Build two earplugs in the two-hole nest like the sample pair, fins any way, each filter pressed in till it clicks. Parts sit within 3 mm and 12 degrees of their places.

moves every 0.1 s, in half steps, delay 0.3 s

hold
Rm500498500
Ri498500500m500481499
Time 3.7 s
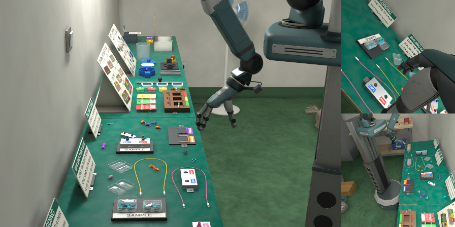C521 R539648602500600500403500476096t515488623i521606624m504606625e524518602

Ri496500500m500456485
Ri495500500m501444462
Ri496500500m502457456
Rm502480467
hold
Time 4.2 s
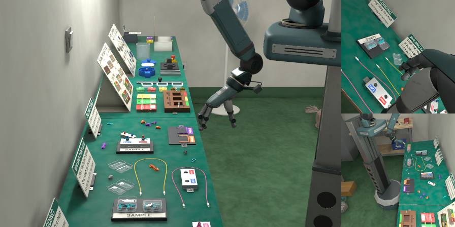C521 R539648602500600500403500476082t515488623i518606624m504564611e524518602

Rm501498493
Rt500501501i500498501m500500495
R484506498498504501500t500511501i500483501m500500496
R460516498496508501500t500512501i500484501
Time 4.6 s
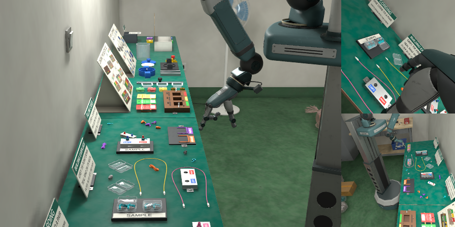C521 R539648602500600500403500476072t515488623i516605624m506544578e524518602

R436528497493514500500t500513501i500487500
R414536497490520499500t500509501i500489500
R405540499487522509500i499487500
R405542501484522523500t500503498i500487500
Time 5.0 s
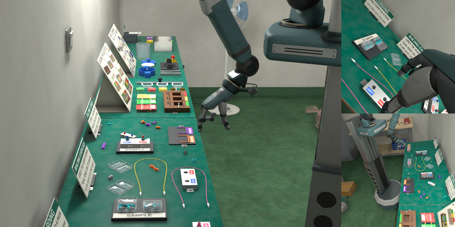C521 R531651601500600497402499482053t515499625i516589625m506544574e524518604

R405542506484520523500t500507499i500488500
R402542508484520513500t500510500i500488500
R401542511487520502500t500511500i500490500
R401542514488520496500t500511500i500495500
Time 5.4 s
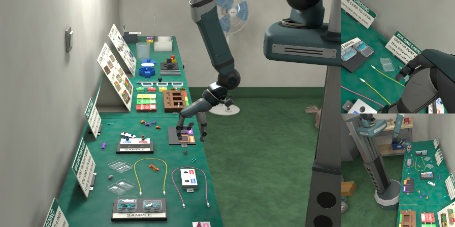C521 R510660601488598487401488498038t515506625i515575625m506544574e521528608

R400540516488520493500t500510500i500497500
R401540518487520492500t500511500
R402538522489520491500t500504500
R401540525489520491500t500506499i501492498m500500499
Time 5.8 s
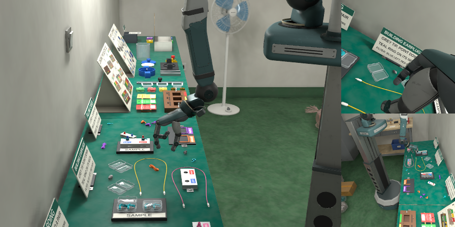C521 R489670603487597479402490514021t515519625i515566626m506544574e520534613

R404540529488520493500t500505500i500499500m500500501
R405540530489520498500t500509498i501492498m500500499
R416544530490518499500t501517495i502487495m500500497
R431552527491516501500t499501500i499503500m499500500
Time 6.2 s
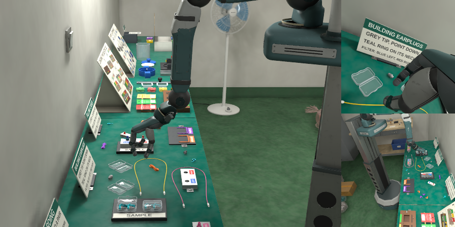C521 R468678607490596473404498530011t516526624i516561625m506544574e519543617

R453554520495510503500m500500501
R476552514t499492503
R493538507499502503500
R501518504i500502501
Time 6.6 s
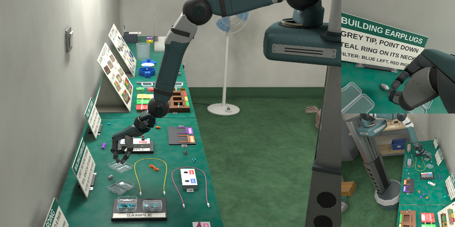C521 R453689611487594468408501540004t515533623i516560624m506544573e521559620

R501504502
hold
hold
R492504498498502501500
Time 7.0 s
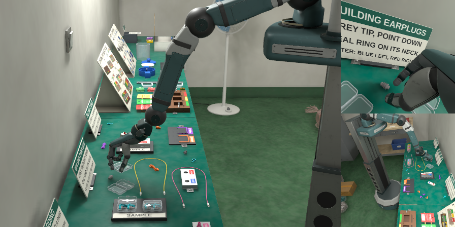C521 R452694612486594468409500541010t515529625i515565626m506544574e523565621

R479512494494506502500
R476518492492506503500
R479520494495506503500
R489520498
R497518499498502501500
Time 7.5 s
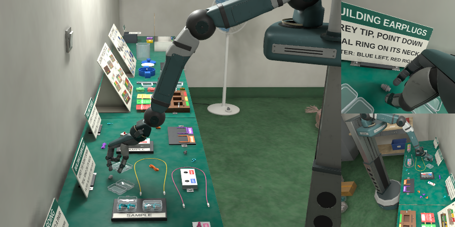C521 R449695611484593466410500543010t515529625i515565626m506544574e524570620

R500512500
hold
hold
Rt500502500i500498500
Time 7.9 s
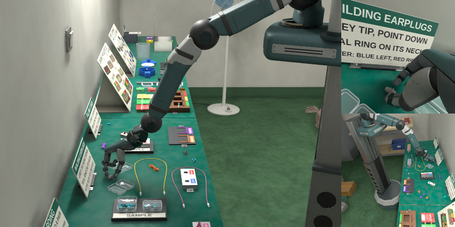C521 R447699610482592464411500545010t515529625i515565626m506544574e527576620

Rt500506500i500494500
hold
Rt500506500i500494500
Rt500502499i500498499
Rt501503499i501496499m500500499
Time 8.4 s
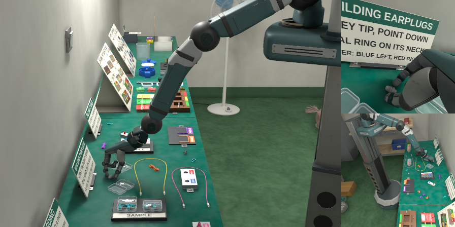C521 R447700610482592464411500545006t515532625i515562626m506544574e527577620

Rm500500497
Rt501504499i501495499
Rt500504499m500500497
Ri500496499m500500498
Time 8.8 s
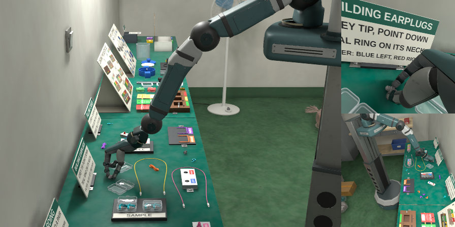C521 R447700610482592464411500545002t515534624i516559625m506544574e527576620

Ri500497499m500500498
hold
R500484500
R500460500
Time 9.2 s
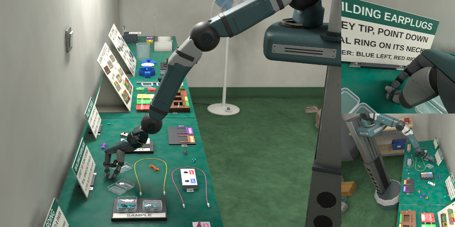C521 R447700610482592464411500545001t515534624i516558626m506544570e527576620

R512438497507492503500
R535432488515480504500
R555444482524470510500
R569470478530464516500
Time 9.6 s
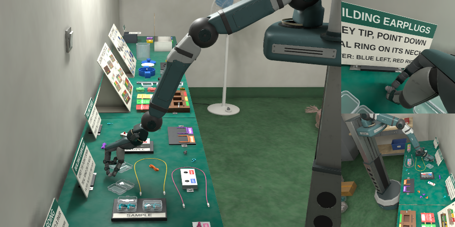C521 R447694610482592464410500545001t515534624i516558625m507544569e523567620

R577490475533462521500
R580498475534462525500
R581500477537462523500
R584502478540460517500
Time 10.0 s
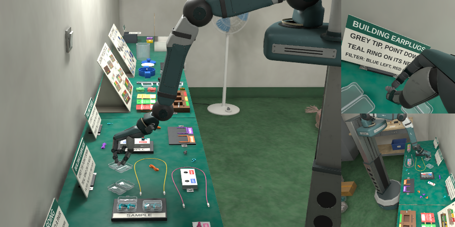C521 R459685608479595478404484522001t515535624i516558625m507544569e520555617

R584502478541462511500
R583502480542462505500
R583502483543462503500
R584502485541460504500
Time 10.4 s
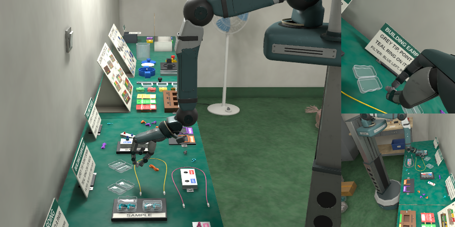C521 R476684604469595498406469488001t515535624i516558625m507544569e521555612

R583504488541460507500
R584504489539462512500
R584504492539462515500
R585504494538462518500
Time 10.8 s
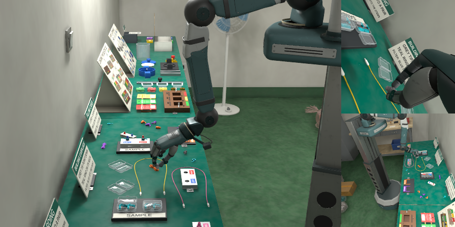C521 R493684602463591517415474453001t515535624i516558625m507544569e522556607

R584506496539462519500
R582510500538464520500
R566520502531470518500
R546532500522480512500
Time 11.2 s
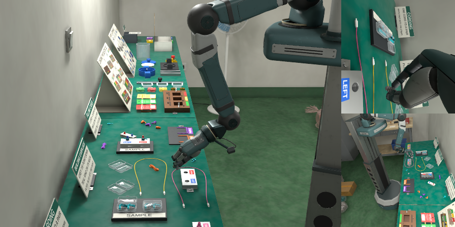C521 R510685601446579529435483426001t515535624i516558625m507544569e525564601

R524528500511488505500
R510514501504496502500
hold
hold
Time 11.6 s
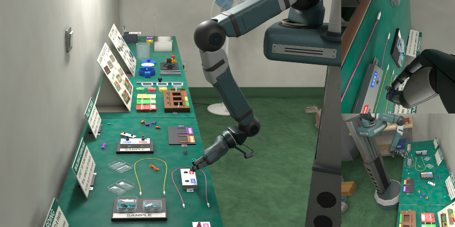C521 R522689601432566532452494412001t515535624i516558625m507544569e530575598

R496500498
R483504492
R468510485
R464516483500498500500
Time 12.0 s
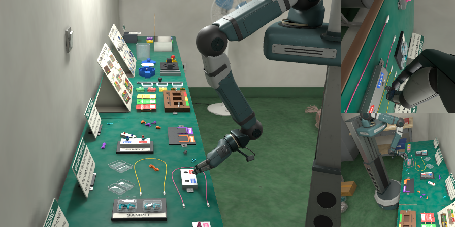C521 R523690601432565532453495412001t515535624i516558625m507544569e531576598

R470520484
R483520489
R495518496
hold
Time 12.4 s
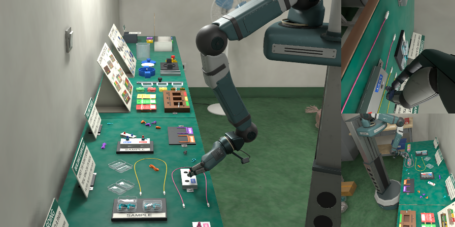C521 R517693598431565532454494411001t515535624i516558625m507544569e531576597

hold
R500500500
hold
Rt501503499
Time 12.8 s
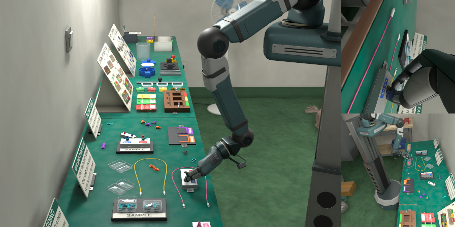C521 R515696598431565532454494411001t515535624i516558625m507544569e532577597

Rt500501500i500499500
Rt500499500i500501500
Rt500497500i500503500
Rt500495500i499505500
Rt500494500i499507500m500500502
Rt500497500i499505500m500499503
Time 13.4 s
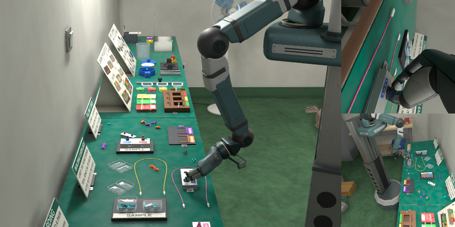C521 R515696598431565532454494411003t515534625i516558626m507544569e532577597

Rm500499503
Rm500500502
Rm500500502
hold
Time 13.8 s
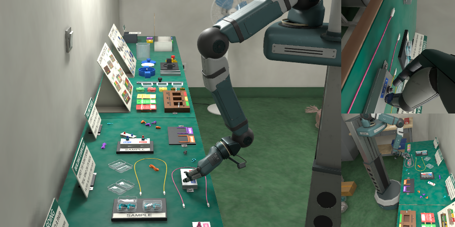C521 R515696598431565532454494411011t515528624i515564626m507543572e532577597

hold
hold
hold
R500486500i500499500
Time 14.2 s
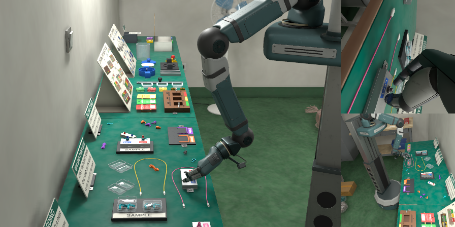C521 R515696598431565532454494411010t515529624i515565626m507543574e532577597

R499470503499502498500
R493454519494510494500
R487448538489522491500
R481460561483534485500
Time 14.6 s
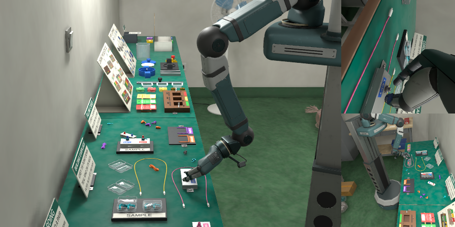C521 R515693598432566532454494412010t515529624i515565626m507543574e530575597

R479478577478544481500
R480490585477548480500
R486496587476548482500
R491498588476550485500
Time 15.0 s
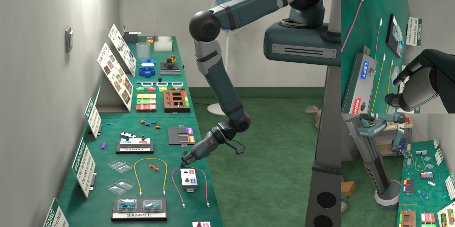C521 R512685609447576537434490426010t515529624i515564626m507543574e524563607

R494498588476550485500
R497498589476550485500
R501498588475550488500
R507496589477550491500
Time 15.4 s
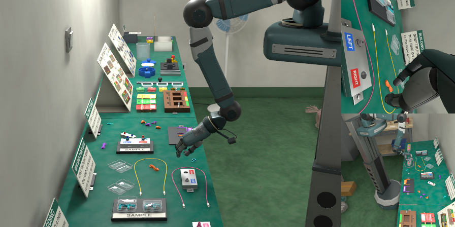C521 R511685627471589536411489456010t515529624i515564626m507543574e521556625

R511498589476550492500
R516498588477552494500
R522502586477552494500
R523512581478548493500
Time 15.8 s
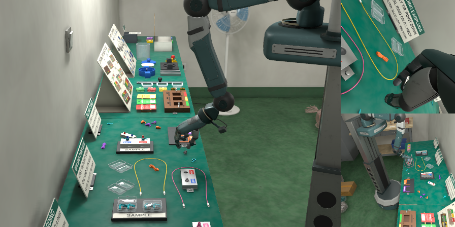C521 R513685645490596526401491493010t515529624i515564626m507543574e522551643

R522524572480542492500
R517536547487528494500
R509542525493514497500
R505528511
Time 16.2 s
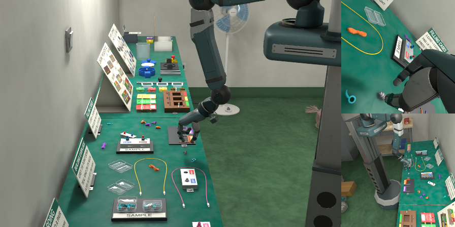C521 R518687660501599511404498529010t515529624i515564626m507543574e527549658

R502508503500502500500
R503500501
hold
R497502499
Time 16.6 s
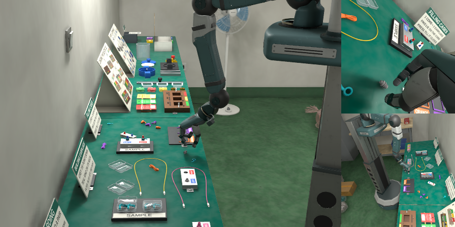C521 R519693663503600508407500536010t515529624i515564626m507543574e529554661

R488508496500496500500
R477516491500494500500
R477520491500494500500
R481522493
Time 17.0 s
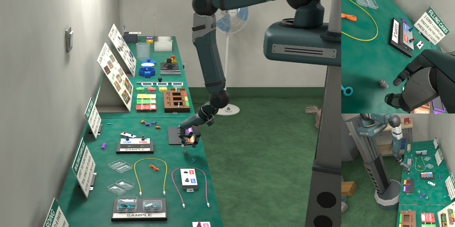C521 R518694663503600508406500535010t515529624i515564626m507543574e529554660

R491520497500498500500
R496516498
hold
hold
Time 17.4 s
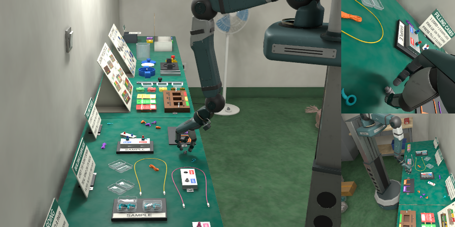C521 R514698662503600508405500532010t515529624i515564626m507543574e529558658

R500500500
hold
Rt500505500i501494500
hold
Rt500505500i501494500
Rt500505500i500495500
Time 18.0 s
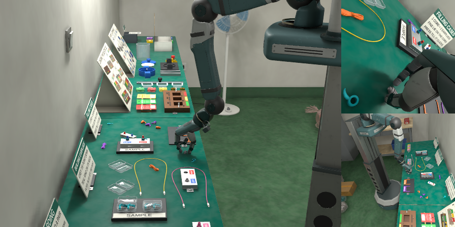C521 R514699662503600508405500532009t515529624i515564626m507543574e529559658

Rt500505500i500497500
Rt500503499i500496499m500500499
Rm500500498
Rm500500497
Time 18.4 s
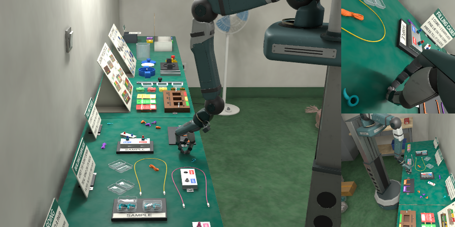C521 R514699662503600508405500532001t515534625i516558626m507543574e529559658

hold
hold
R502474499m500500498
R501448494499502503500
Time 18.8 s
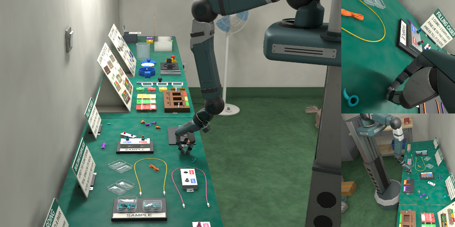C521 R514699662503600508405500532001t515534624i516557626m507543571e529559658

R501432480493510512500
R503436462486518522500
R507458445481524532500
R511482435474526537500
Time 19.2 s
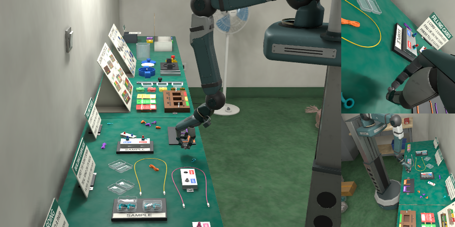C521 R514690660499600506406497535001t515534624i516557626m507543570e527552657

R514498428466528535500
R516502427459528532500
R521504428456526532500
R524506431456522532500
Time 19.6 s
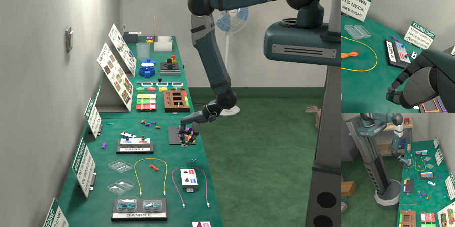C521 R515684646476596490417485553001t515534624i516557626m507543570e525556650

R526506434456520532500
R526506439453518531500
R529510439452514530500
R529518447454510528500
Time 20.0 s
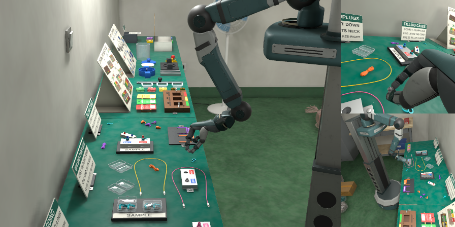C521 R519685631451581467431487571001t515534624i516557626m507543570e526569639

R523526463466506521500
R512524482482504509500
R504514495
R500504500497500499500
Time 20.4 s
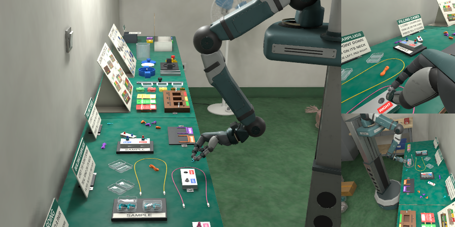C521 R524687620435557450439498579001t515534624i516557626m507543570e532585629

hold
hold
R501496497
R502494496498500501500
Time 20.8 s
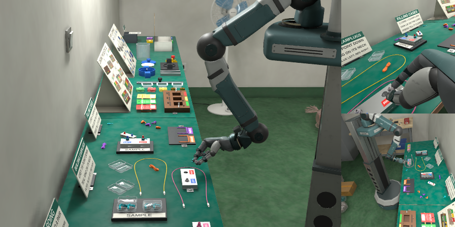C521 R525689619434555449439501579001t515534624i516557626m507543570e533587628

hold
R502500499498500501500
R500502500
hold
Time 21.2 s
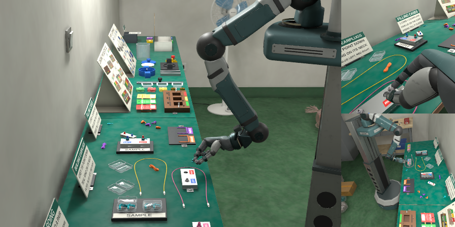C521 R525688619434554448439501579001t515534624i516557626m507543570e533587627

hold
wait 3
R500498500e496502501
Re493504500
Re491506501
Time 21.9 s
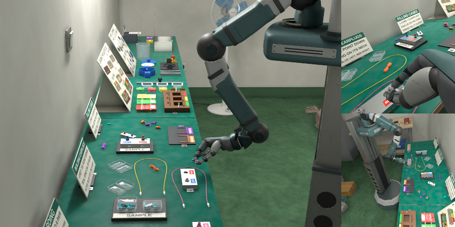C521 R525688618433553448439501579001t515534624i516557626m507543570e533587627

Re491506501
Re490506499
Re488508501
Re488508501
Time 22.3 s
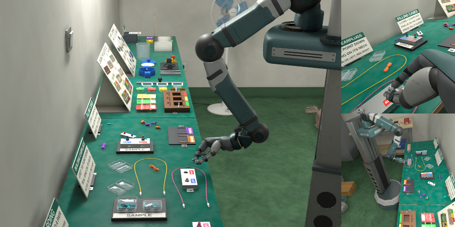C521 R525688618433554448439501579001t515534624i516557626m507543570e531588627

Re487508502
R500498500e486510500
Re485510503
Re486510500
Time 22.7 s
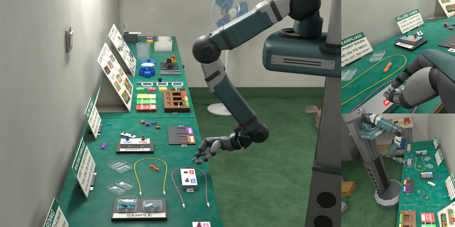C521 R525688618433554448439501579001t515534624i516557626m507543570e529589627

Re487510502
Re488510501
Re488510501
Re488510501
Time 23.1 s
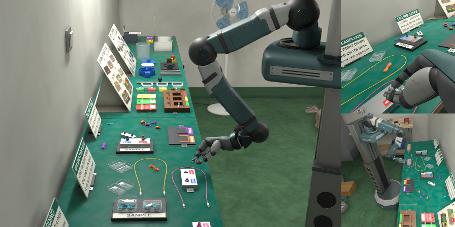C521 R525688619434554448439501579001t515534624i516557626m507543570e526592628

Re488510501
Re489510502
Re491510501
Re491508501
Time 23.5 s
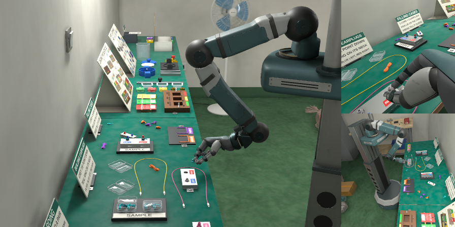C521 R525688619433554448439501579001t515534624i516557626m507543570e523593628

Re493508500
Re493508500
Re493508500
Re494508502
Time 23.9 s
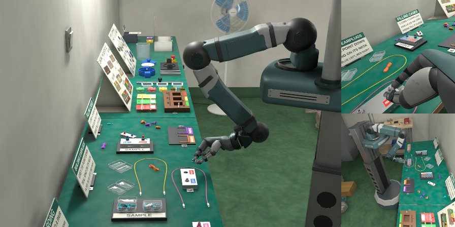C521 R525688619433554448439501579001t515534624i516557626m507543570e521595628

R500500500e496506501
Re497506499
hold
R500502500e499504498
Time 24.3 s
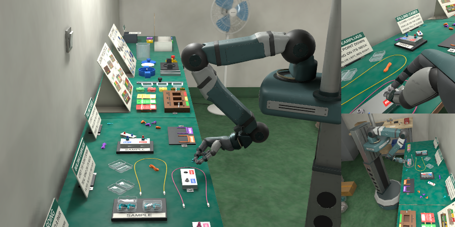C521 R525688619433554448439501579001t515534624i516557626m507543570e520596628

Re497506499
Re498502501
hold
R500502500e498504501
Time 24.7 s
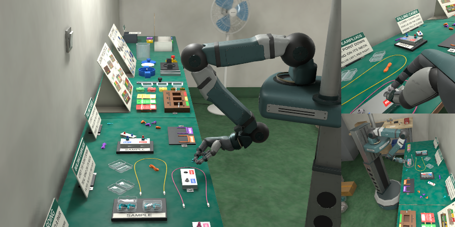C521 R525688618433554448439501579001t515534624i516557626m507543570e520597628

Re497504499
Re498504501
R500500500
hold
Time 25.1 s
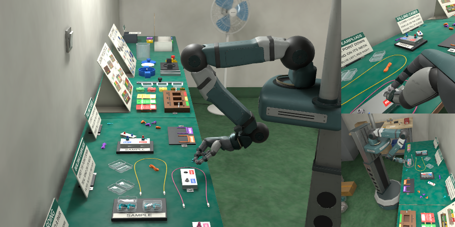C521 R525689618433554448439501579001t515534624i516557626m507543570e519597628

hold
hold
hold
R486506497500498500500
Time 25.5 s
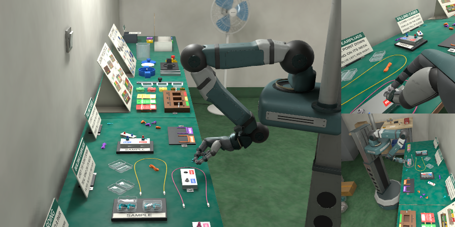C521 R525688618433554448439501579001t515534624i516557626m507543570e519597628

R469512494
R461516492500496500500
R463518491500496500500
R468520492
R477520494500498500500
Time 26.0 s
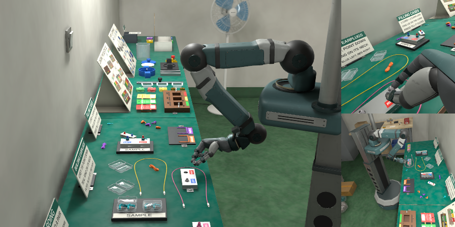C521 R521690618434553447438501578001t515534624i516557626m507543570e519595627

R489520498
R497516499
R500510500
hold
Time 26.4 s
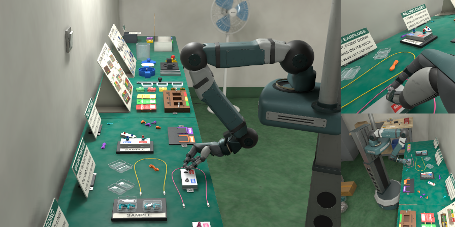C521 R515694616435553446436501577001t515534624i516557626m507543570e519596625

hold
hold
Rt500501500i500499500
Rt500501500i500499500
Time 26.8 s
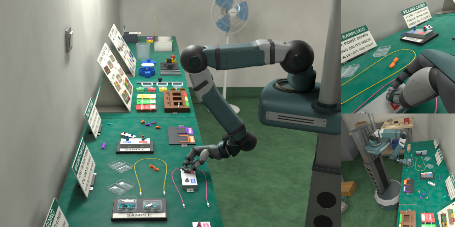C521 R515696616435553446436501577001t515534624i516557626m507543570e519597625

Rt500498500i500502500
Rt500496500i499504500
Rt500493500i499509500m500500501
Rt500495500i499507500m500500502
Rt501498500
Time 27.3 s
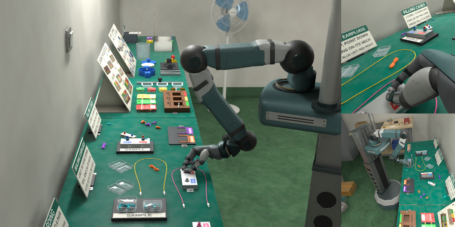C521 R515696616435553446436501577004t515532624i516559626m507543570e519597625

Rt500501500m500500502
Rm499500502
Rt500501500i500500499m499500502
Rm500500502
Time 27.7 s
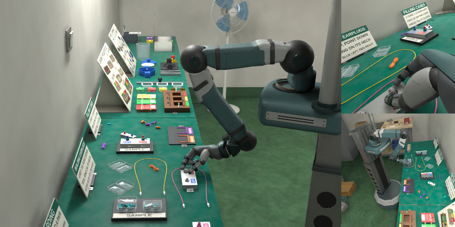C521 R515696616435553446436501577011t515528625i515565626m507543572e519597625

hold
Rm500500501
hold
hold
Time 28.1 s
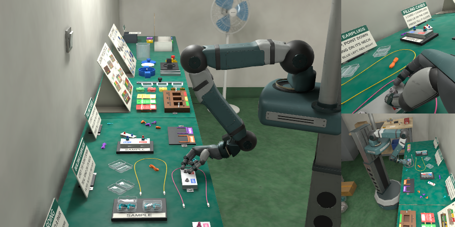C521 R515696616435553446436501577010t515529625i515565625m506543574e519597625

R500490500504498499500
R500480500509496496500
R500476500516492492500
R497476499524488489500
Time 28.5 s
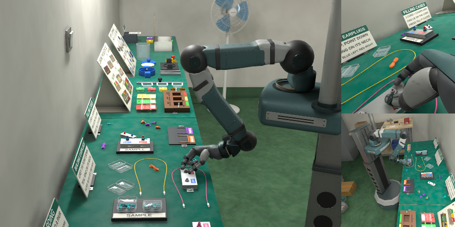C521 R515695616436554446436500577010t515529625i515565625m506543574e519596625

R496478498529484486500
R496478498530482484500
R498478497529480486500
R498478497529480486500
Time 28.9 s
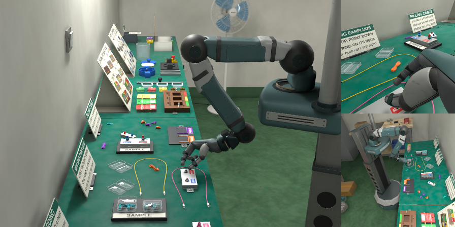C521 R515691616445567450429494571010t515529625i515565625m506543574e520584625

R496480498529480486500
R496480498525480488500
R498482497521482488500
R499488498516486492500
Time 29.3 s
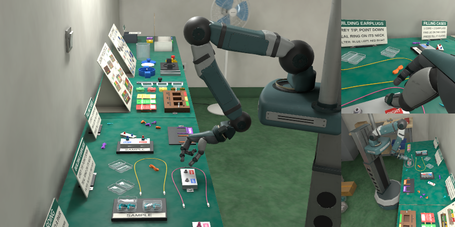C521 R515687616459582460419488557010t515529625i515565625m506543574e522570624

R499494498508492494500
hold
R500500500500500500500
hold
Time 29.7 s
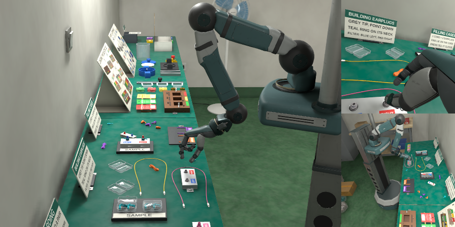C521 R515685616469589466413487547010t515529625i515565625m506543574e526561624

hold
Ri500500501
Rt500496501i500506502
Rt500483502i499519502
Rt500469501i500530500
Rt500465498i500531498
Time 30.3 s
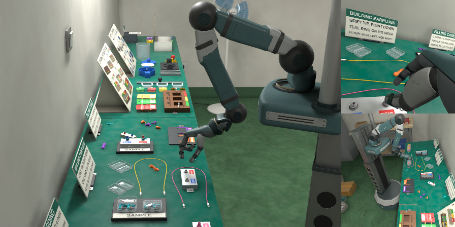C521 R515685616469589466413487547011t515529625i515565625m506543574e525561624

Rt501473496i501524496
hold
Rt500494498
hold
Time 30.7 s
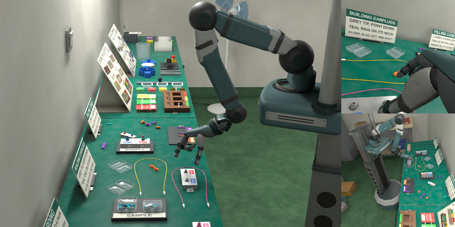C521 R515685616469589466413487547058t515497626i515598626m506543574e525561624

Ri500503499
hold
R501500504502500499500t500513502i500492501
R500502522508500494500t500516500i500487501
R501504540516498492500t500516497i500488500
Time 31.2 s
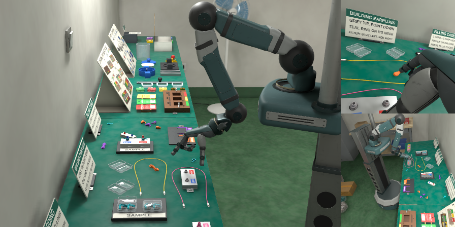C521 R515685616469589466413487547071t515488623i515603625m506543574e525561624

R502504554519498489500t500512492i500494499
R507506560522498486500t501513484i500493489
R511506563520498484500i500488482
R517506561520498484500t501511489i501489483
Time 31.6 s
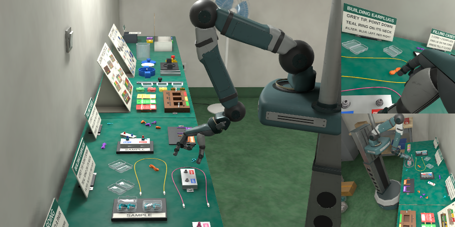C521 R515686622473592473412487546047t515505622i515590626m506543574e527558629

R523506559518496483500t501511496i501491491
R526508557518496483500t501510499i502490498
R525512555518494483500t501511500i501488500
R525520551515494483500t500507500i501490500
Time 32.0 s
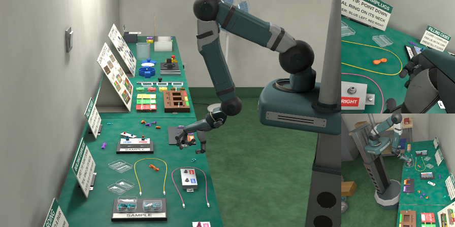C521 R518687635484598486410491542027t517518607i516577609m506543574e531554639

R523532542510496486500
R520542530508498490500t500500499
R512544518506498494500t500497500
R506540508t500500499
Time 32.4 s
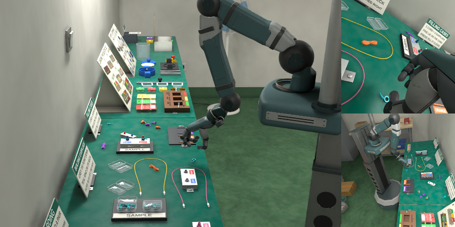C521 R524691646496600497408497538010t517530607i517565608m506543574e533555648

R502524503t500499500i500497499
Rt500505498i501493497m500500497
Rt500502500i500497499m500500499
Ri500501500m500500501
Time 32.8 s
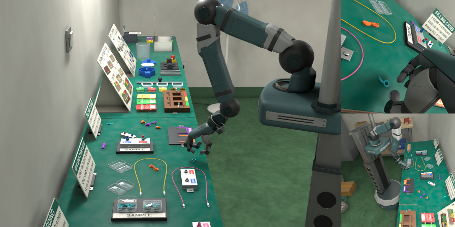C521 R526700649500600500407500537010t517529606i518564608m506543574e530563652

R496500498
R487508492500496500500
R478516486500492500500
R481522489
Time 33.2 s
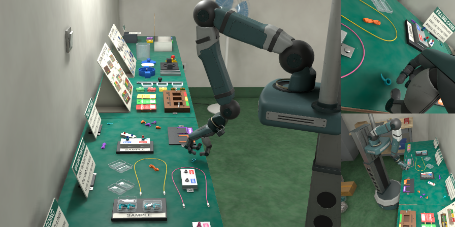C521 R526700649500600500407500537006t517532606i518561607m506543574e530563652

R489520495
R498512497
hold
hold
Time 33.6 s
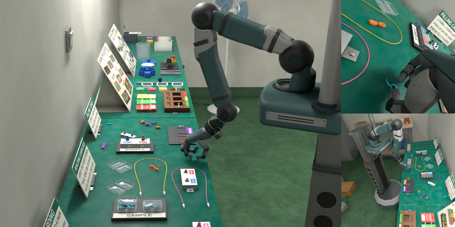C521 R523703647500600500406500533006t517531606i518562607m506543575e528566649

hold
Rt500504500i500496500
hold
Rt500504500i500496500
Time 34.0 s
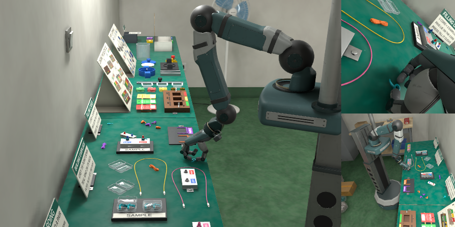C521 R522704647500600500406500533006t517531606i518562607m506543575e528567649

Rt500499500i500499500m500500499
Rt500500499m500500497
Ri500499499
Rm500500497
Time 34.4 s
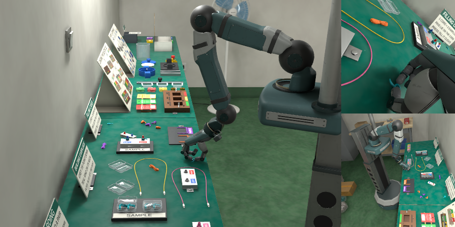C521 R522704647500600500406500533001t517535606i518559608m506543575e528567649

Rt500501500m500500497
Rm500500502
Rt501501500i500499500m500500501
Rm500501500
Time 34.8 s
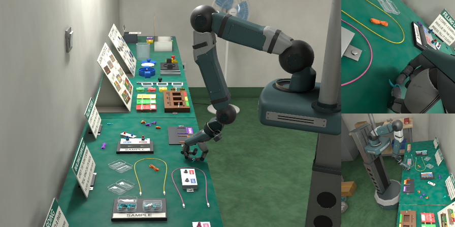C521 R522704647500600500406500533001t517535606i518558607m506543571e528567649

Rt500501500m500500498
Rt500502499i500498499m500500497
Rm500500497
hold
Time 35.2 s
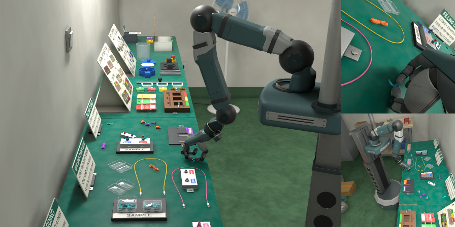C521 R522704647500600500406500533001t518535606i518558607m506544571e528567649

Ri500499500m500501498
Ri500499500
Rm500500499
R500496500t500501500
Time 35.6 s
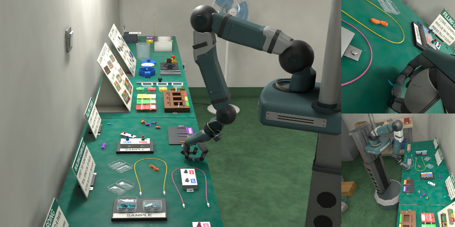C521 R522704647500600500406500533000t518536605i519557607m506544568e528567649

R500480500
R499462498500498500500m500500501
R494442487501494502500m500500502
R490434471502490506500t500500501i500500501
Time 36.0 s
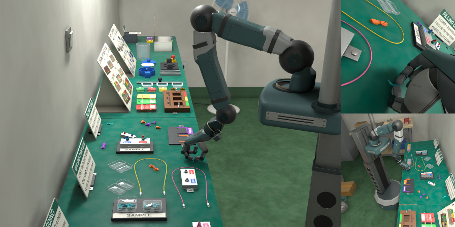C521 R522703647500600500406500533000t518536605i519557607m506544567e528565649

R484448443502480511500m500500502
R479470422504474514500m500500502
R478486414503470519500m500500502
R483496410502472521500m500500502
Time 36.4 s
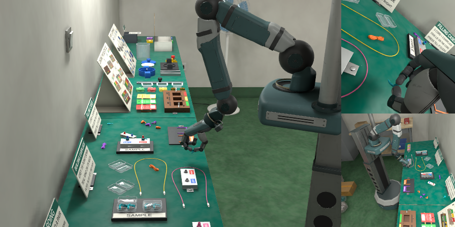C521 R520691641495600501403495526000t518536606i519557608m506544569e531554642

R489502411501472516500i500499500m500500504
R494502441500482507500m500500503
R499500477499494503500t500501500
Rm500500501
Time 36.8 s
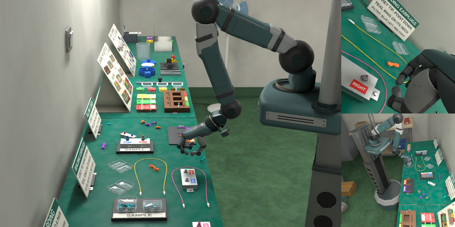C521 R516689623482598501402482504000t518536606i519557608m506544571e527558626

hold
R497496499501500497500
R494484502500500493500
R491470501500500486500
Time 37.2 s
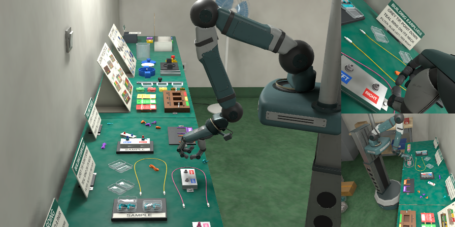C521 R516689620481598500402481502000t518537606i519556608m507543574e526559624

R488460501499500481500
R490458499498500479500
R496464501499500481500
R500474500501500487500
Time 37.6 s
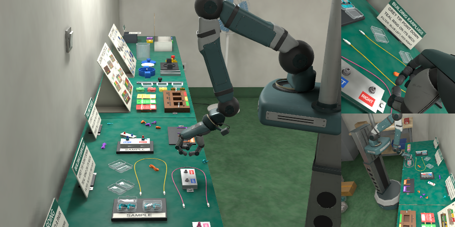C521 R514684620490600500401490501000t518537606i519556608m507543574e533547624

R500488500500500493500
hold
hold
hold
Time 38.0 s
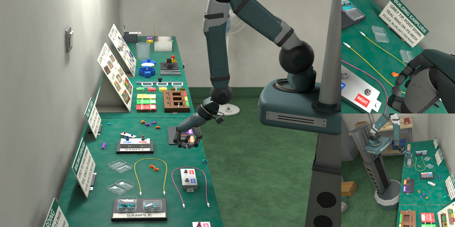C521 R514678620500600500400500502000t518537606i519556608m507543574e540537623

R501496502
R500486500e500488500
R500476500e497476499
R500474500e496476501
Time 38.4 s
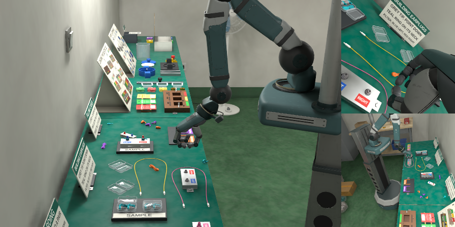C521 R514678620500600500400500502000t518537606i519556608m507543574e540537623

R500484500e498486501
hold
hold
R504510521500506500500t500497500i500503500
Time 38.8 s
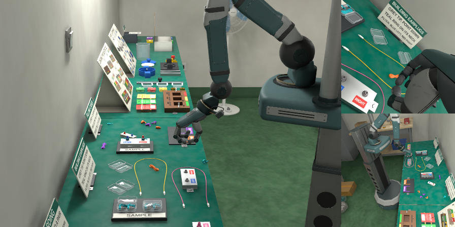C521 R514673620500600500400500502000t518537606i519556608m507543574e540532623

R509522542500514500500t500493501i499507500
R517532561498520501500
R527538573500524500500t500496500
R541542576500526500500
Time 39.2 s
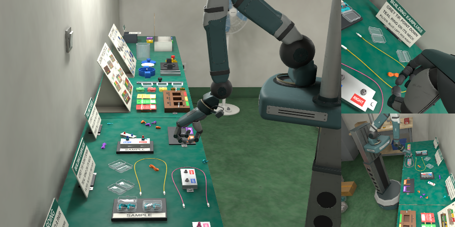C521 R515675624500600500400500506001t518535606i519559608m507544574e538535626

R549544573501526502500
R552546559501524502500
R553548544500520500500
R551550526502514499500
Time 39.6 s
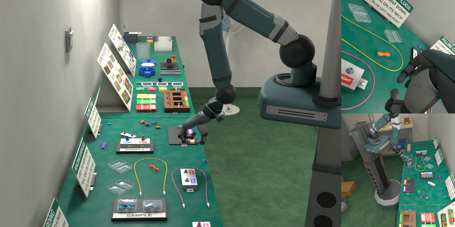C521 R523684639500600500403500525007t518531606i518563608m507544574e533545640

R545548513502508499500
R533544502500504500500
R523538499500502500500
R512522499
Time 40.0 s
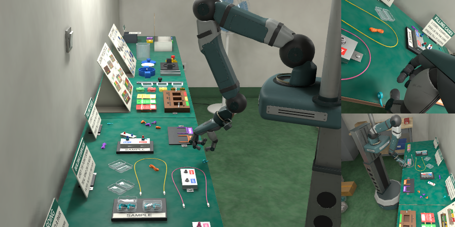C521 R533695645500600500406500535008t518531606i518563608m507544574e529561650

R503508501
hold
hold
R497498499494510502500
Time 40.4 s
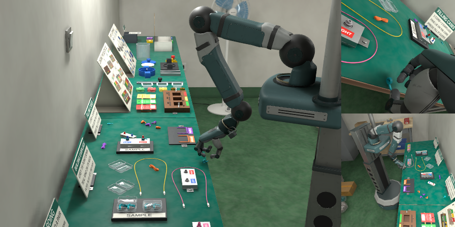C521 R536700644500600500407500536008t518531606i518563608m507544574e527568652

R497498499487520506500
R496498498481530511500
R496498498477536513500
R496498498475538517500
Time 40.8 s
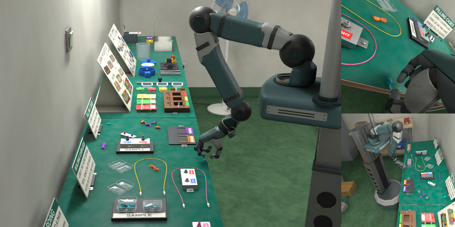C521 R536700644498600495409500542008t518531606i518563608m507544574e527569652

R496498498475538519500
R495500496476536521500
R495502496477534523500
R496502498477534527500
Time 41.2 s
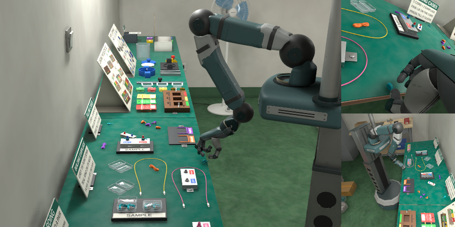C521 R534699643483597480424500565008t518531606i518563608m507544574e527572653

R494504499478532529500
R496504498483524526500
R496502498488516518500
R499502498493508512500
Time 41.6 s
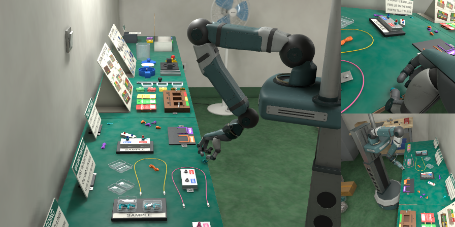C521 R532699642459587472443500582008t518531606i518563608m507544574e525583654

hold
R501500502500500500500
hold
R500500500
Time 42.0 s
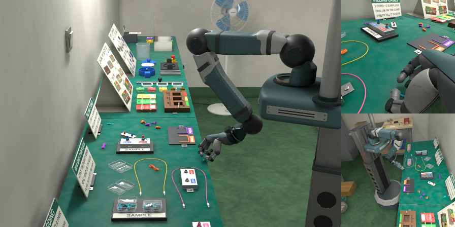C521 R531699641449581470449500586008t518531606i518563608m507544574e525588654

hold
R500506500
R500512500
R501516502
R501516502
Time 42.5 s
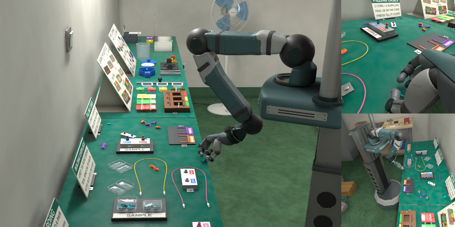C521 R531699642450581470449500586008t518531606i518563608m507544574e525588654

R500514500
R500512500
R500508500
hold
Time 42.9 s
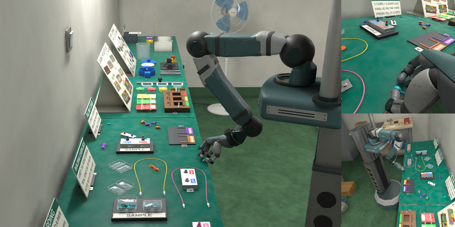C521 R531703642450581470449500586008t518531606i518563608m507544574e525592654

hold
hold
Rt500505500i501495500
hold
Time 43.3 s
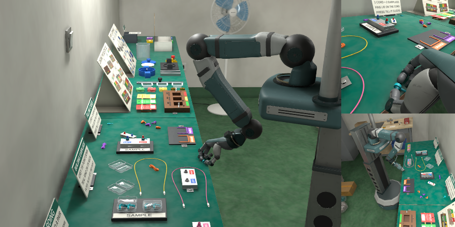C521 R531704642450581470449500586008t518531606i518563608m507544574e525593654

Ri501495500
Ri500495500
Ri500495500
Rt500496500i500495500
Ri501495500
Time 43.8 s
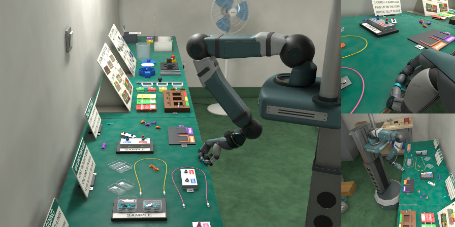C521 R531704642450581470449500586000t518536607i519558608m507544574e525593654

Rt500501499i500498499m500500499
Rt500504500i501497499m500500501
Ri500499500
Rt500499500
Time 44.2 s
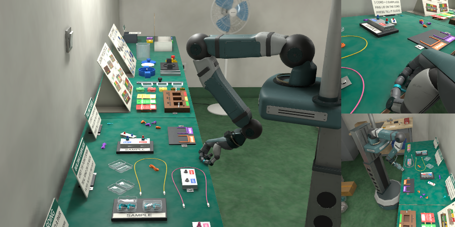C521 R531704642450581470449500586000t518533606i519552608m507543574e525593654

Rt500500499i500498499m500500498
Rm500500497
R497498502501498497500t500502499m500500497
R490492507506494491500i500498499m500500497
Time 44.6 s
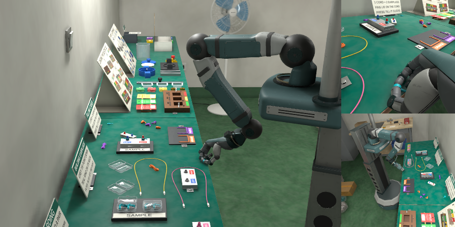C521 R531704642450581470449500586000t518535606i519552608m507543574e525593654

R482490512512488485500m500500497
R475492517514482478500
R472494519516478477500t500502499
R470494520517476479500
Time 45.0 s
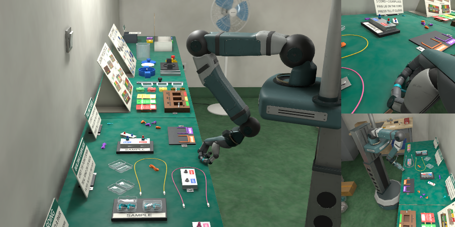C521 R529703643456585471445500583000t518535606i519551608m507544570e525587654

R467496519517474479500
R466498521518474481500
R468500521518474483500
R468502521519472485500
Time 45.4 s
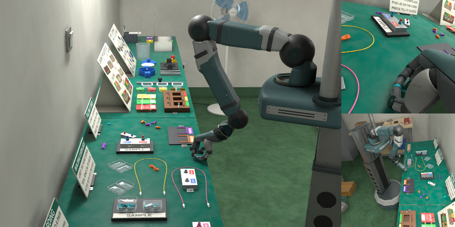C521 R524703647475594477431500573000t518535606i519551608m507544569e527573654

R473504518517474486500
R477506513512480489500
R487508509508488494500
R493504504
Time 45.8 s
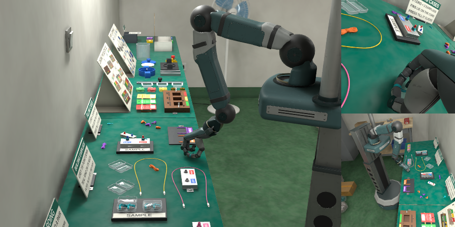C521 R518703652490599486418500558000t518535606i519551608m507544569e528567654

hold
hold
hold
Rt500501500i500499500
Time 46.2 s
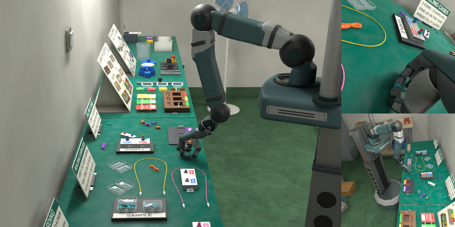C521 R516704653493599489415500553000t518535606i519551608m507544569e528566654

Rt500499500i500499500
Rt500498500i500502500
Rt500495500i499505500
Rt499490500i498515499m500500501
Rt499491501i498514500m500500502
Rt500497500
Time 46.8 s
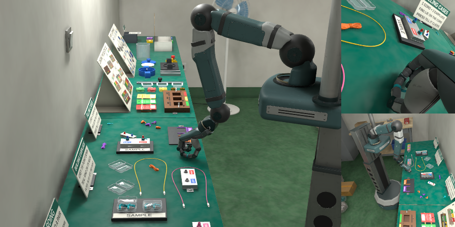C521 R516704653493599489415500553000t518534606i519552608m507544569e528566654

Rm499500504
hold
hold
R506498498503494498500m500500501
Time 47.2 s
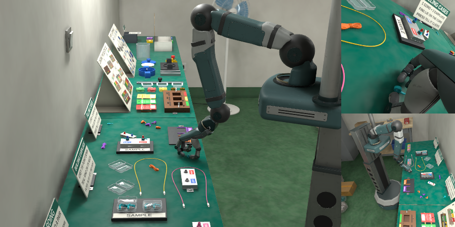C521 R516704653493599489415500553014t517526606i517566608m507543571e528566654

R509496496508488494500
R511494495510484493500
R511494495509484496500
R511496498508490497500
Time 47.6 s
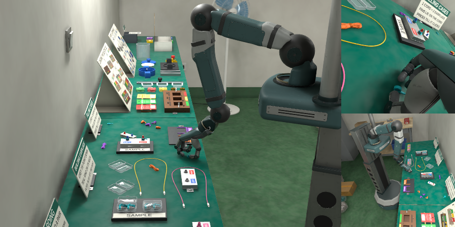C521 R517704653494599491414500551013t518527606i517567608m506543574e528566654

R511500498503494498500
R509500496503496498500
R511498495503496498500
R509494496503494498500
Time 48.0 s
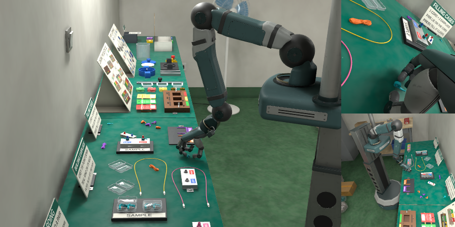C521 R519703652498600497410500543013t518527606i517567608m506543574e528565653

R506488498504494499500
hold
R503496501502498499500
hold
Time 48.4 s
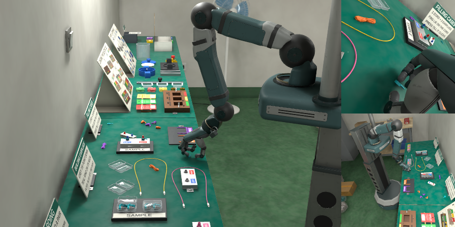C521 R521702652499600499408500539013t518527606i517567608m506543574e529564653

R500500500
R497502499t500504500i500496500
R489512502t500503499i501496498
R484520506t500503500i500497500
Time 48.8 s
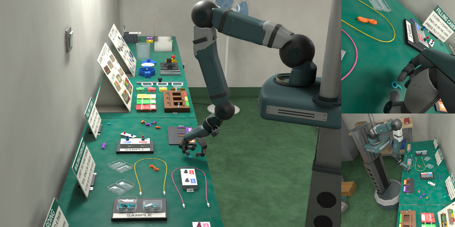C521 R522701652500600500407500538013t518527606i517567608m506543574e529564653

R488514503t500503499i501496498m500500499
Rt500501501i500499501m500500501
R500500500t500503499i501495498m500500499
Rt500498501i500501501m500500501
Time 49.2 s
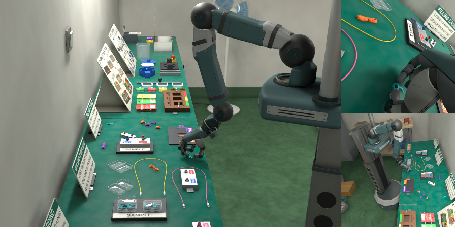C521 R519704652500600500407500538008t518530606i518564607m506543574e528566653

Rt500503501i500496501
Rt500503501
hold
Rt500499499i500499499
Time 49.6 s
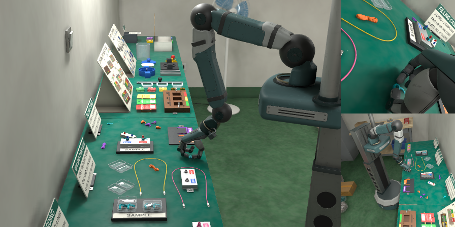C521 R519704652500600500407500538005t518532606i518561607m506543574e528566653

Rt500500499i500498499m500501499
Rm500500497
Ri500498499
Rt500501499m500500497
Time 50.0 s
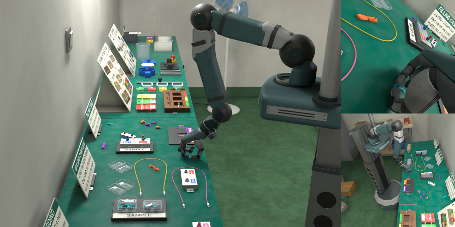C521 R519704652500600500407500538002t518534606i518559608m506543574e528566653

Ri500498499
Rm500501498
Rt500501500
Ri500499500
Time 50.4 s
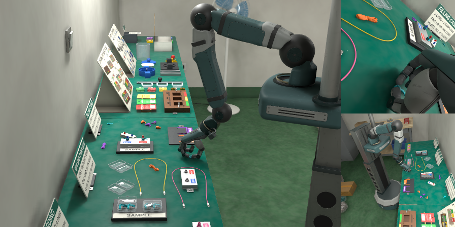C521 R519704652500600500407500538001t518534606i519557607m506543571e528566653

R500496500
R500492500m500500501
hold
hold
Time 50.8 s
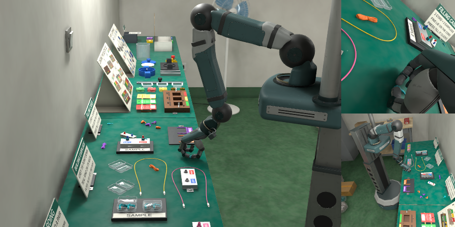C521 R519704652500600500407500538000t518535606i519556607m506544569e528566653

Rm500500501
hold
R500498500m500500502
R500484500
R501466497
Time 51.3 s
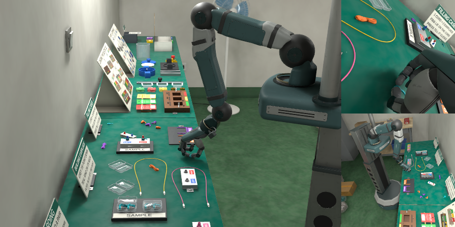C521 R519703652500600500407500538000t518535606i519556607m506544570e528565653

R497446485502496503500
R493436468503490508500
R488450443503482512500
R487470422504474517500
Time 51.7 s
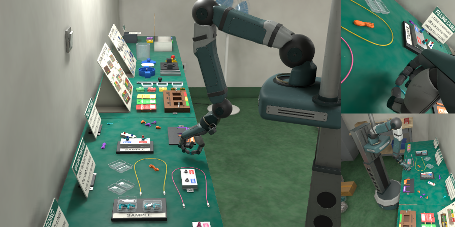C521 R519697651499600500407499537000t518535606i519556607m506544572e530558651

R489488411506472520500
R494500408504472521500
R500508411502472521500
R502514417501474519500
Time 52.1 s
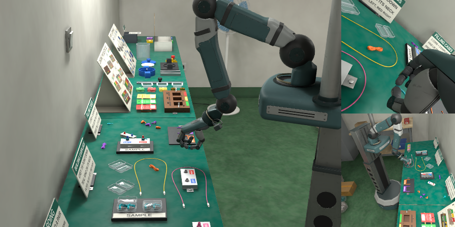C521 R516689637487599503403487520000t518535606i519556607m506544572e527556639

R504526437500480514500
R503534462499488510500
R502524484
R501508494
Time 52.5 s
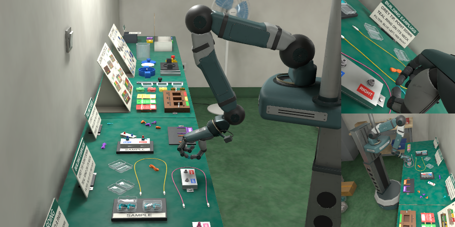C521 R516692621474597501403474502000t518535606i519556607m506544572e522567624

hold
hold
R492502488500496500500
R486506478500492500500
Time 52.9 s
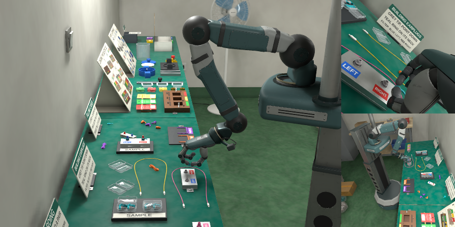C521 R516695619472596500404472500000t518535606i519556607m506544572e521572622

R487508477500492500500
R492512484
R496510493
R498506497
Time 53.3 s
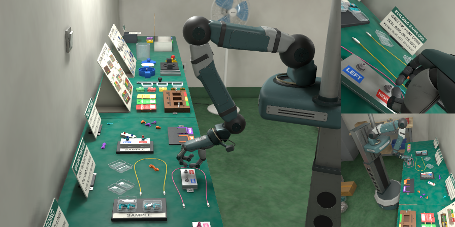C521 R514696615472596499404472497000t518535606i519556607m506544572e521572619

hold
R500502500
R498502501
R496500501501500497500
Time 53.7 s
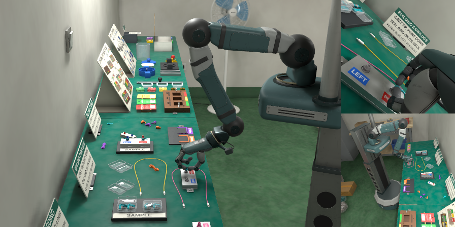C521 R513697614472596498404472496000t518535606i519556607m506544572e520574618

R494500499501500487500
R497500499502500477500
R497500499501500473500
R498502501501500473500
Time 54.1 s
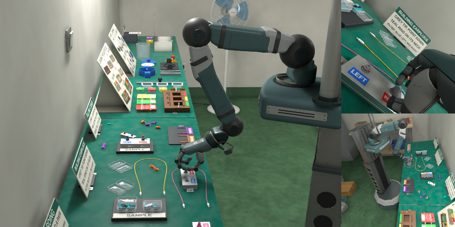C521 R513698614476597499403476496000t518535606i519556607m506544572e521571618

R498502501500500476500
R498502501501500480500
R499502498501500487500
R500502500
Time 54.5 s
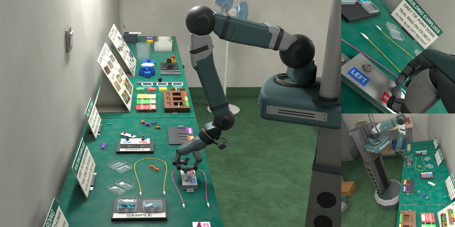C521 R513698614494600499400494496000t518535606i519556607m506544572e523562619

hold
Ri500500501
hold
hold
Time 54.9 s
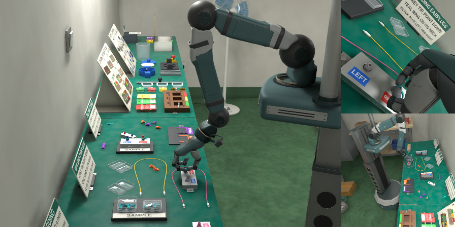C521 R513699614500600500400500496000t518535606i519556607m506544572e524559619

hold
hold
Ri499500500
Rt500498500i500502500
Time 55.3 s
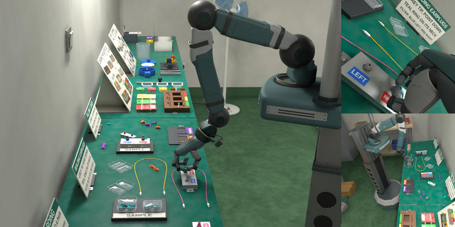C521 R513698614500600500400500496000t518535606i519556607m506544572e524559619

Rt500495500i500505500
hold
Rt500498500i499505500
Ri499503500m500500501
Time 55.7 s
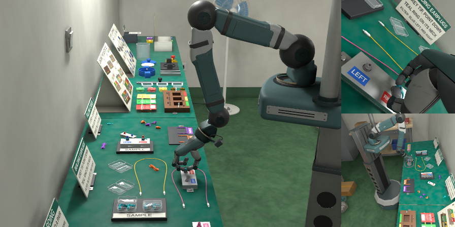C521 R513699614500600500400500496002t517533606i519557607m506544572e524560619

Ri499502501m500500502
Rt500501501
hold
hold
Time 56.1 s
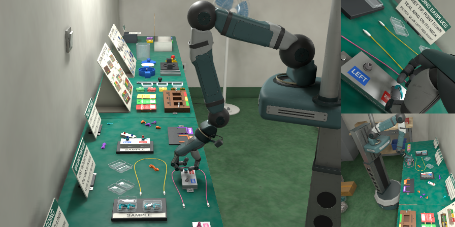C521 R513699614500600500400500496007t517531606i518562607m506544573e524560619

hold
hold
R498490501
R495482503
R497486502
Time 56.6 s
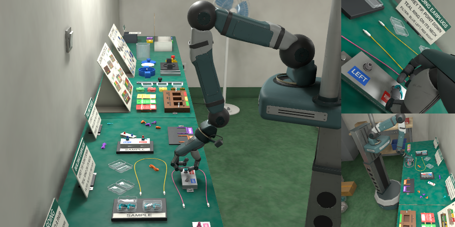C521 R513699614500600500400500496007t518531607i518563608m506544574e524560619

R498494501
hold
hold
R500502500t500505500i501495500
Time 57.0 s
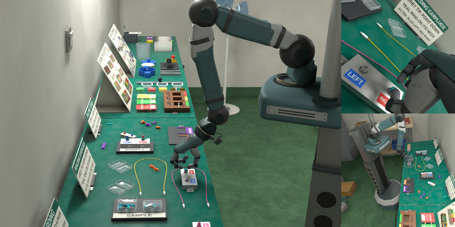C521 R513696615500600500400500496007t518531607i518563608m506544574e525557619

hold
R500504500i501495500
R500504500i500495500
R500504500i500495500
R500504500t500501500i500495500
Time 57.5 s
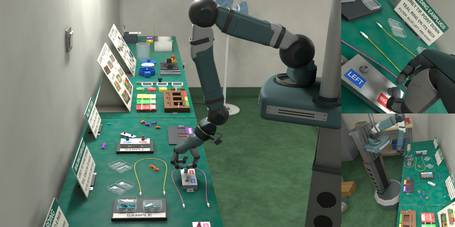C521 R513697615500600500400500496000t518536607i519558608m506544574e525557619

R499504498t500498499i500498499
R499504498t501504497i501494497m500500499
R501504497t500504500i500498500m500500501
Rt500503500
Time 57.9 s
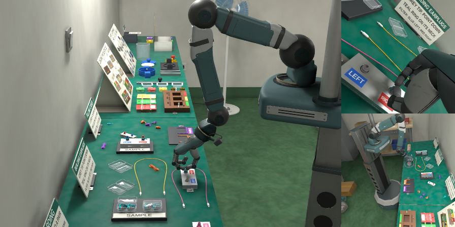C521 R513698614500600500400500496000t518537607i519553608m506544574e525558619

Rt500503501i500500501
R500502500t500504500
Rt501503498i501496497m500500499
Rt501508495i502490494m500500497
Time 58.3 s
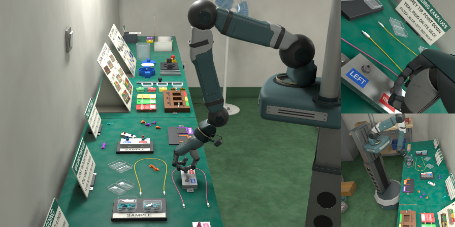C521 R513698614500600500400500496000t518539606i519552608m507544574e524559618

Rt502513491i503486490
Rt502513492m500500497
R502496503t501512493i502489493
R506486508500502500500t501504497i501498497m499500500
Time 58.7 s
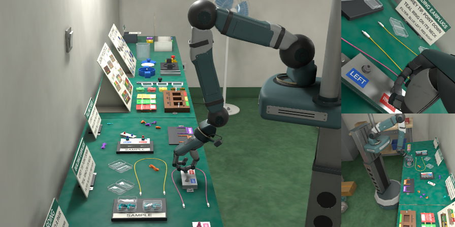C521 R513698614500600500400500496000t518540606i519550607m507544572e524559618

R510480515500504500500t500495501i499508500m500500502
R516482523500506500500t500491501i498513501m500500502
R514488522500506500500m500500503
R506494513500504500500
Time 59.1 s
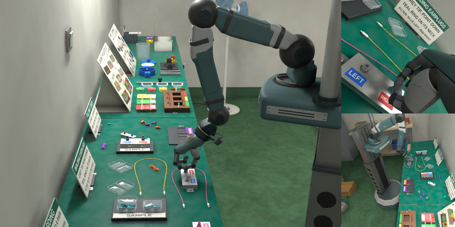C521 R514696616500600500400500497000t518540605i520552606m506544571e525557620

hold
hold
hold
hold
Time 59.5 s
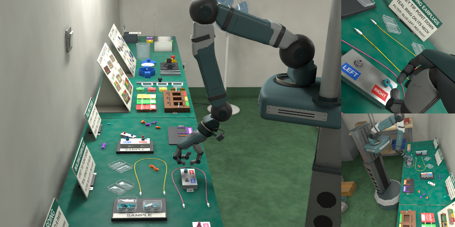C521 R515694618500600500400500500007t518532607i518563608m506544574e526555622

hold
hold
R500490500
R503480501
R503476501
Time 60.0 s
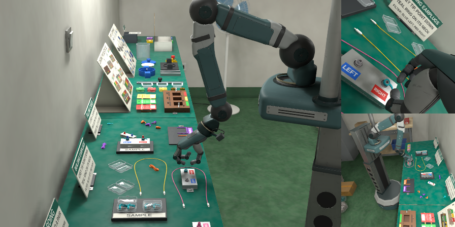C521 R515694619500600500400500500007t518531607i518563608m506544574e526555622

R500478500
R500486500
hold
hold
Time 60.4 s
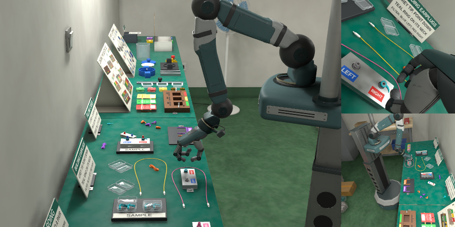C521 R516690619500600500400500500007t518531607i518563608m506544574e528551622

hold
B504500500
B517500500
B533500500
B544500499
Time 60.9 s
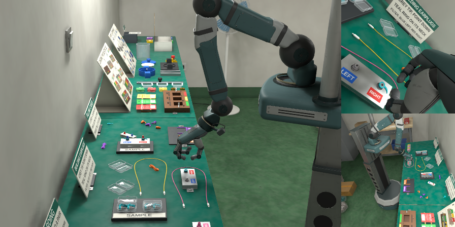C521 R516689619500600500400500500007t518531607i518563608m506544574e528550623

B546500499
B539500499
B525500500
hold
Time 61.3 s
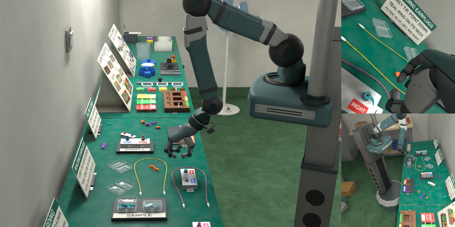C521 R502689624500600500400500500007t518531607i518563608m506544574e513550628

hold
hold
hold
hold
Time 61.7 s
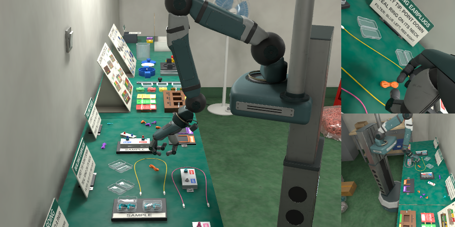C521 R494689627500600500400500500007t518531607i518563608m506544574e507550631

hold
hold
R477500516501504504500
R451500531499508510500
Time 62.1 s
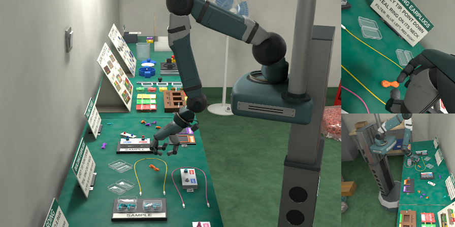C521 R494689627500600500400500500007t518531607i518563608m506544574e507550631

R436500545501512519500
R432500553503514529500
R429500560503514534500
R428500565503516534500
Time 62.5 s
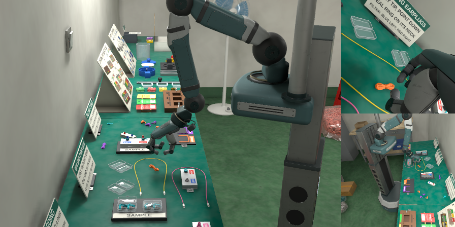C521 R487689631495600500400495504007t518531607i518563608m506544574e506551635

R428500572504516524500
R428500580502516513500
R428500587502516506500
R432500592501516504500
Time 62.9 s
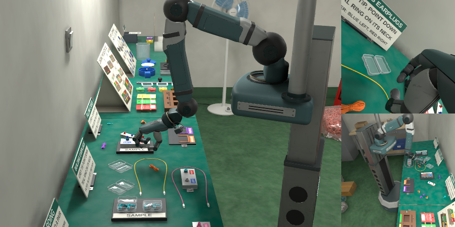C521 R471689644473596504405473515007t518531607i518563608m506544574e504559644

R438500595502516503500
R442498597502516503500
R446498599502516503500
R450500601501516502500
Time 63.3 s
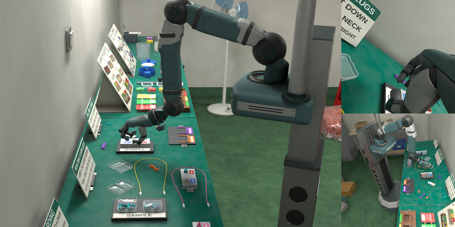C521 R456689662469595508409468526007t518531607i518563608m506544574e506561653

R455500605501516502500
R459498604502516503500
R463498607502516503500
R467500609501514502500
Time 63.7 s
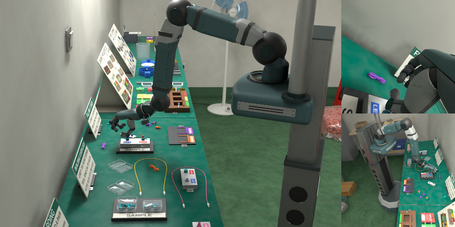C521 R444689683469594513413467536007t518531607i518563608m506544574e508564662

R473498610498514494500
R474498609494514487500
R479498598487512477500
R483498589483510471500
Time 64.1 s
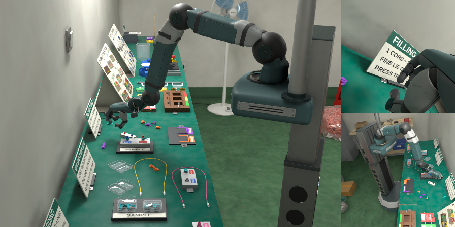C521 R436689706470594516417466545007t518531607i518563608m506544574e510570671

R486498587480510470500
R489502584482510473500
R493512572488508482500
R496518555493506490500
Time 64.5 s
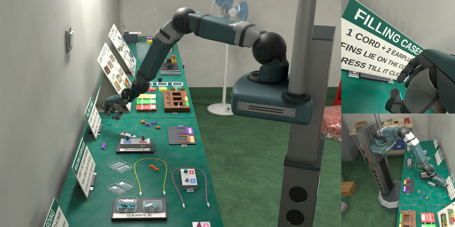C521 R432689725488599508417486554007t518531607i518563608m506544574e513576678

R498512530498504497500
hold
hold
hold
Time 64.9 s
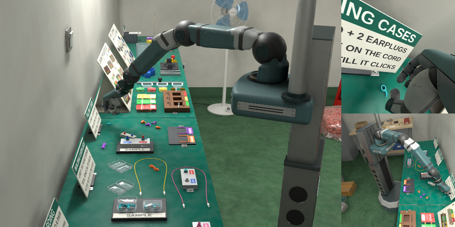C521 R431692739500600500420501560007t518531607i518563608m506544574e515589682

R500502500
R500512500e500510500
R500526500e500524500
R500536500e500534500
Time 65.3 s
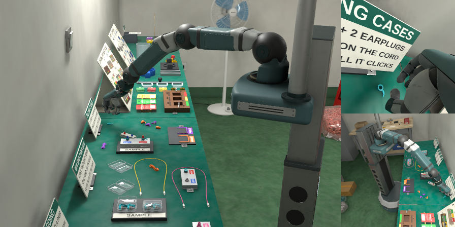C521 R431692739500600500420500560007t518531607i518563608m506544574e515589682

R500534500e500532500
R500520500e500520500
hold
R500500500
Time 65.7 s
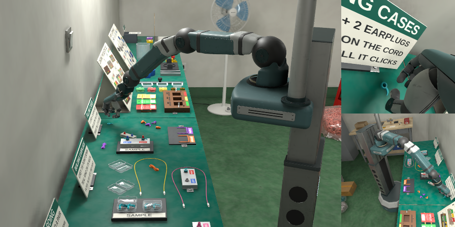C521 R431698739500600500420500560007t518531607i518563608m506544574e515595682

hold
hold
hold
R488510496500498500500
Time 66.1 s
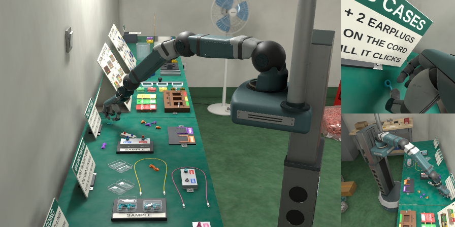C521 R431700739500600500420500560007t518531607i518563608m506544574e515596682

R478520493
R481524493500498500500
R491520497
hold
R499504498
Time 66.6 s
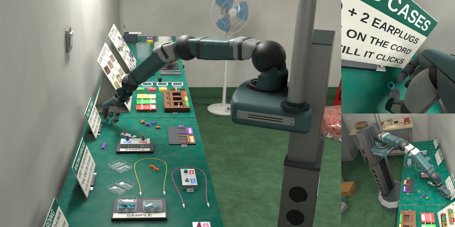C521 R429702738500600500419500559007t518531607i518563608m506544574e514603681

hold
hold
Rt500505500i501495500
Rt500502499i500498499m500500499
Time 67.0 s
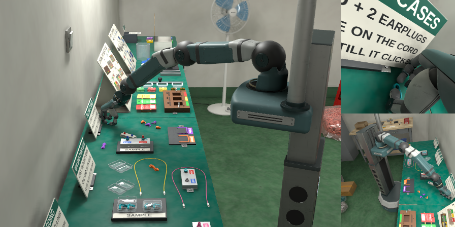C521 R428704738500600500419500559007t518531607i518563608m506544574e514605680

Rt500504500i500495500m500499500
Rt500501499i500499499m500500499
Rt500502500i500498500m500500501
Rt500499499i500499499m500501500
Rm500500498
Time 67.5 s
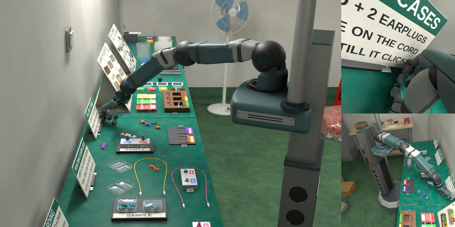C521 R428704738500600500419500559002t518535607i518560608m506543574e514605680

Rt500500499i500498499m500500497
Rm500500497
Rm500500497
hold
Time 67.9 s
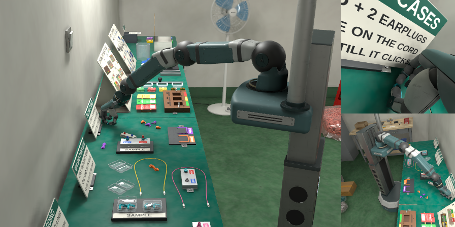C521 R428704738500600500419500559002t518534606i518559607m506544573e514605680

Rt500501500i500498500
Rm500500498
Rt500502500
Ri500498499m500501498
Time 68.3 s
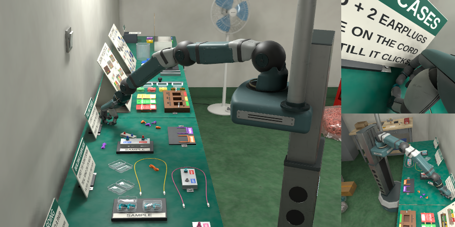C521 R428704738500600500419500559001t518535605i518558607m506544569e514605680

Rt500502499
Rt500502499
Rm500500499
Rt500501500
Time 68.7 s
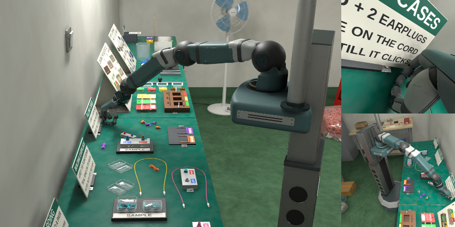C521 R428704738500600500419500559000t518536606i519556607m506544567e514605680

R500496500i500499500m500499500
R502492499m500499501
R503490498m500500502
R503492498m500500503
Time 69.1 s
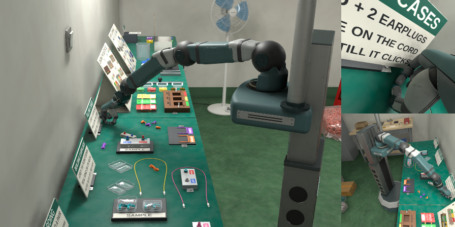C521 R428704738500600500419500559000t518536605i519556607m506544566e514605680

R502494499
Rt500500501m500500502
Rm500500502
hold
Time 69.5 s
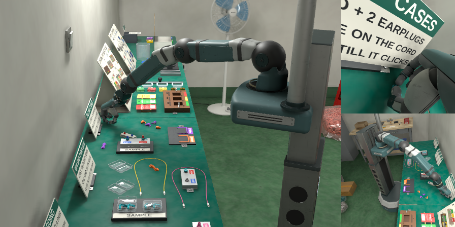C521 R428702738500600500419500559000t518536606i519556607m506544569e514602680

R500498500
R500488500t500501499m500500501
R500474500
R500458500
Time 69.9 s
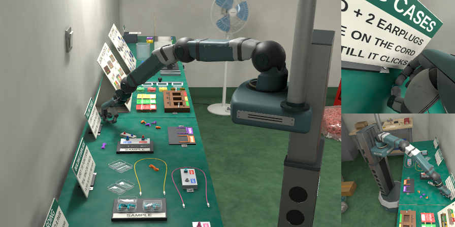C521 R428702738500600500419500559000t518536607i519556607m506543571e514601680

R500448500i500499500
R500450500
R500460500m500500501
R500478500
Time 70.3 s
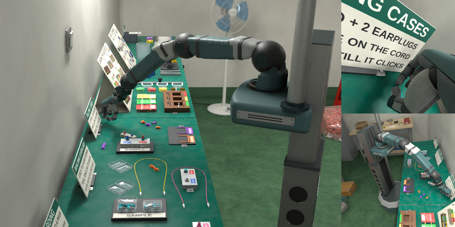C521 R428696738500600500419500559000t518536606i519556607m507543571e514593680

hold
R500500500
hold
B499500500
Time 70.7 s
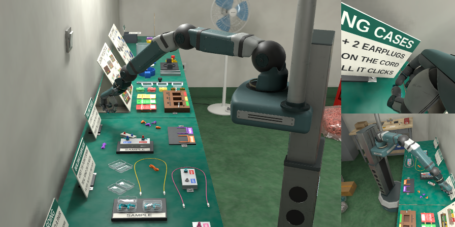C521 R428689738500600500419500559000t518536606i519556608m507543572e514588680

B490500500
B475500500
B460500500
B453500499
B453500499
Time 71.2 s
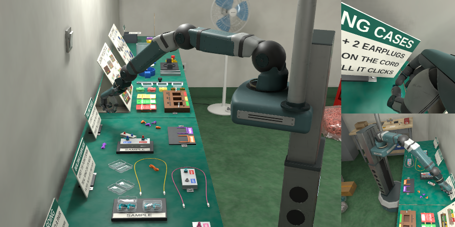C521 R432690736500600500419500559000t518536606i519556608m507543572e518589679

B463500499
B479500500
hold
hold
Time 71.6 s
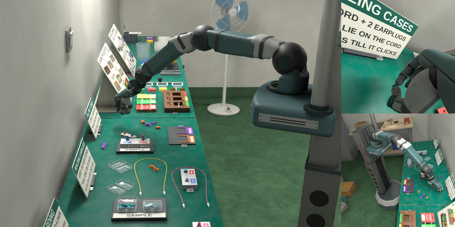C521 R449689730500600500419500559000t518536606i519556608m507543572e536589672

hold
hold
hold
hold
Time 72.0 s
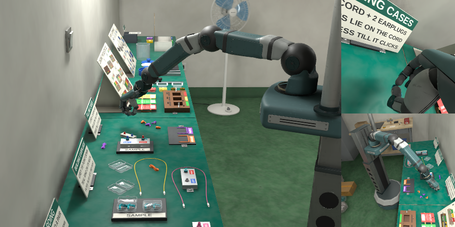C521 R451689729500600500419500559000t518536606i519556608m507543572e537589672

hold
hold
R501500494
R500500471503496505500
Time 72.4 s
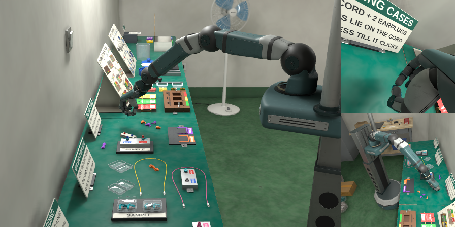C521 R452689729500600500419500559000t518536606i519556608m507543572e537589672

R501500444508492512500
R503500426513490520500
R505500417518490527500
R508500412518490531500
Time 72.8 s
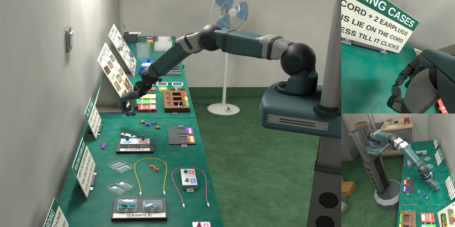C521 R452689725497600502418497557000t518536606i519556608m507543572e536583669

R511500408518488531500
R513502397513486523500
R514502389506486513500
R518500387501484504500
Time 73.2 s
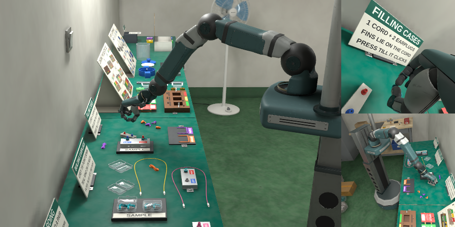C521 R452689708477596513417474549000t518536606i519556608m507543572e535574663

R523502388500484500500
R528500387499484498500
R532502389498484497500
R535500392498484497500
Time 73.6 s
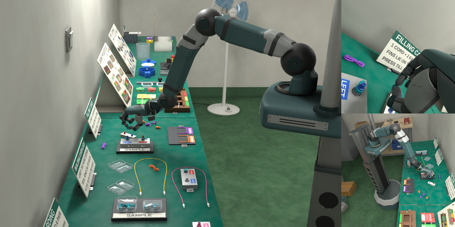C521 R456689685468593515415464538000t518536606i519556608m507543572e532569654

R541502393498482497500
R545500395499482498500
R550500396499482498500
R554500398498482497500
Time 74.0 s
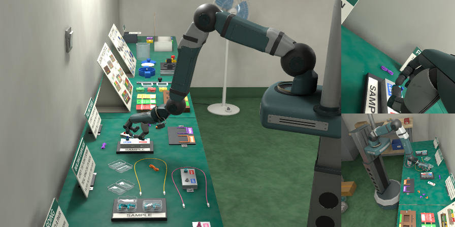C521 R463689663468594510410466528000t518536606i519556608m507543572e530564644

R558500400498482497500
R563500404501482497500
R568500408501480497500
R573502412499482496500
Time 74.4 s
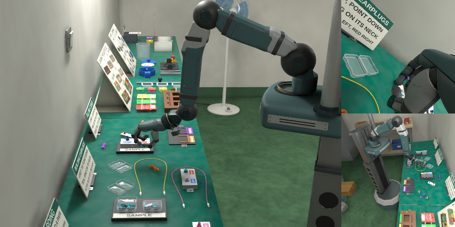C521 R475689641468595506407468517000t518536606i519556608m507543572e529560634

R578502416498482494500
R583500420498480494500
R585500426500480493500
R589504432499480496500
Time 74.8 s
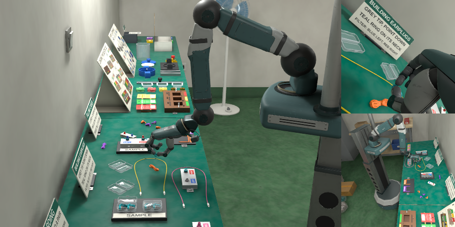C521 R490689622470595501405470503000t518536606i519556608m507543572e529559623

R585510440499482498500
R563524457498486501500
R538536477498492501500
R517528489
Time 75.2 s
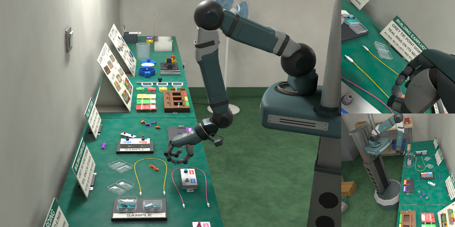C521 R508689608473596498404473490000t518536606i519556608m507543572e529561612

hold
hold
hold
R499502498493506500500
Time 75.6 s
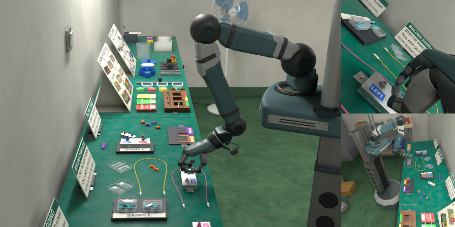C521 R515695603473596495405472485000t518536606i519556608m507543572e526569609

R497502495484512498500
R496502493477516498500
R496502491473520499500
R496504491471520500500
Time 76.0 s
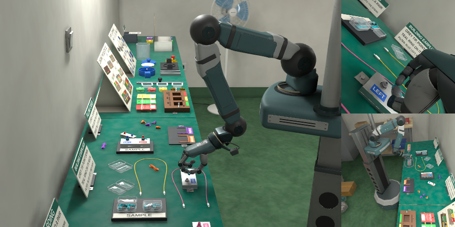C521 R515695603473596493405472488000t518536606i519556608m507543572e526570609

R496504491473518499500
R497508492480512499500
R498510497489508498500
R499510498494504499500
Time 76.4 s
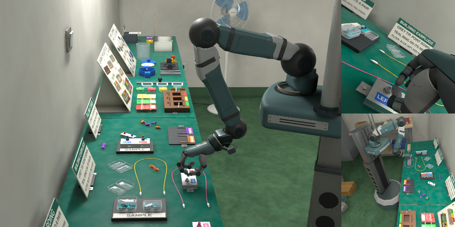C521 R514695600471593478404472507000t518536606i519556608m507543572e525573608

R500506500
R500504500
hold
R497500499
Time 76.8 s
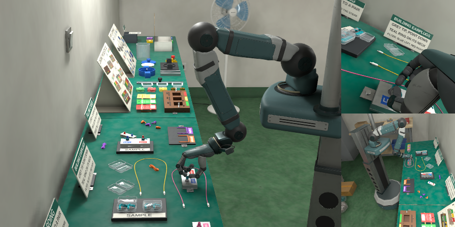C521 R514697599471592472404474514000t518536606i519556608m507543572e524576607

R496500501
R496500501500502490500
R497500499498504479500
R498502501497506473500
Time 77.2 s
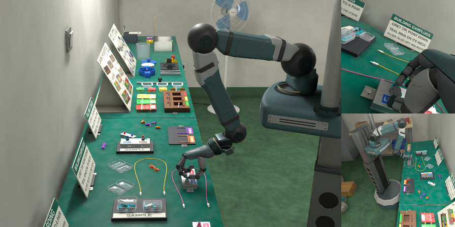C521 R514698599471592472404474514000t518536606i519556608m507543572e524576608

R498502501497508473500
R498504501496508476500
R498504501497508481500
R498504501499504488500
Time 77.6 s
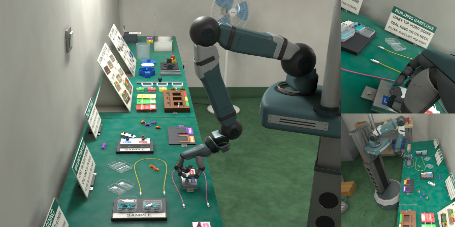C521 R514698599484594471402488518000t518536606i519556607m507543572e527567608

hold
hold
hold
hold
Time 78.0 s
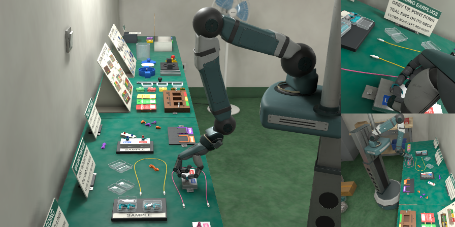C521 R514699599493595470402500522000t518536606i519556607m507543572e528563609

hold
Rt500501500
Rt500498500i500502500
Rt500495501i499505500
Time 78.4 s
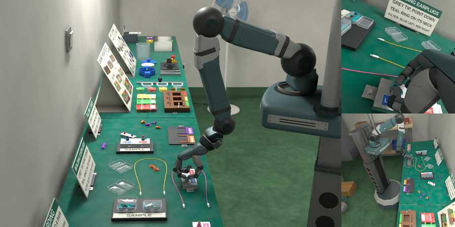C521 R514699599493595470402500522000t518536606i519556607m507543572e528563609

Rt500495502
Rt500497500i499505500
Rm500500501
hold
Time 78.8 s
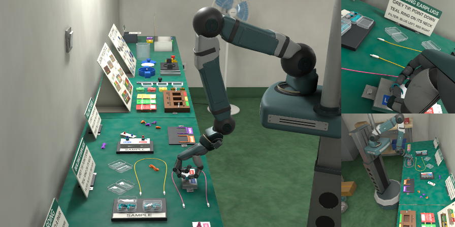C521 R514699599493595470402500522003t518533606i518558607m507543572e528563609

Rm500500502
hold
hold
hold
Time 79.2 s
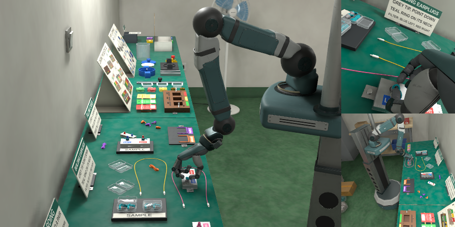C521 R514699599493595470402500522006t517532606i518562607m507543573e528563609

hold
hold
R493474504
R483450511502502499500
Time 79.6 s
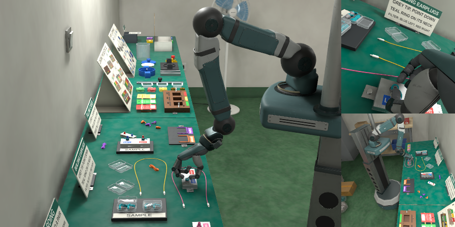C521 R514699599493595470402500522006t517532606i518562607m507543574e528563609

R459450528504504499500
R431466549507508500500
R415484564509508503500
R417496573510508508500
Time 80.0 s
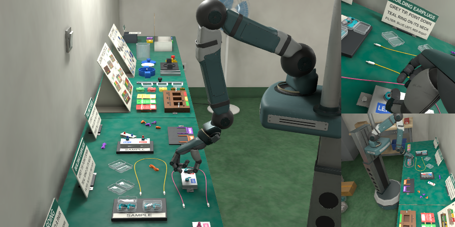C521 R510691602493596472403500523006t517532606i518562607m507543574e532554612

R421500580509510510500
R426500586509510510500
R432500592511510509500
R436500594512510511500
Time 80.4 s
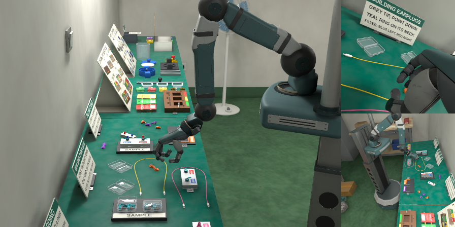C521 R492689616487597479405494529006t517532606i518562607m507543574e532553622

R442500597512510511500
R446500599511510509500
R451500603513510508500
R456500607512510507500
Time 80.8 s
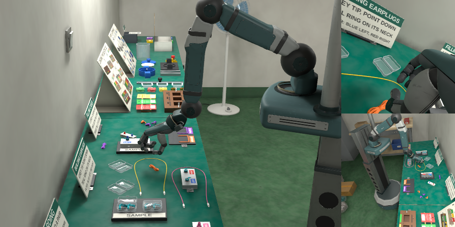C521 R478689636479597487408485535006t517532606i518562607m507543574e531557633

R461498606512510507500
R466500607513510505500
R470500609511510502500
R474500612508510494500
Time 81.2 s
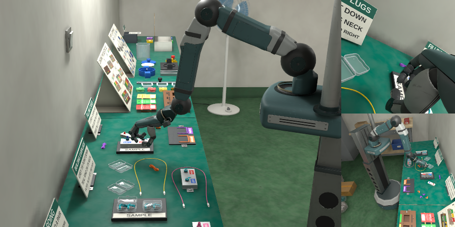C521 R467689657474597497411477540006t517532606i518562607m507543574e531561644

R476498615502510482500
R480500613496508469500
R485506607492508467500
R489514599493506471500
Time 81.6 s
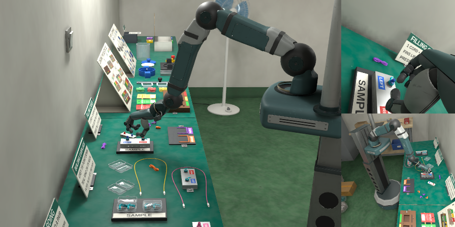C521 R461690681479598504413480545006t517532606i518562607m507543574e533565654

R497530570495504482500
R500540539
R501528516502500499500
hold
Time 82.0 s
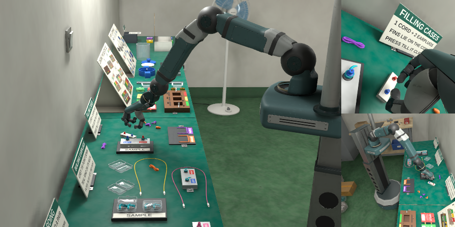C521 R459693700500600499413500550006t517532606i518562607m507543574e535572662

R501500502
hold
R499502498
R494506487500498500500
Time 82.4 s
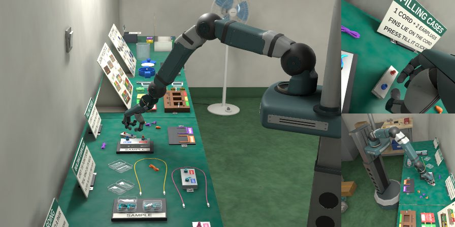C521 R459697702500600500413500550006t517532606i518562607m507543574e534576663

R490512478500496500500
R492516481
R497518492
R499512498
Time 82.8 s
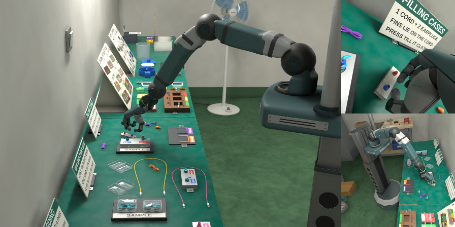C521 R458698700500600500413500549006t517532606i518562607m507543574e533577662

hold
hold
hold
Ri500500501
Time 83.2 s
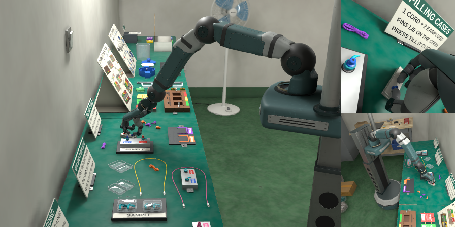C521 R458700699500600500412500548006t517532606i518562607m507543574e533579662

hold
Rt500505500i500495500
hold
Ri501495500
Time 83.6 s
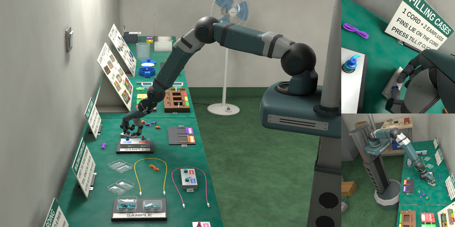C521 R458700699500600500412500548006t517532606i518562608m507543574e533579662

Ri501495500
Ri501495500
Rt500496500i500495500
Rt500498499i500499499
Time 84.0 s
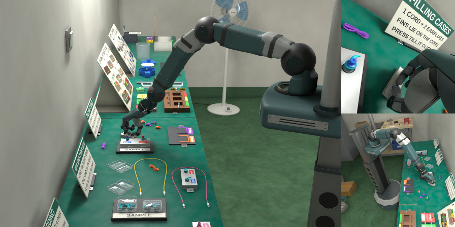C521 R458700699500600500412500548000t518536606i519557608m507543574e533579662

Rt501501499i500499499m500500497
Rt500502499
Rt500502499i500498499m500500497
Rt500502500m500500497
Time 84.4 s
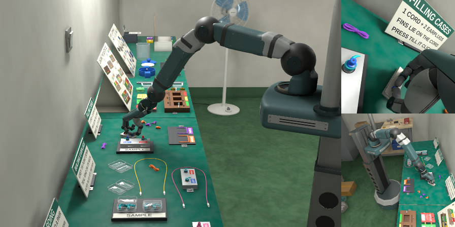C521 R458700699500600500412500548000t518534606i519554607m507543574e533579662

Rm500500497
Rm500500497
R500494500
R500480500
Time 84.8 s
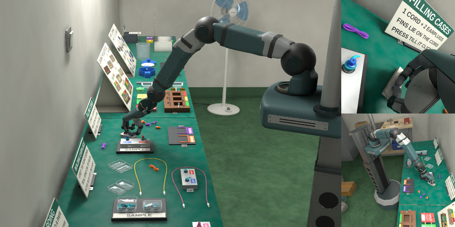C521 R458700699500600500412500548000t518536606i519553607m507544570e533579662

R502462489501498502500
R506448469502496503500
R509452446505492511500
R513470426509490520500t500502499
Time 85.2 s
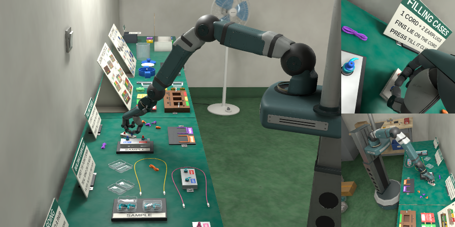C521 R458696698500600500412500548000t518536606i519553607m507543568e533575661

R518488416513488527500
R519498414514488532500
R524502411513486530500
R531504402508486523500
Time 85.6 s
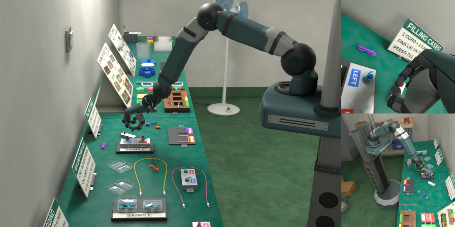C521 R460689684486599507410485541000t518536606i519553607m507543568e534565655

R534502397505484514500
R538502395501482504500
R540502395499482498500
R543500399498482497500
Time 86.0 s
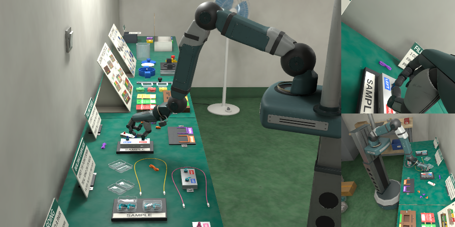C521 R466689665468594511411467530000t518536606i519553607m507543568e531564647

R549500402499482498500
R555502403499482498500
R559500405498482497500
R561500408498482497500
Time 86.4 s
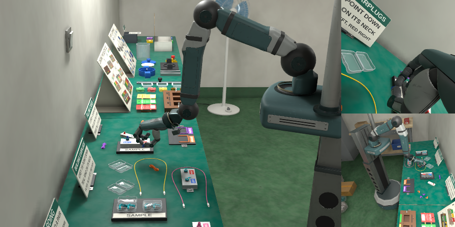C521 R475689644468595507407467518000t518536606i519553607m507543568e530561637

R566500412498480494500
R569500417499480488500
R569500424500480478500
R565500435500482471500
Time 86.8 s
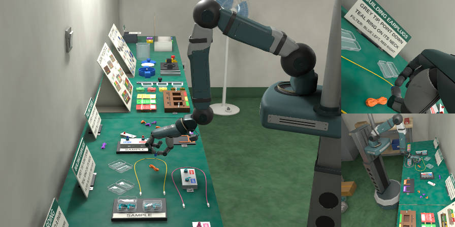C521 R489689625470595502405470506000t518536606i519553607m507543568e529559626

R563500440500484468500
R567502442500484468500
R563510450502484474500
R549522465502488484500
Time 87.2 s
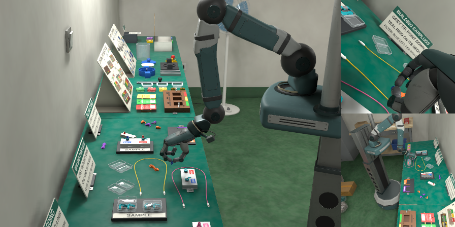C521 R504689611488599500401488493000t518536606i519553607m507543568e533552616

R529522478
R512512489499498498500
hold
hold
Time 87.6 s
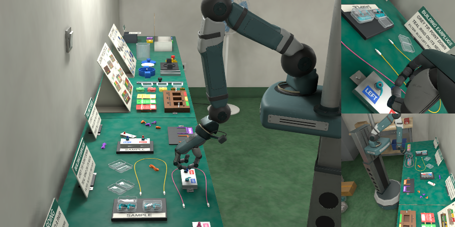C521 R515693603500600500401500484000t518536606i519553607m507543568e534552610

hold
R494502487500496500500
R489506476500492500500
R491510480
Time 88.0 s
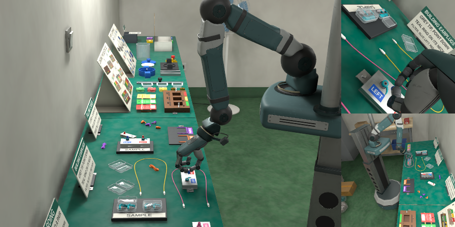C521 R515693603500600500401500484000t518536606i519553607m507543568e533553610

R495512489
R498510497
R500508500
R500508500
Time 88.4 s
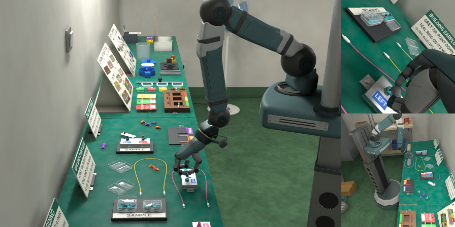C521 R513695599500600500402500480000t518536606i519553607m507543568e533554607

R500508500
hold
hold
hold
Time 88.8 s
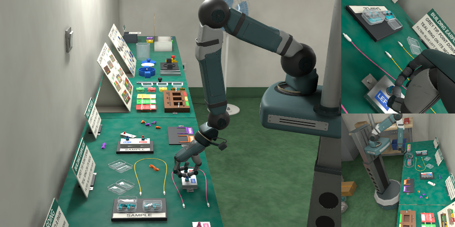C521 R513697599500600500402500480000t518536606i519553607m507543568e532556607

Rt500501499i500499500
R501500502t501500500i500499500
Rt500498500i500502500
Rt500495501i499505500
R500500500i499506500
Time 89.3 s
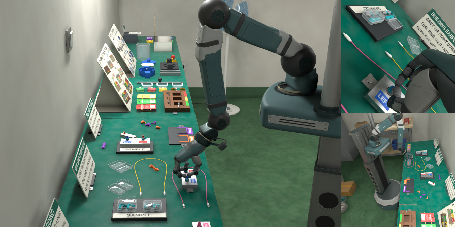C521 R513697599500600500402500480000t518536606i519553607m507543568e532556607

Rt500498500i499507500m500500502
Rm500499503
Rt500501500m500500505
R498496501
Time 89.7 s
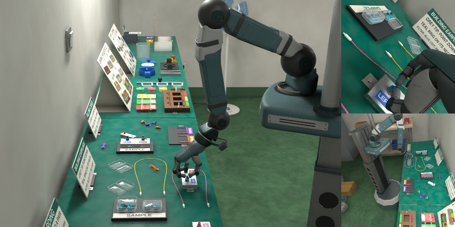C521 R513697599500600500402500480005t518531606i518558607m507543568e532556607

R492476506
R479458512499504503500m499500502
R457462529498510511500i500500501
R435478544497516521500
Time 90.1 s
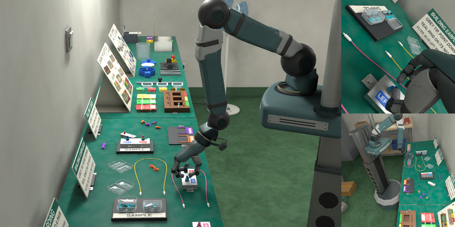C521 R513696599500600500402500481006t518532606i518562607m507543573e533554607

R429492553496516529500
R435500554498516533500
R435502561499516530500
R430502569500518524500
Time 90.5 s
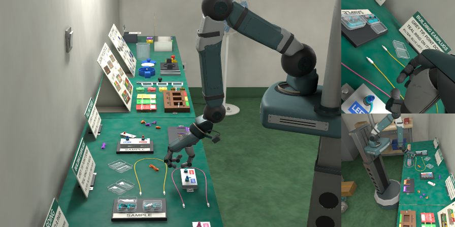C521 R502689606490599499401489489006t518532606i518562608m506543574e533553614

R429500577501518516500
R431500583500518507500
R433500586501518504500
R437500589499518503500
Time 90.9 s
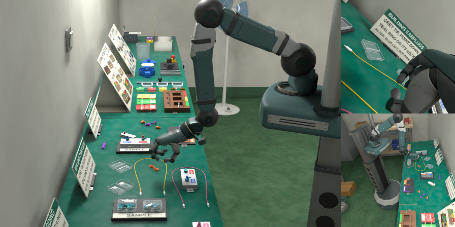C521 R487689619471596500404471501006t518532606i518562608m506543574e529559623

R440500594501518502500
R445500597501518502500
R452500597501518502500
R456500600502516503500
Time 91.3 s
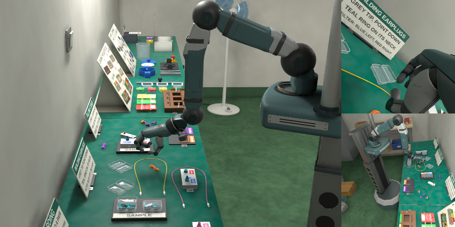C521 R473689637468595504406468514006t518532606i518562608m506543574e529562634

R459498600502516503500
R461498603501516502500
R467498604500516500500
R472500606499516498500
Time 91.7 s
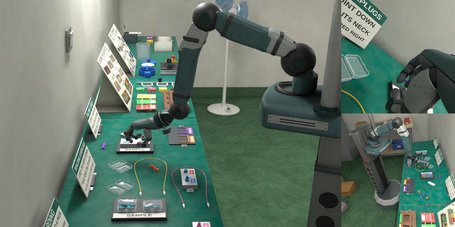C521 R462689657468594509409466525006t518532606i518562608m506543574e530565644

R476500603495516489500
R477498598490514478500
R480498588487512470500
R485500582486510468500
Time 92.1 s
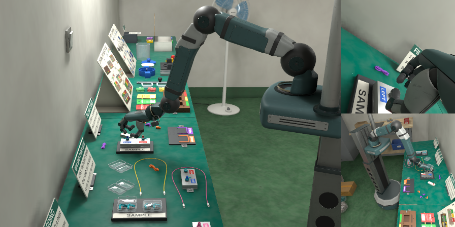C521 R455690679470595512412468536006t518532606i518562608m506543574e531569653

R490506582487510473500
R492516580490510478500
R497532560493508486500
R499540534
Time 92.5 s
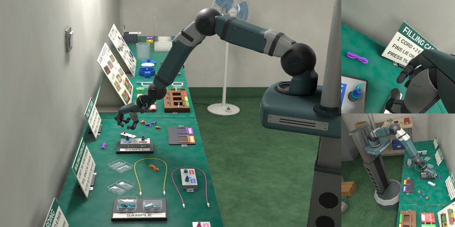C521 R451690697492600504412491546006t518532606i518562608m506543574e533574660

R500526514500502500500
R501508504
hold
hold
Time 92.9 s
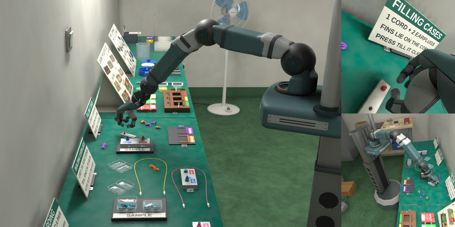C521 R451696707501600500413501550006t518532606i518562608m506543574e533584664

R494506487500498500500
R490514478500496500500
R492518481
R497518492
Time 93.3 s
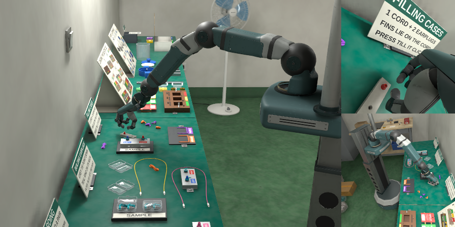C521 R451697708500600500414500550006t518532606i518562608m506543574e533584664

R501512497
hold
hold
hold
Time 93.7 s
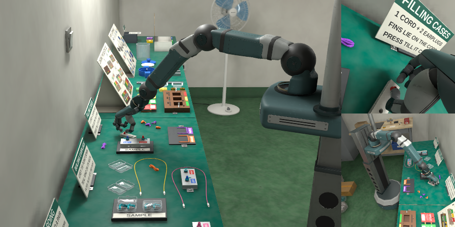C521 R450700704500600500413500549006t518532606i518562608m506543574e532587663

Rt500505500i501495500
hold
Ri500494500
Ri500494500
Ri500494500
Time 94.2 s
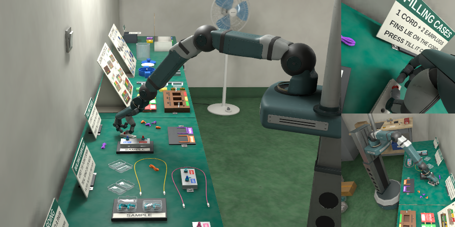C521 R449700704500600500413500549003t518534606i518560608m506543574e532587663

Rt500497500i500499499
Rt500499499i500498498m500501499
Rm500500497
Rt500502499i500497499
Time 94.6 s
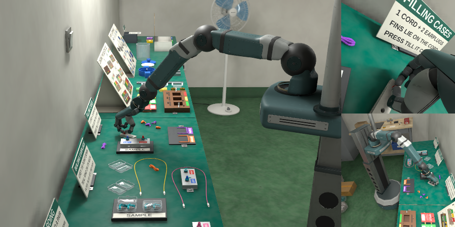C521 R449700704500600500413500549000t518536607i519554609m506543574e532586663

Rm500500497
Rm500500497
Rt500502499
Ri500498499m500500497
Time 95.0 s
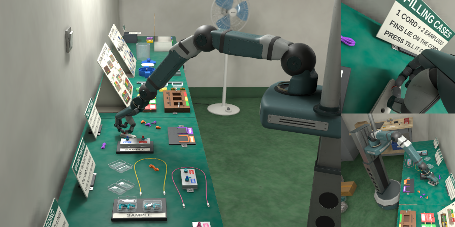C521 R449700704500600500413500549000t517535606i519553608m506543571e532586663

R500498500m500501498
R500486500
R502470496
R509452477502496503500
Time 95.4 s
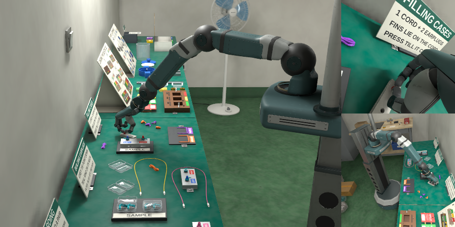C521 R449700704500600500413500549000t517536606i519553608m506543568e532586663

R515446454504494507500m500500501
R522462432510492518500
R530482419513490527500
R537496415515490533500
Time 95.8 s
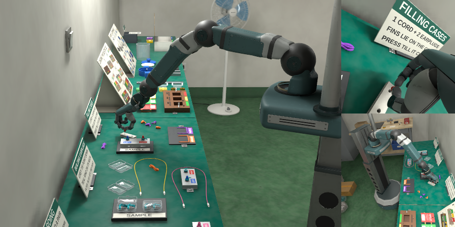C521 R450693701498600501412498547000t517536606i519553608m506544567e533575660

R538500414515490533500
R546502407510488525500
R551502400505486514500
R553502397501486504500
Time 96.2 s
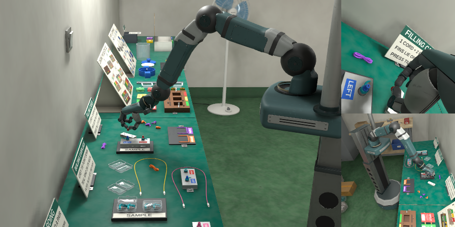C521 R457689685478597510412476540000t517536606i519553608m506544568e533567654

R555502400500486500500m500500499
R560502404499486498500
R566502405498484497500
R570502407499484496500
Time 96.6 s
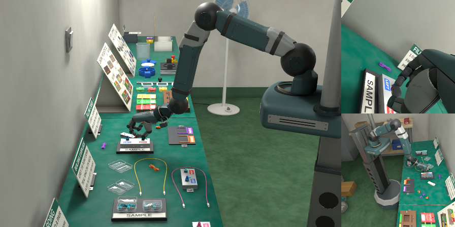C521 R467689665468594511411466530000t517536606i519553608m506544568e531563646

R573500412499484496500
R577500417497484492500
R579500420497486488500
R577500429496486476500
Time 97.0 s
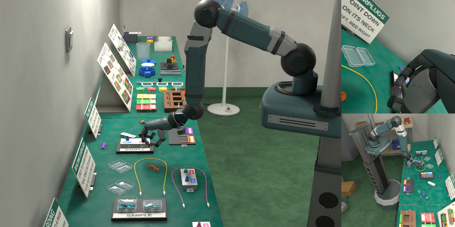C521 R482689645469595507407468520000t517536606i519553608m506544567e530560637

R573500436495486467500
R572502442495486465500
R572504446498486468500
R561516459500488478500
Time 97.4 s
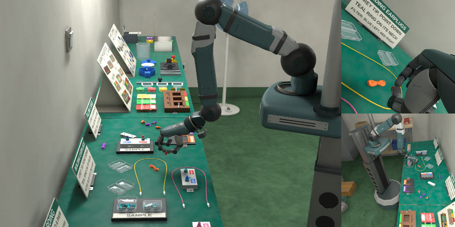C521 R499689630480598502402480510000t517536606i519553608m506544567e532554629

R543524471499492488500
R523520484
hold
hold
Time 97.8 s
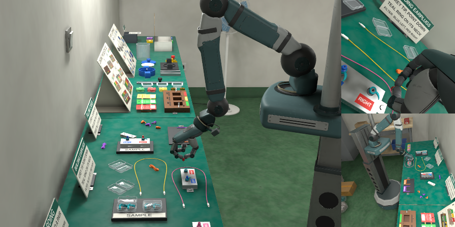C521 R514691620499600501400499501000t517536606i519553608m506544567e533552623

hold
R489502488500496500500
R483506478500494500500
R488510482500494500500
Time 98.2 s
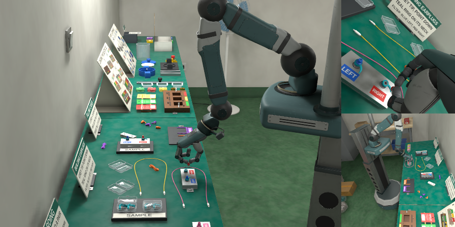C521 R515693619500600500400500501000t517536606i519553608m506544567e532553622

R494514492
R498512497
R499510498
R500508500
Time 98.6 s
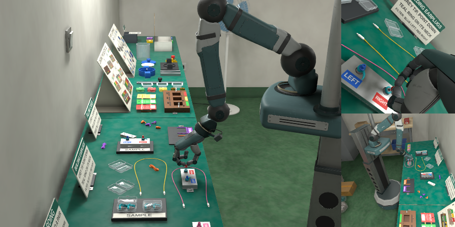C521 R513694615500600500400500497000t517536606i519553608m506544567e531555620

R501506502
R501504502
hold
hold
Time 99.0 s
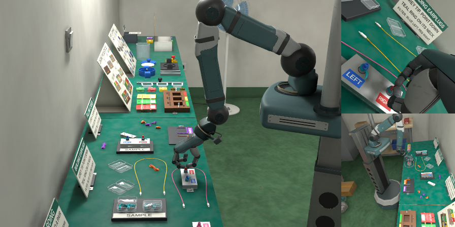C521 R513696615500600500400500497000t517536606i519553607m506544567e530556620

Rt500501500i500499500
R500500500t500501500i500500501
Rt500498500i500502500
Rt500495501i499505500
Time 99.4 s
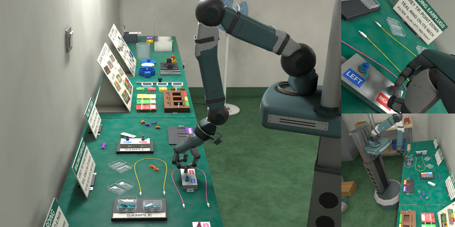C521 R513697615500600500400500497000t517535606i519553607m506544567e530556619

R501500502t500494501i499509500m500500502
Rt500498500m500499503
Rm500499504
Rt500501500m500499504
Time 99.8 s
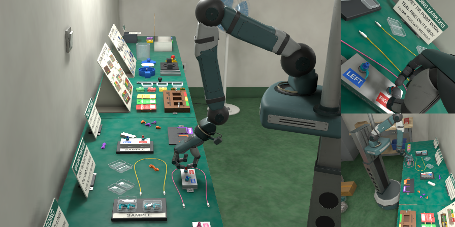C521 R513697615500600500400500497004t517532606i519557607m506544567e530556620

R498496501t500494500i499507500m500500502
R500480500t498484503i497518502m500500502
R499462498t498481511i497525515m500501502
R497446492500498500500t499476517i498534517
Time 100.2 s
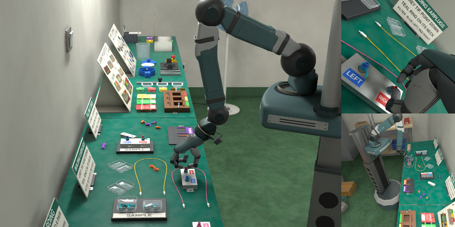C521 R513696615500600500400500497007t517531606i518563608m506543572e531556620

R493436483500496500500t501469513i500526512
R488430472500492500500t502475506m500500501
R487430463500490500500t500485501i501505499
R487438463500490500500t498495499
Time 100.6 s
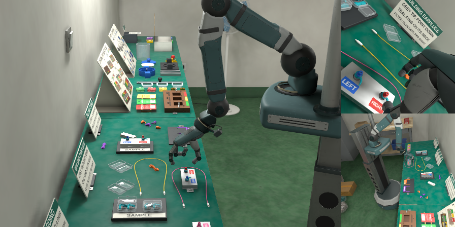C521 R512686614500600500400500496054t516503623i515601625m506544574e538545619

R489450469500492500500t498499500
R495472482500494500500
R499490491
hold
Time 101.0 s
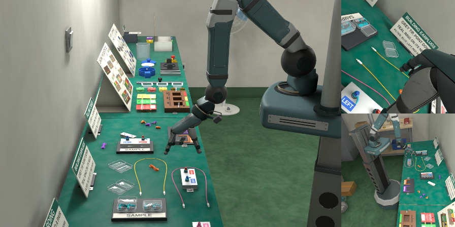C521 R509672607500600500401500489072t515488623i516605624m506543574e549533615

R500500500
hold
hold
hold
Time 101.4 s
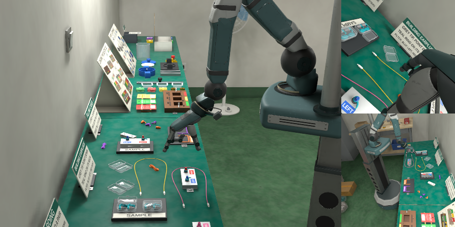C521 R509671606500600500401500487071t515488623i516605624m506543574e550531615

hold
hold
hold
hold
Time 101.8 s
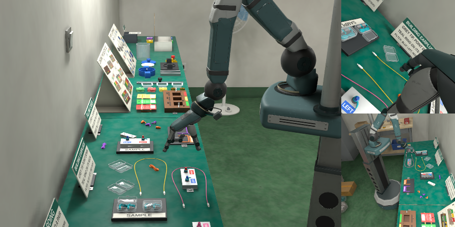C521 R509671606500600500401500488071t515488623i516605624m506543574e550531615

hold
hold
hold
hold
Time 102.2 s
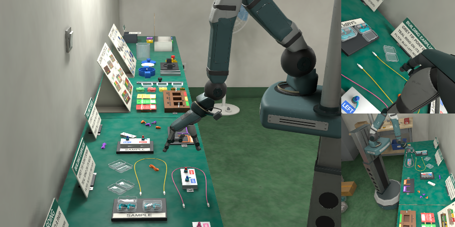C521 R509671606500600500401500488071t515488623i516605624m506543574e550531615

done
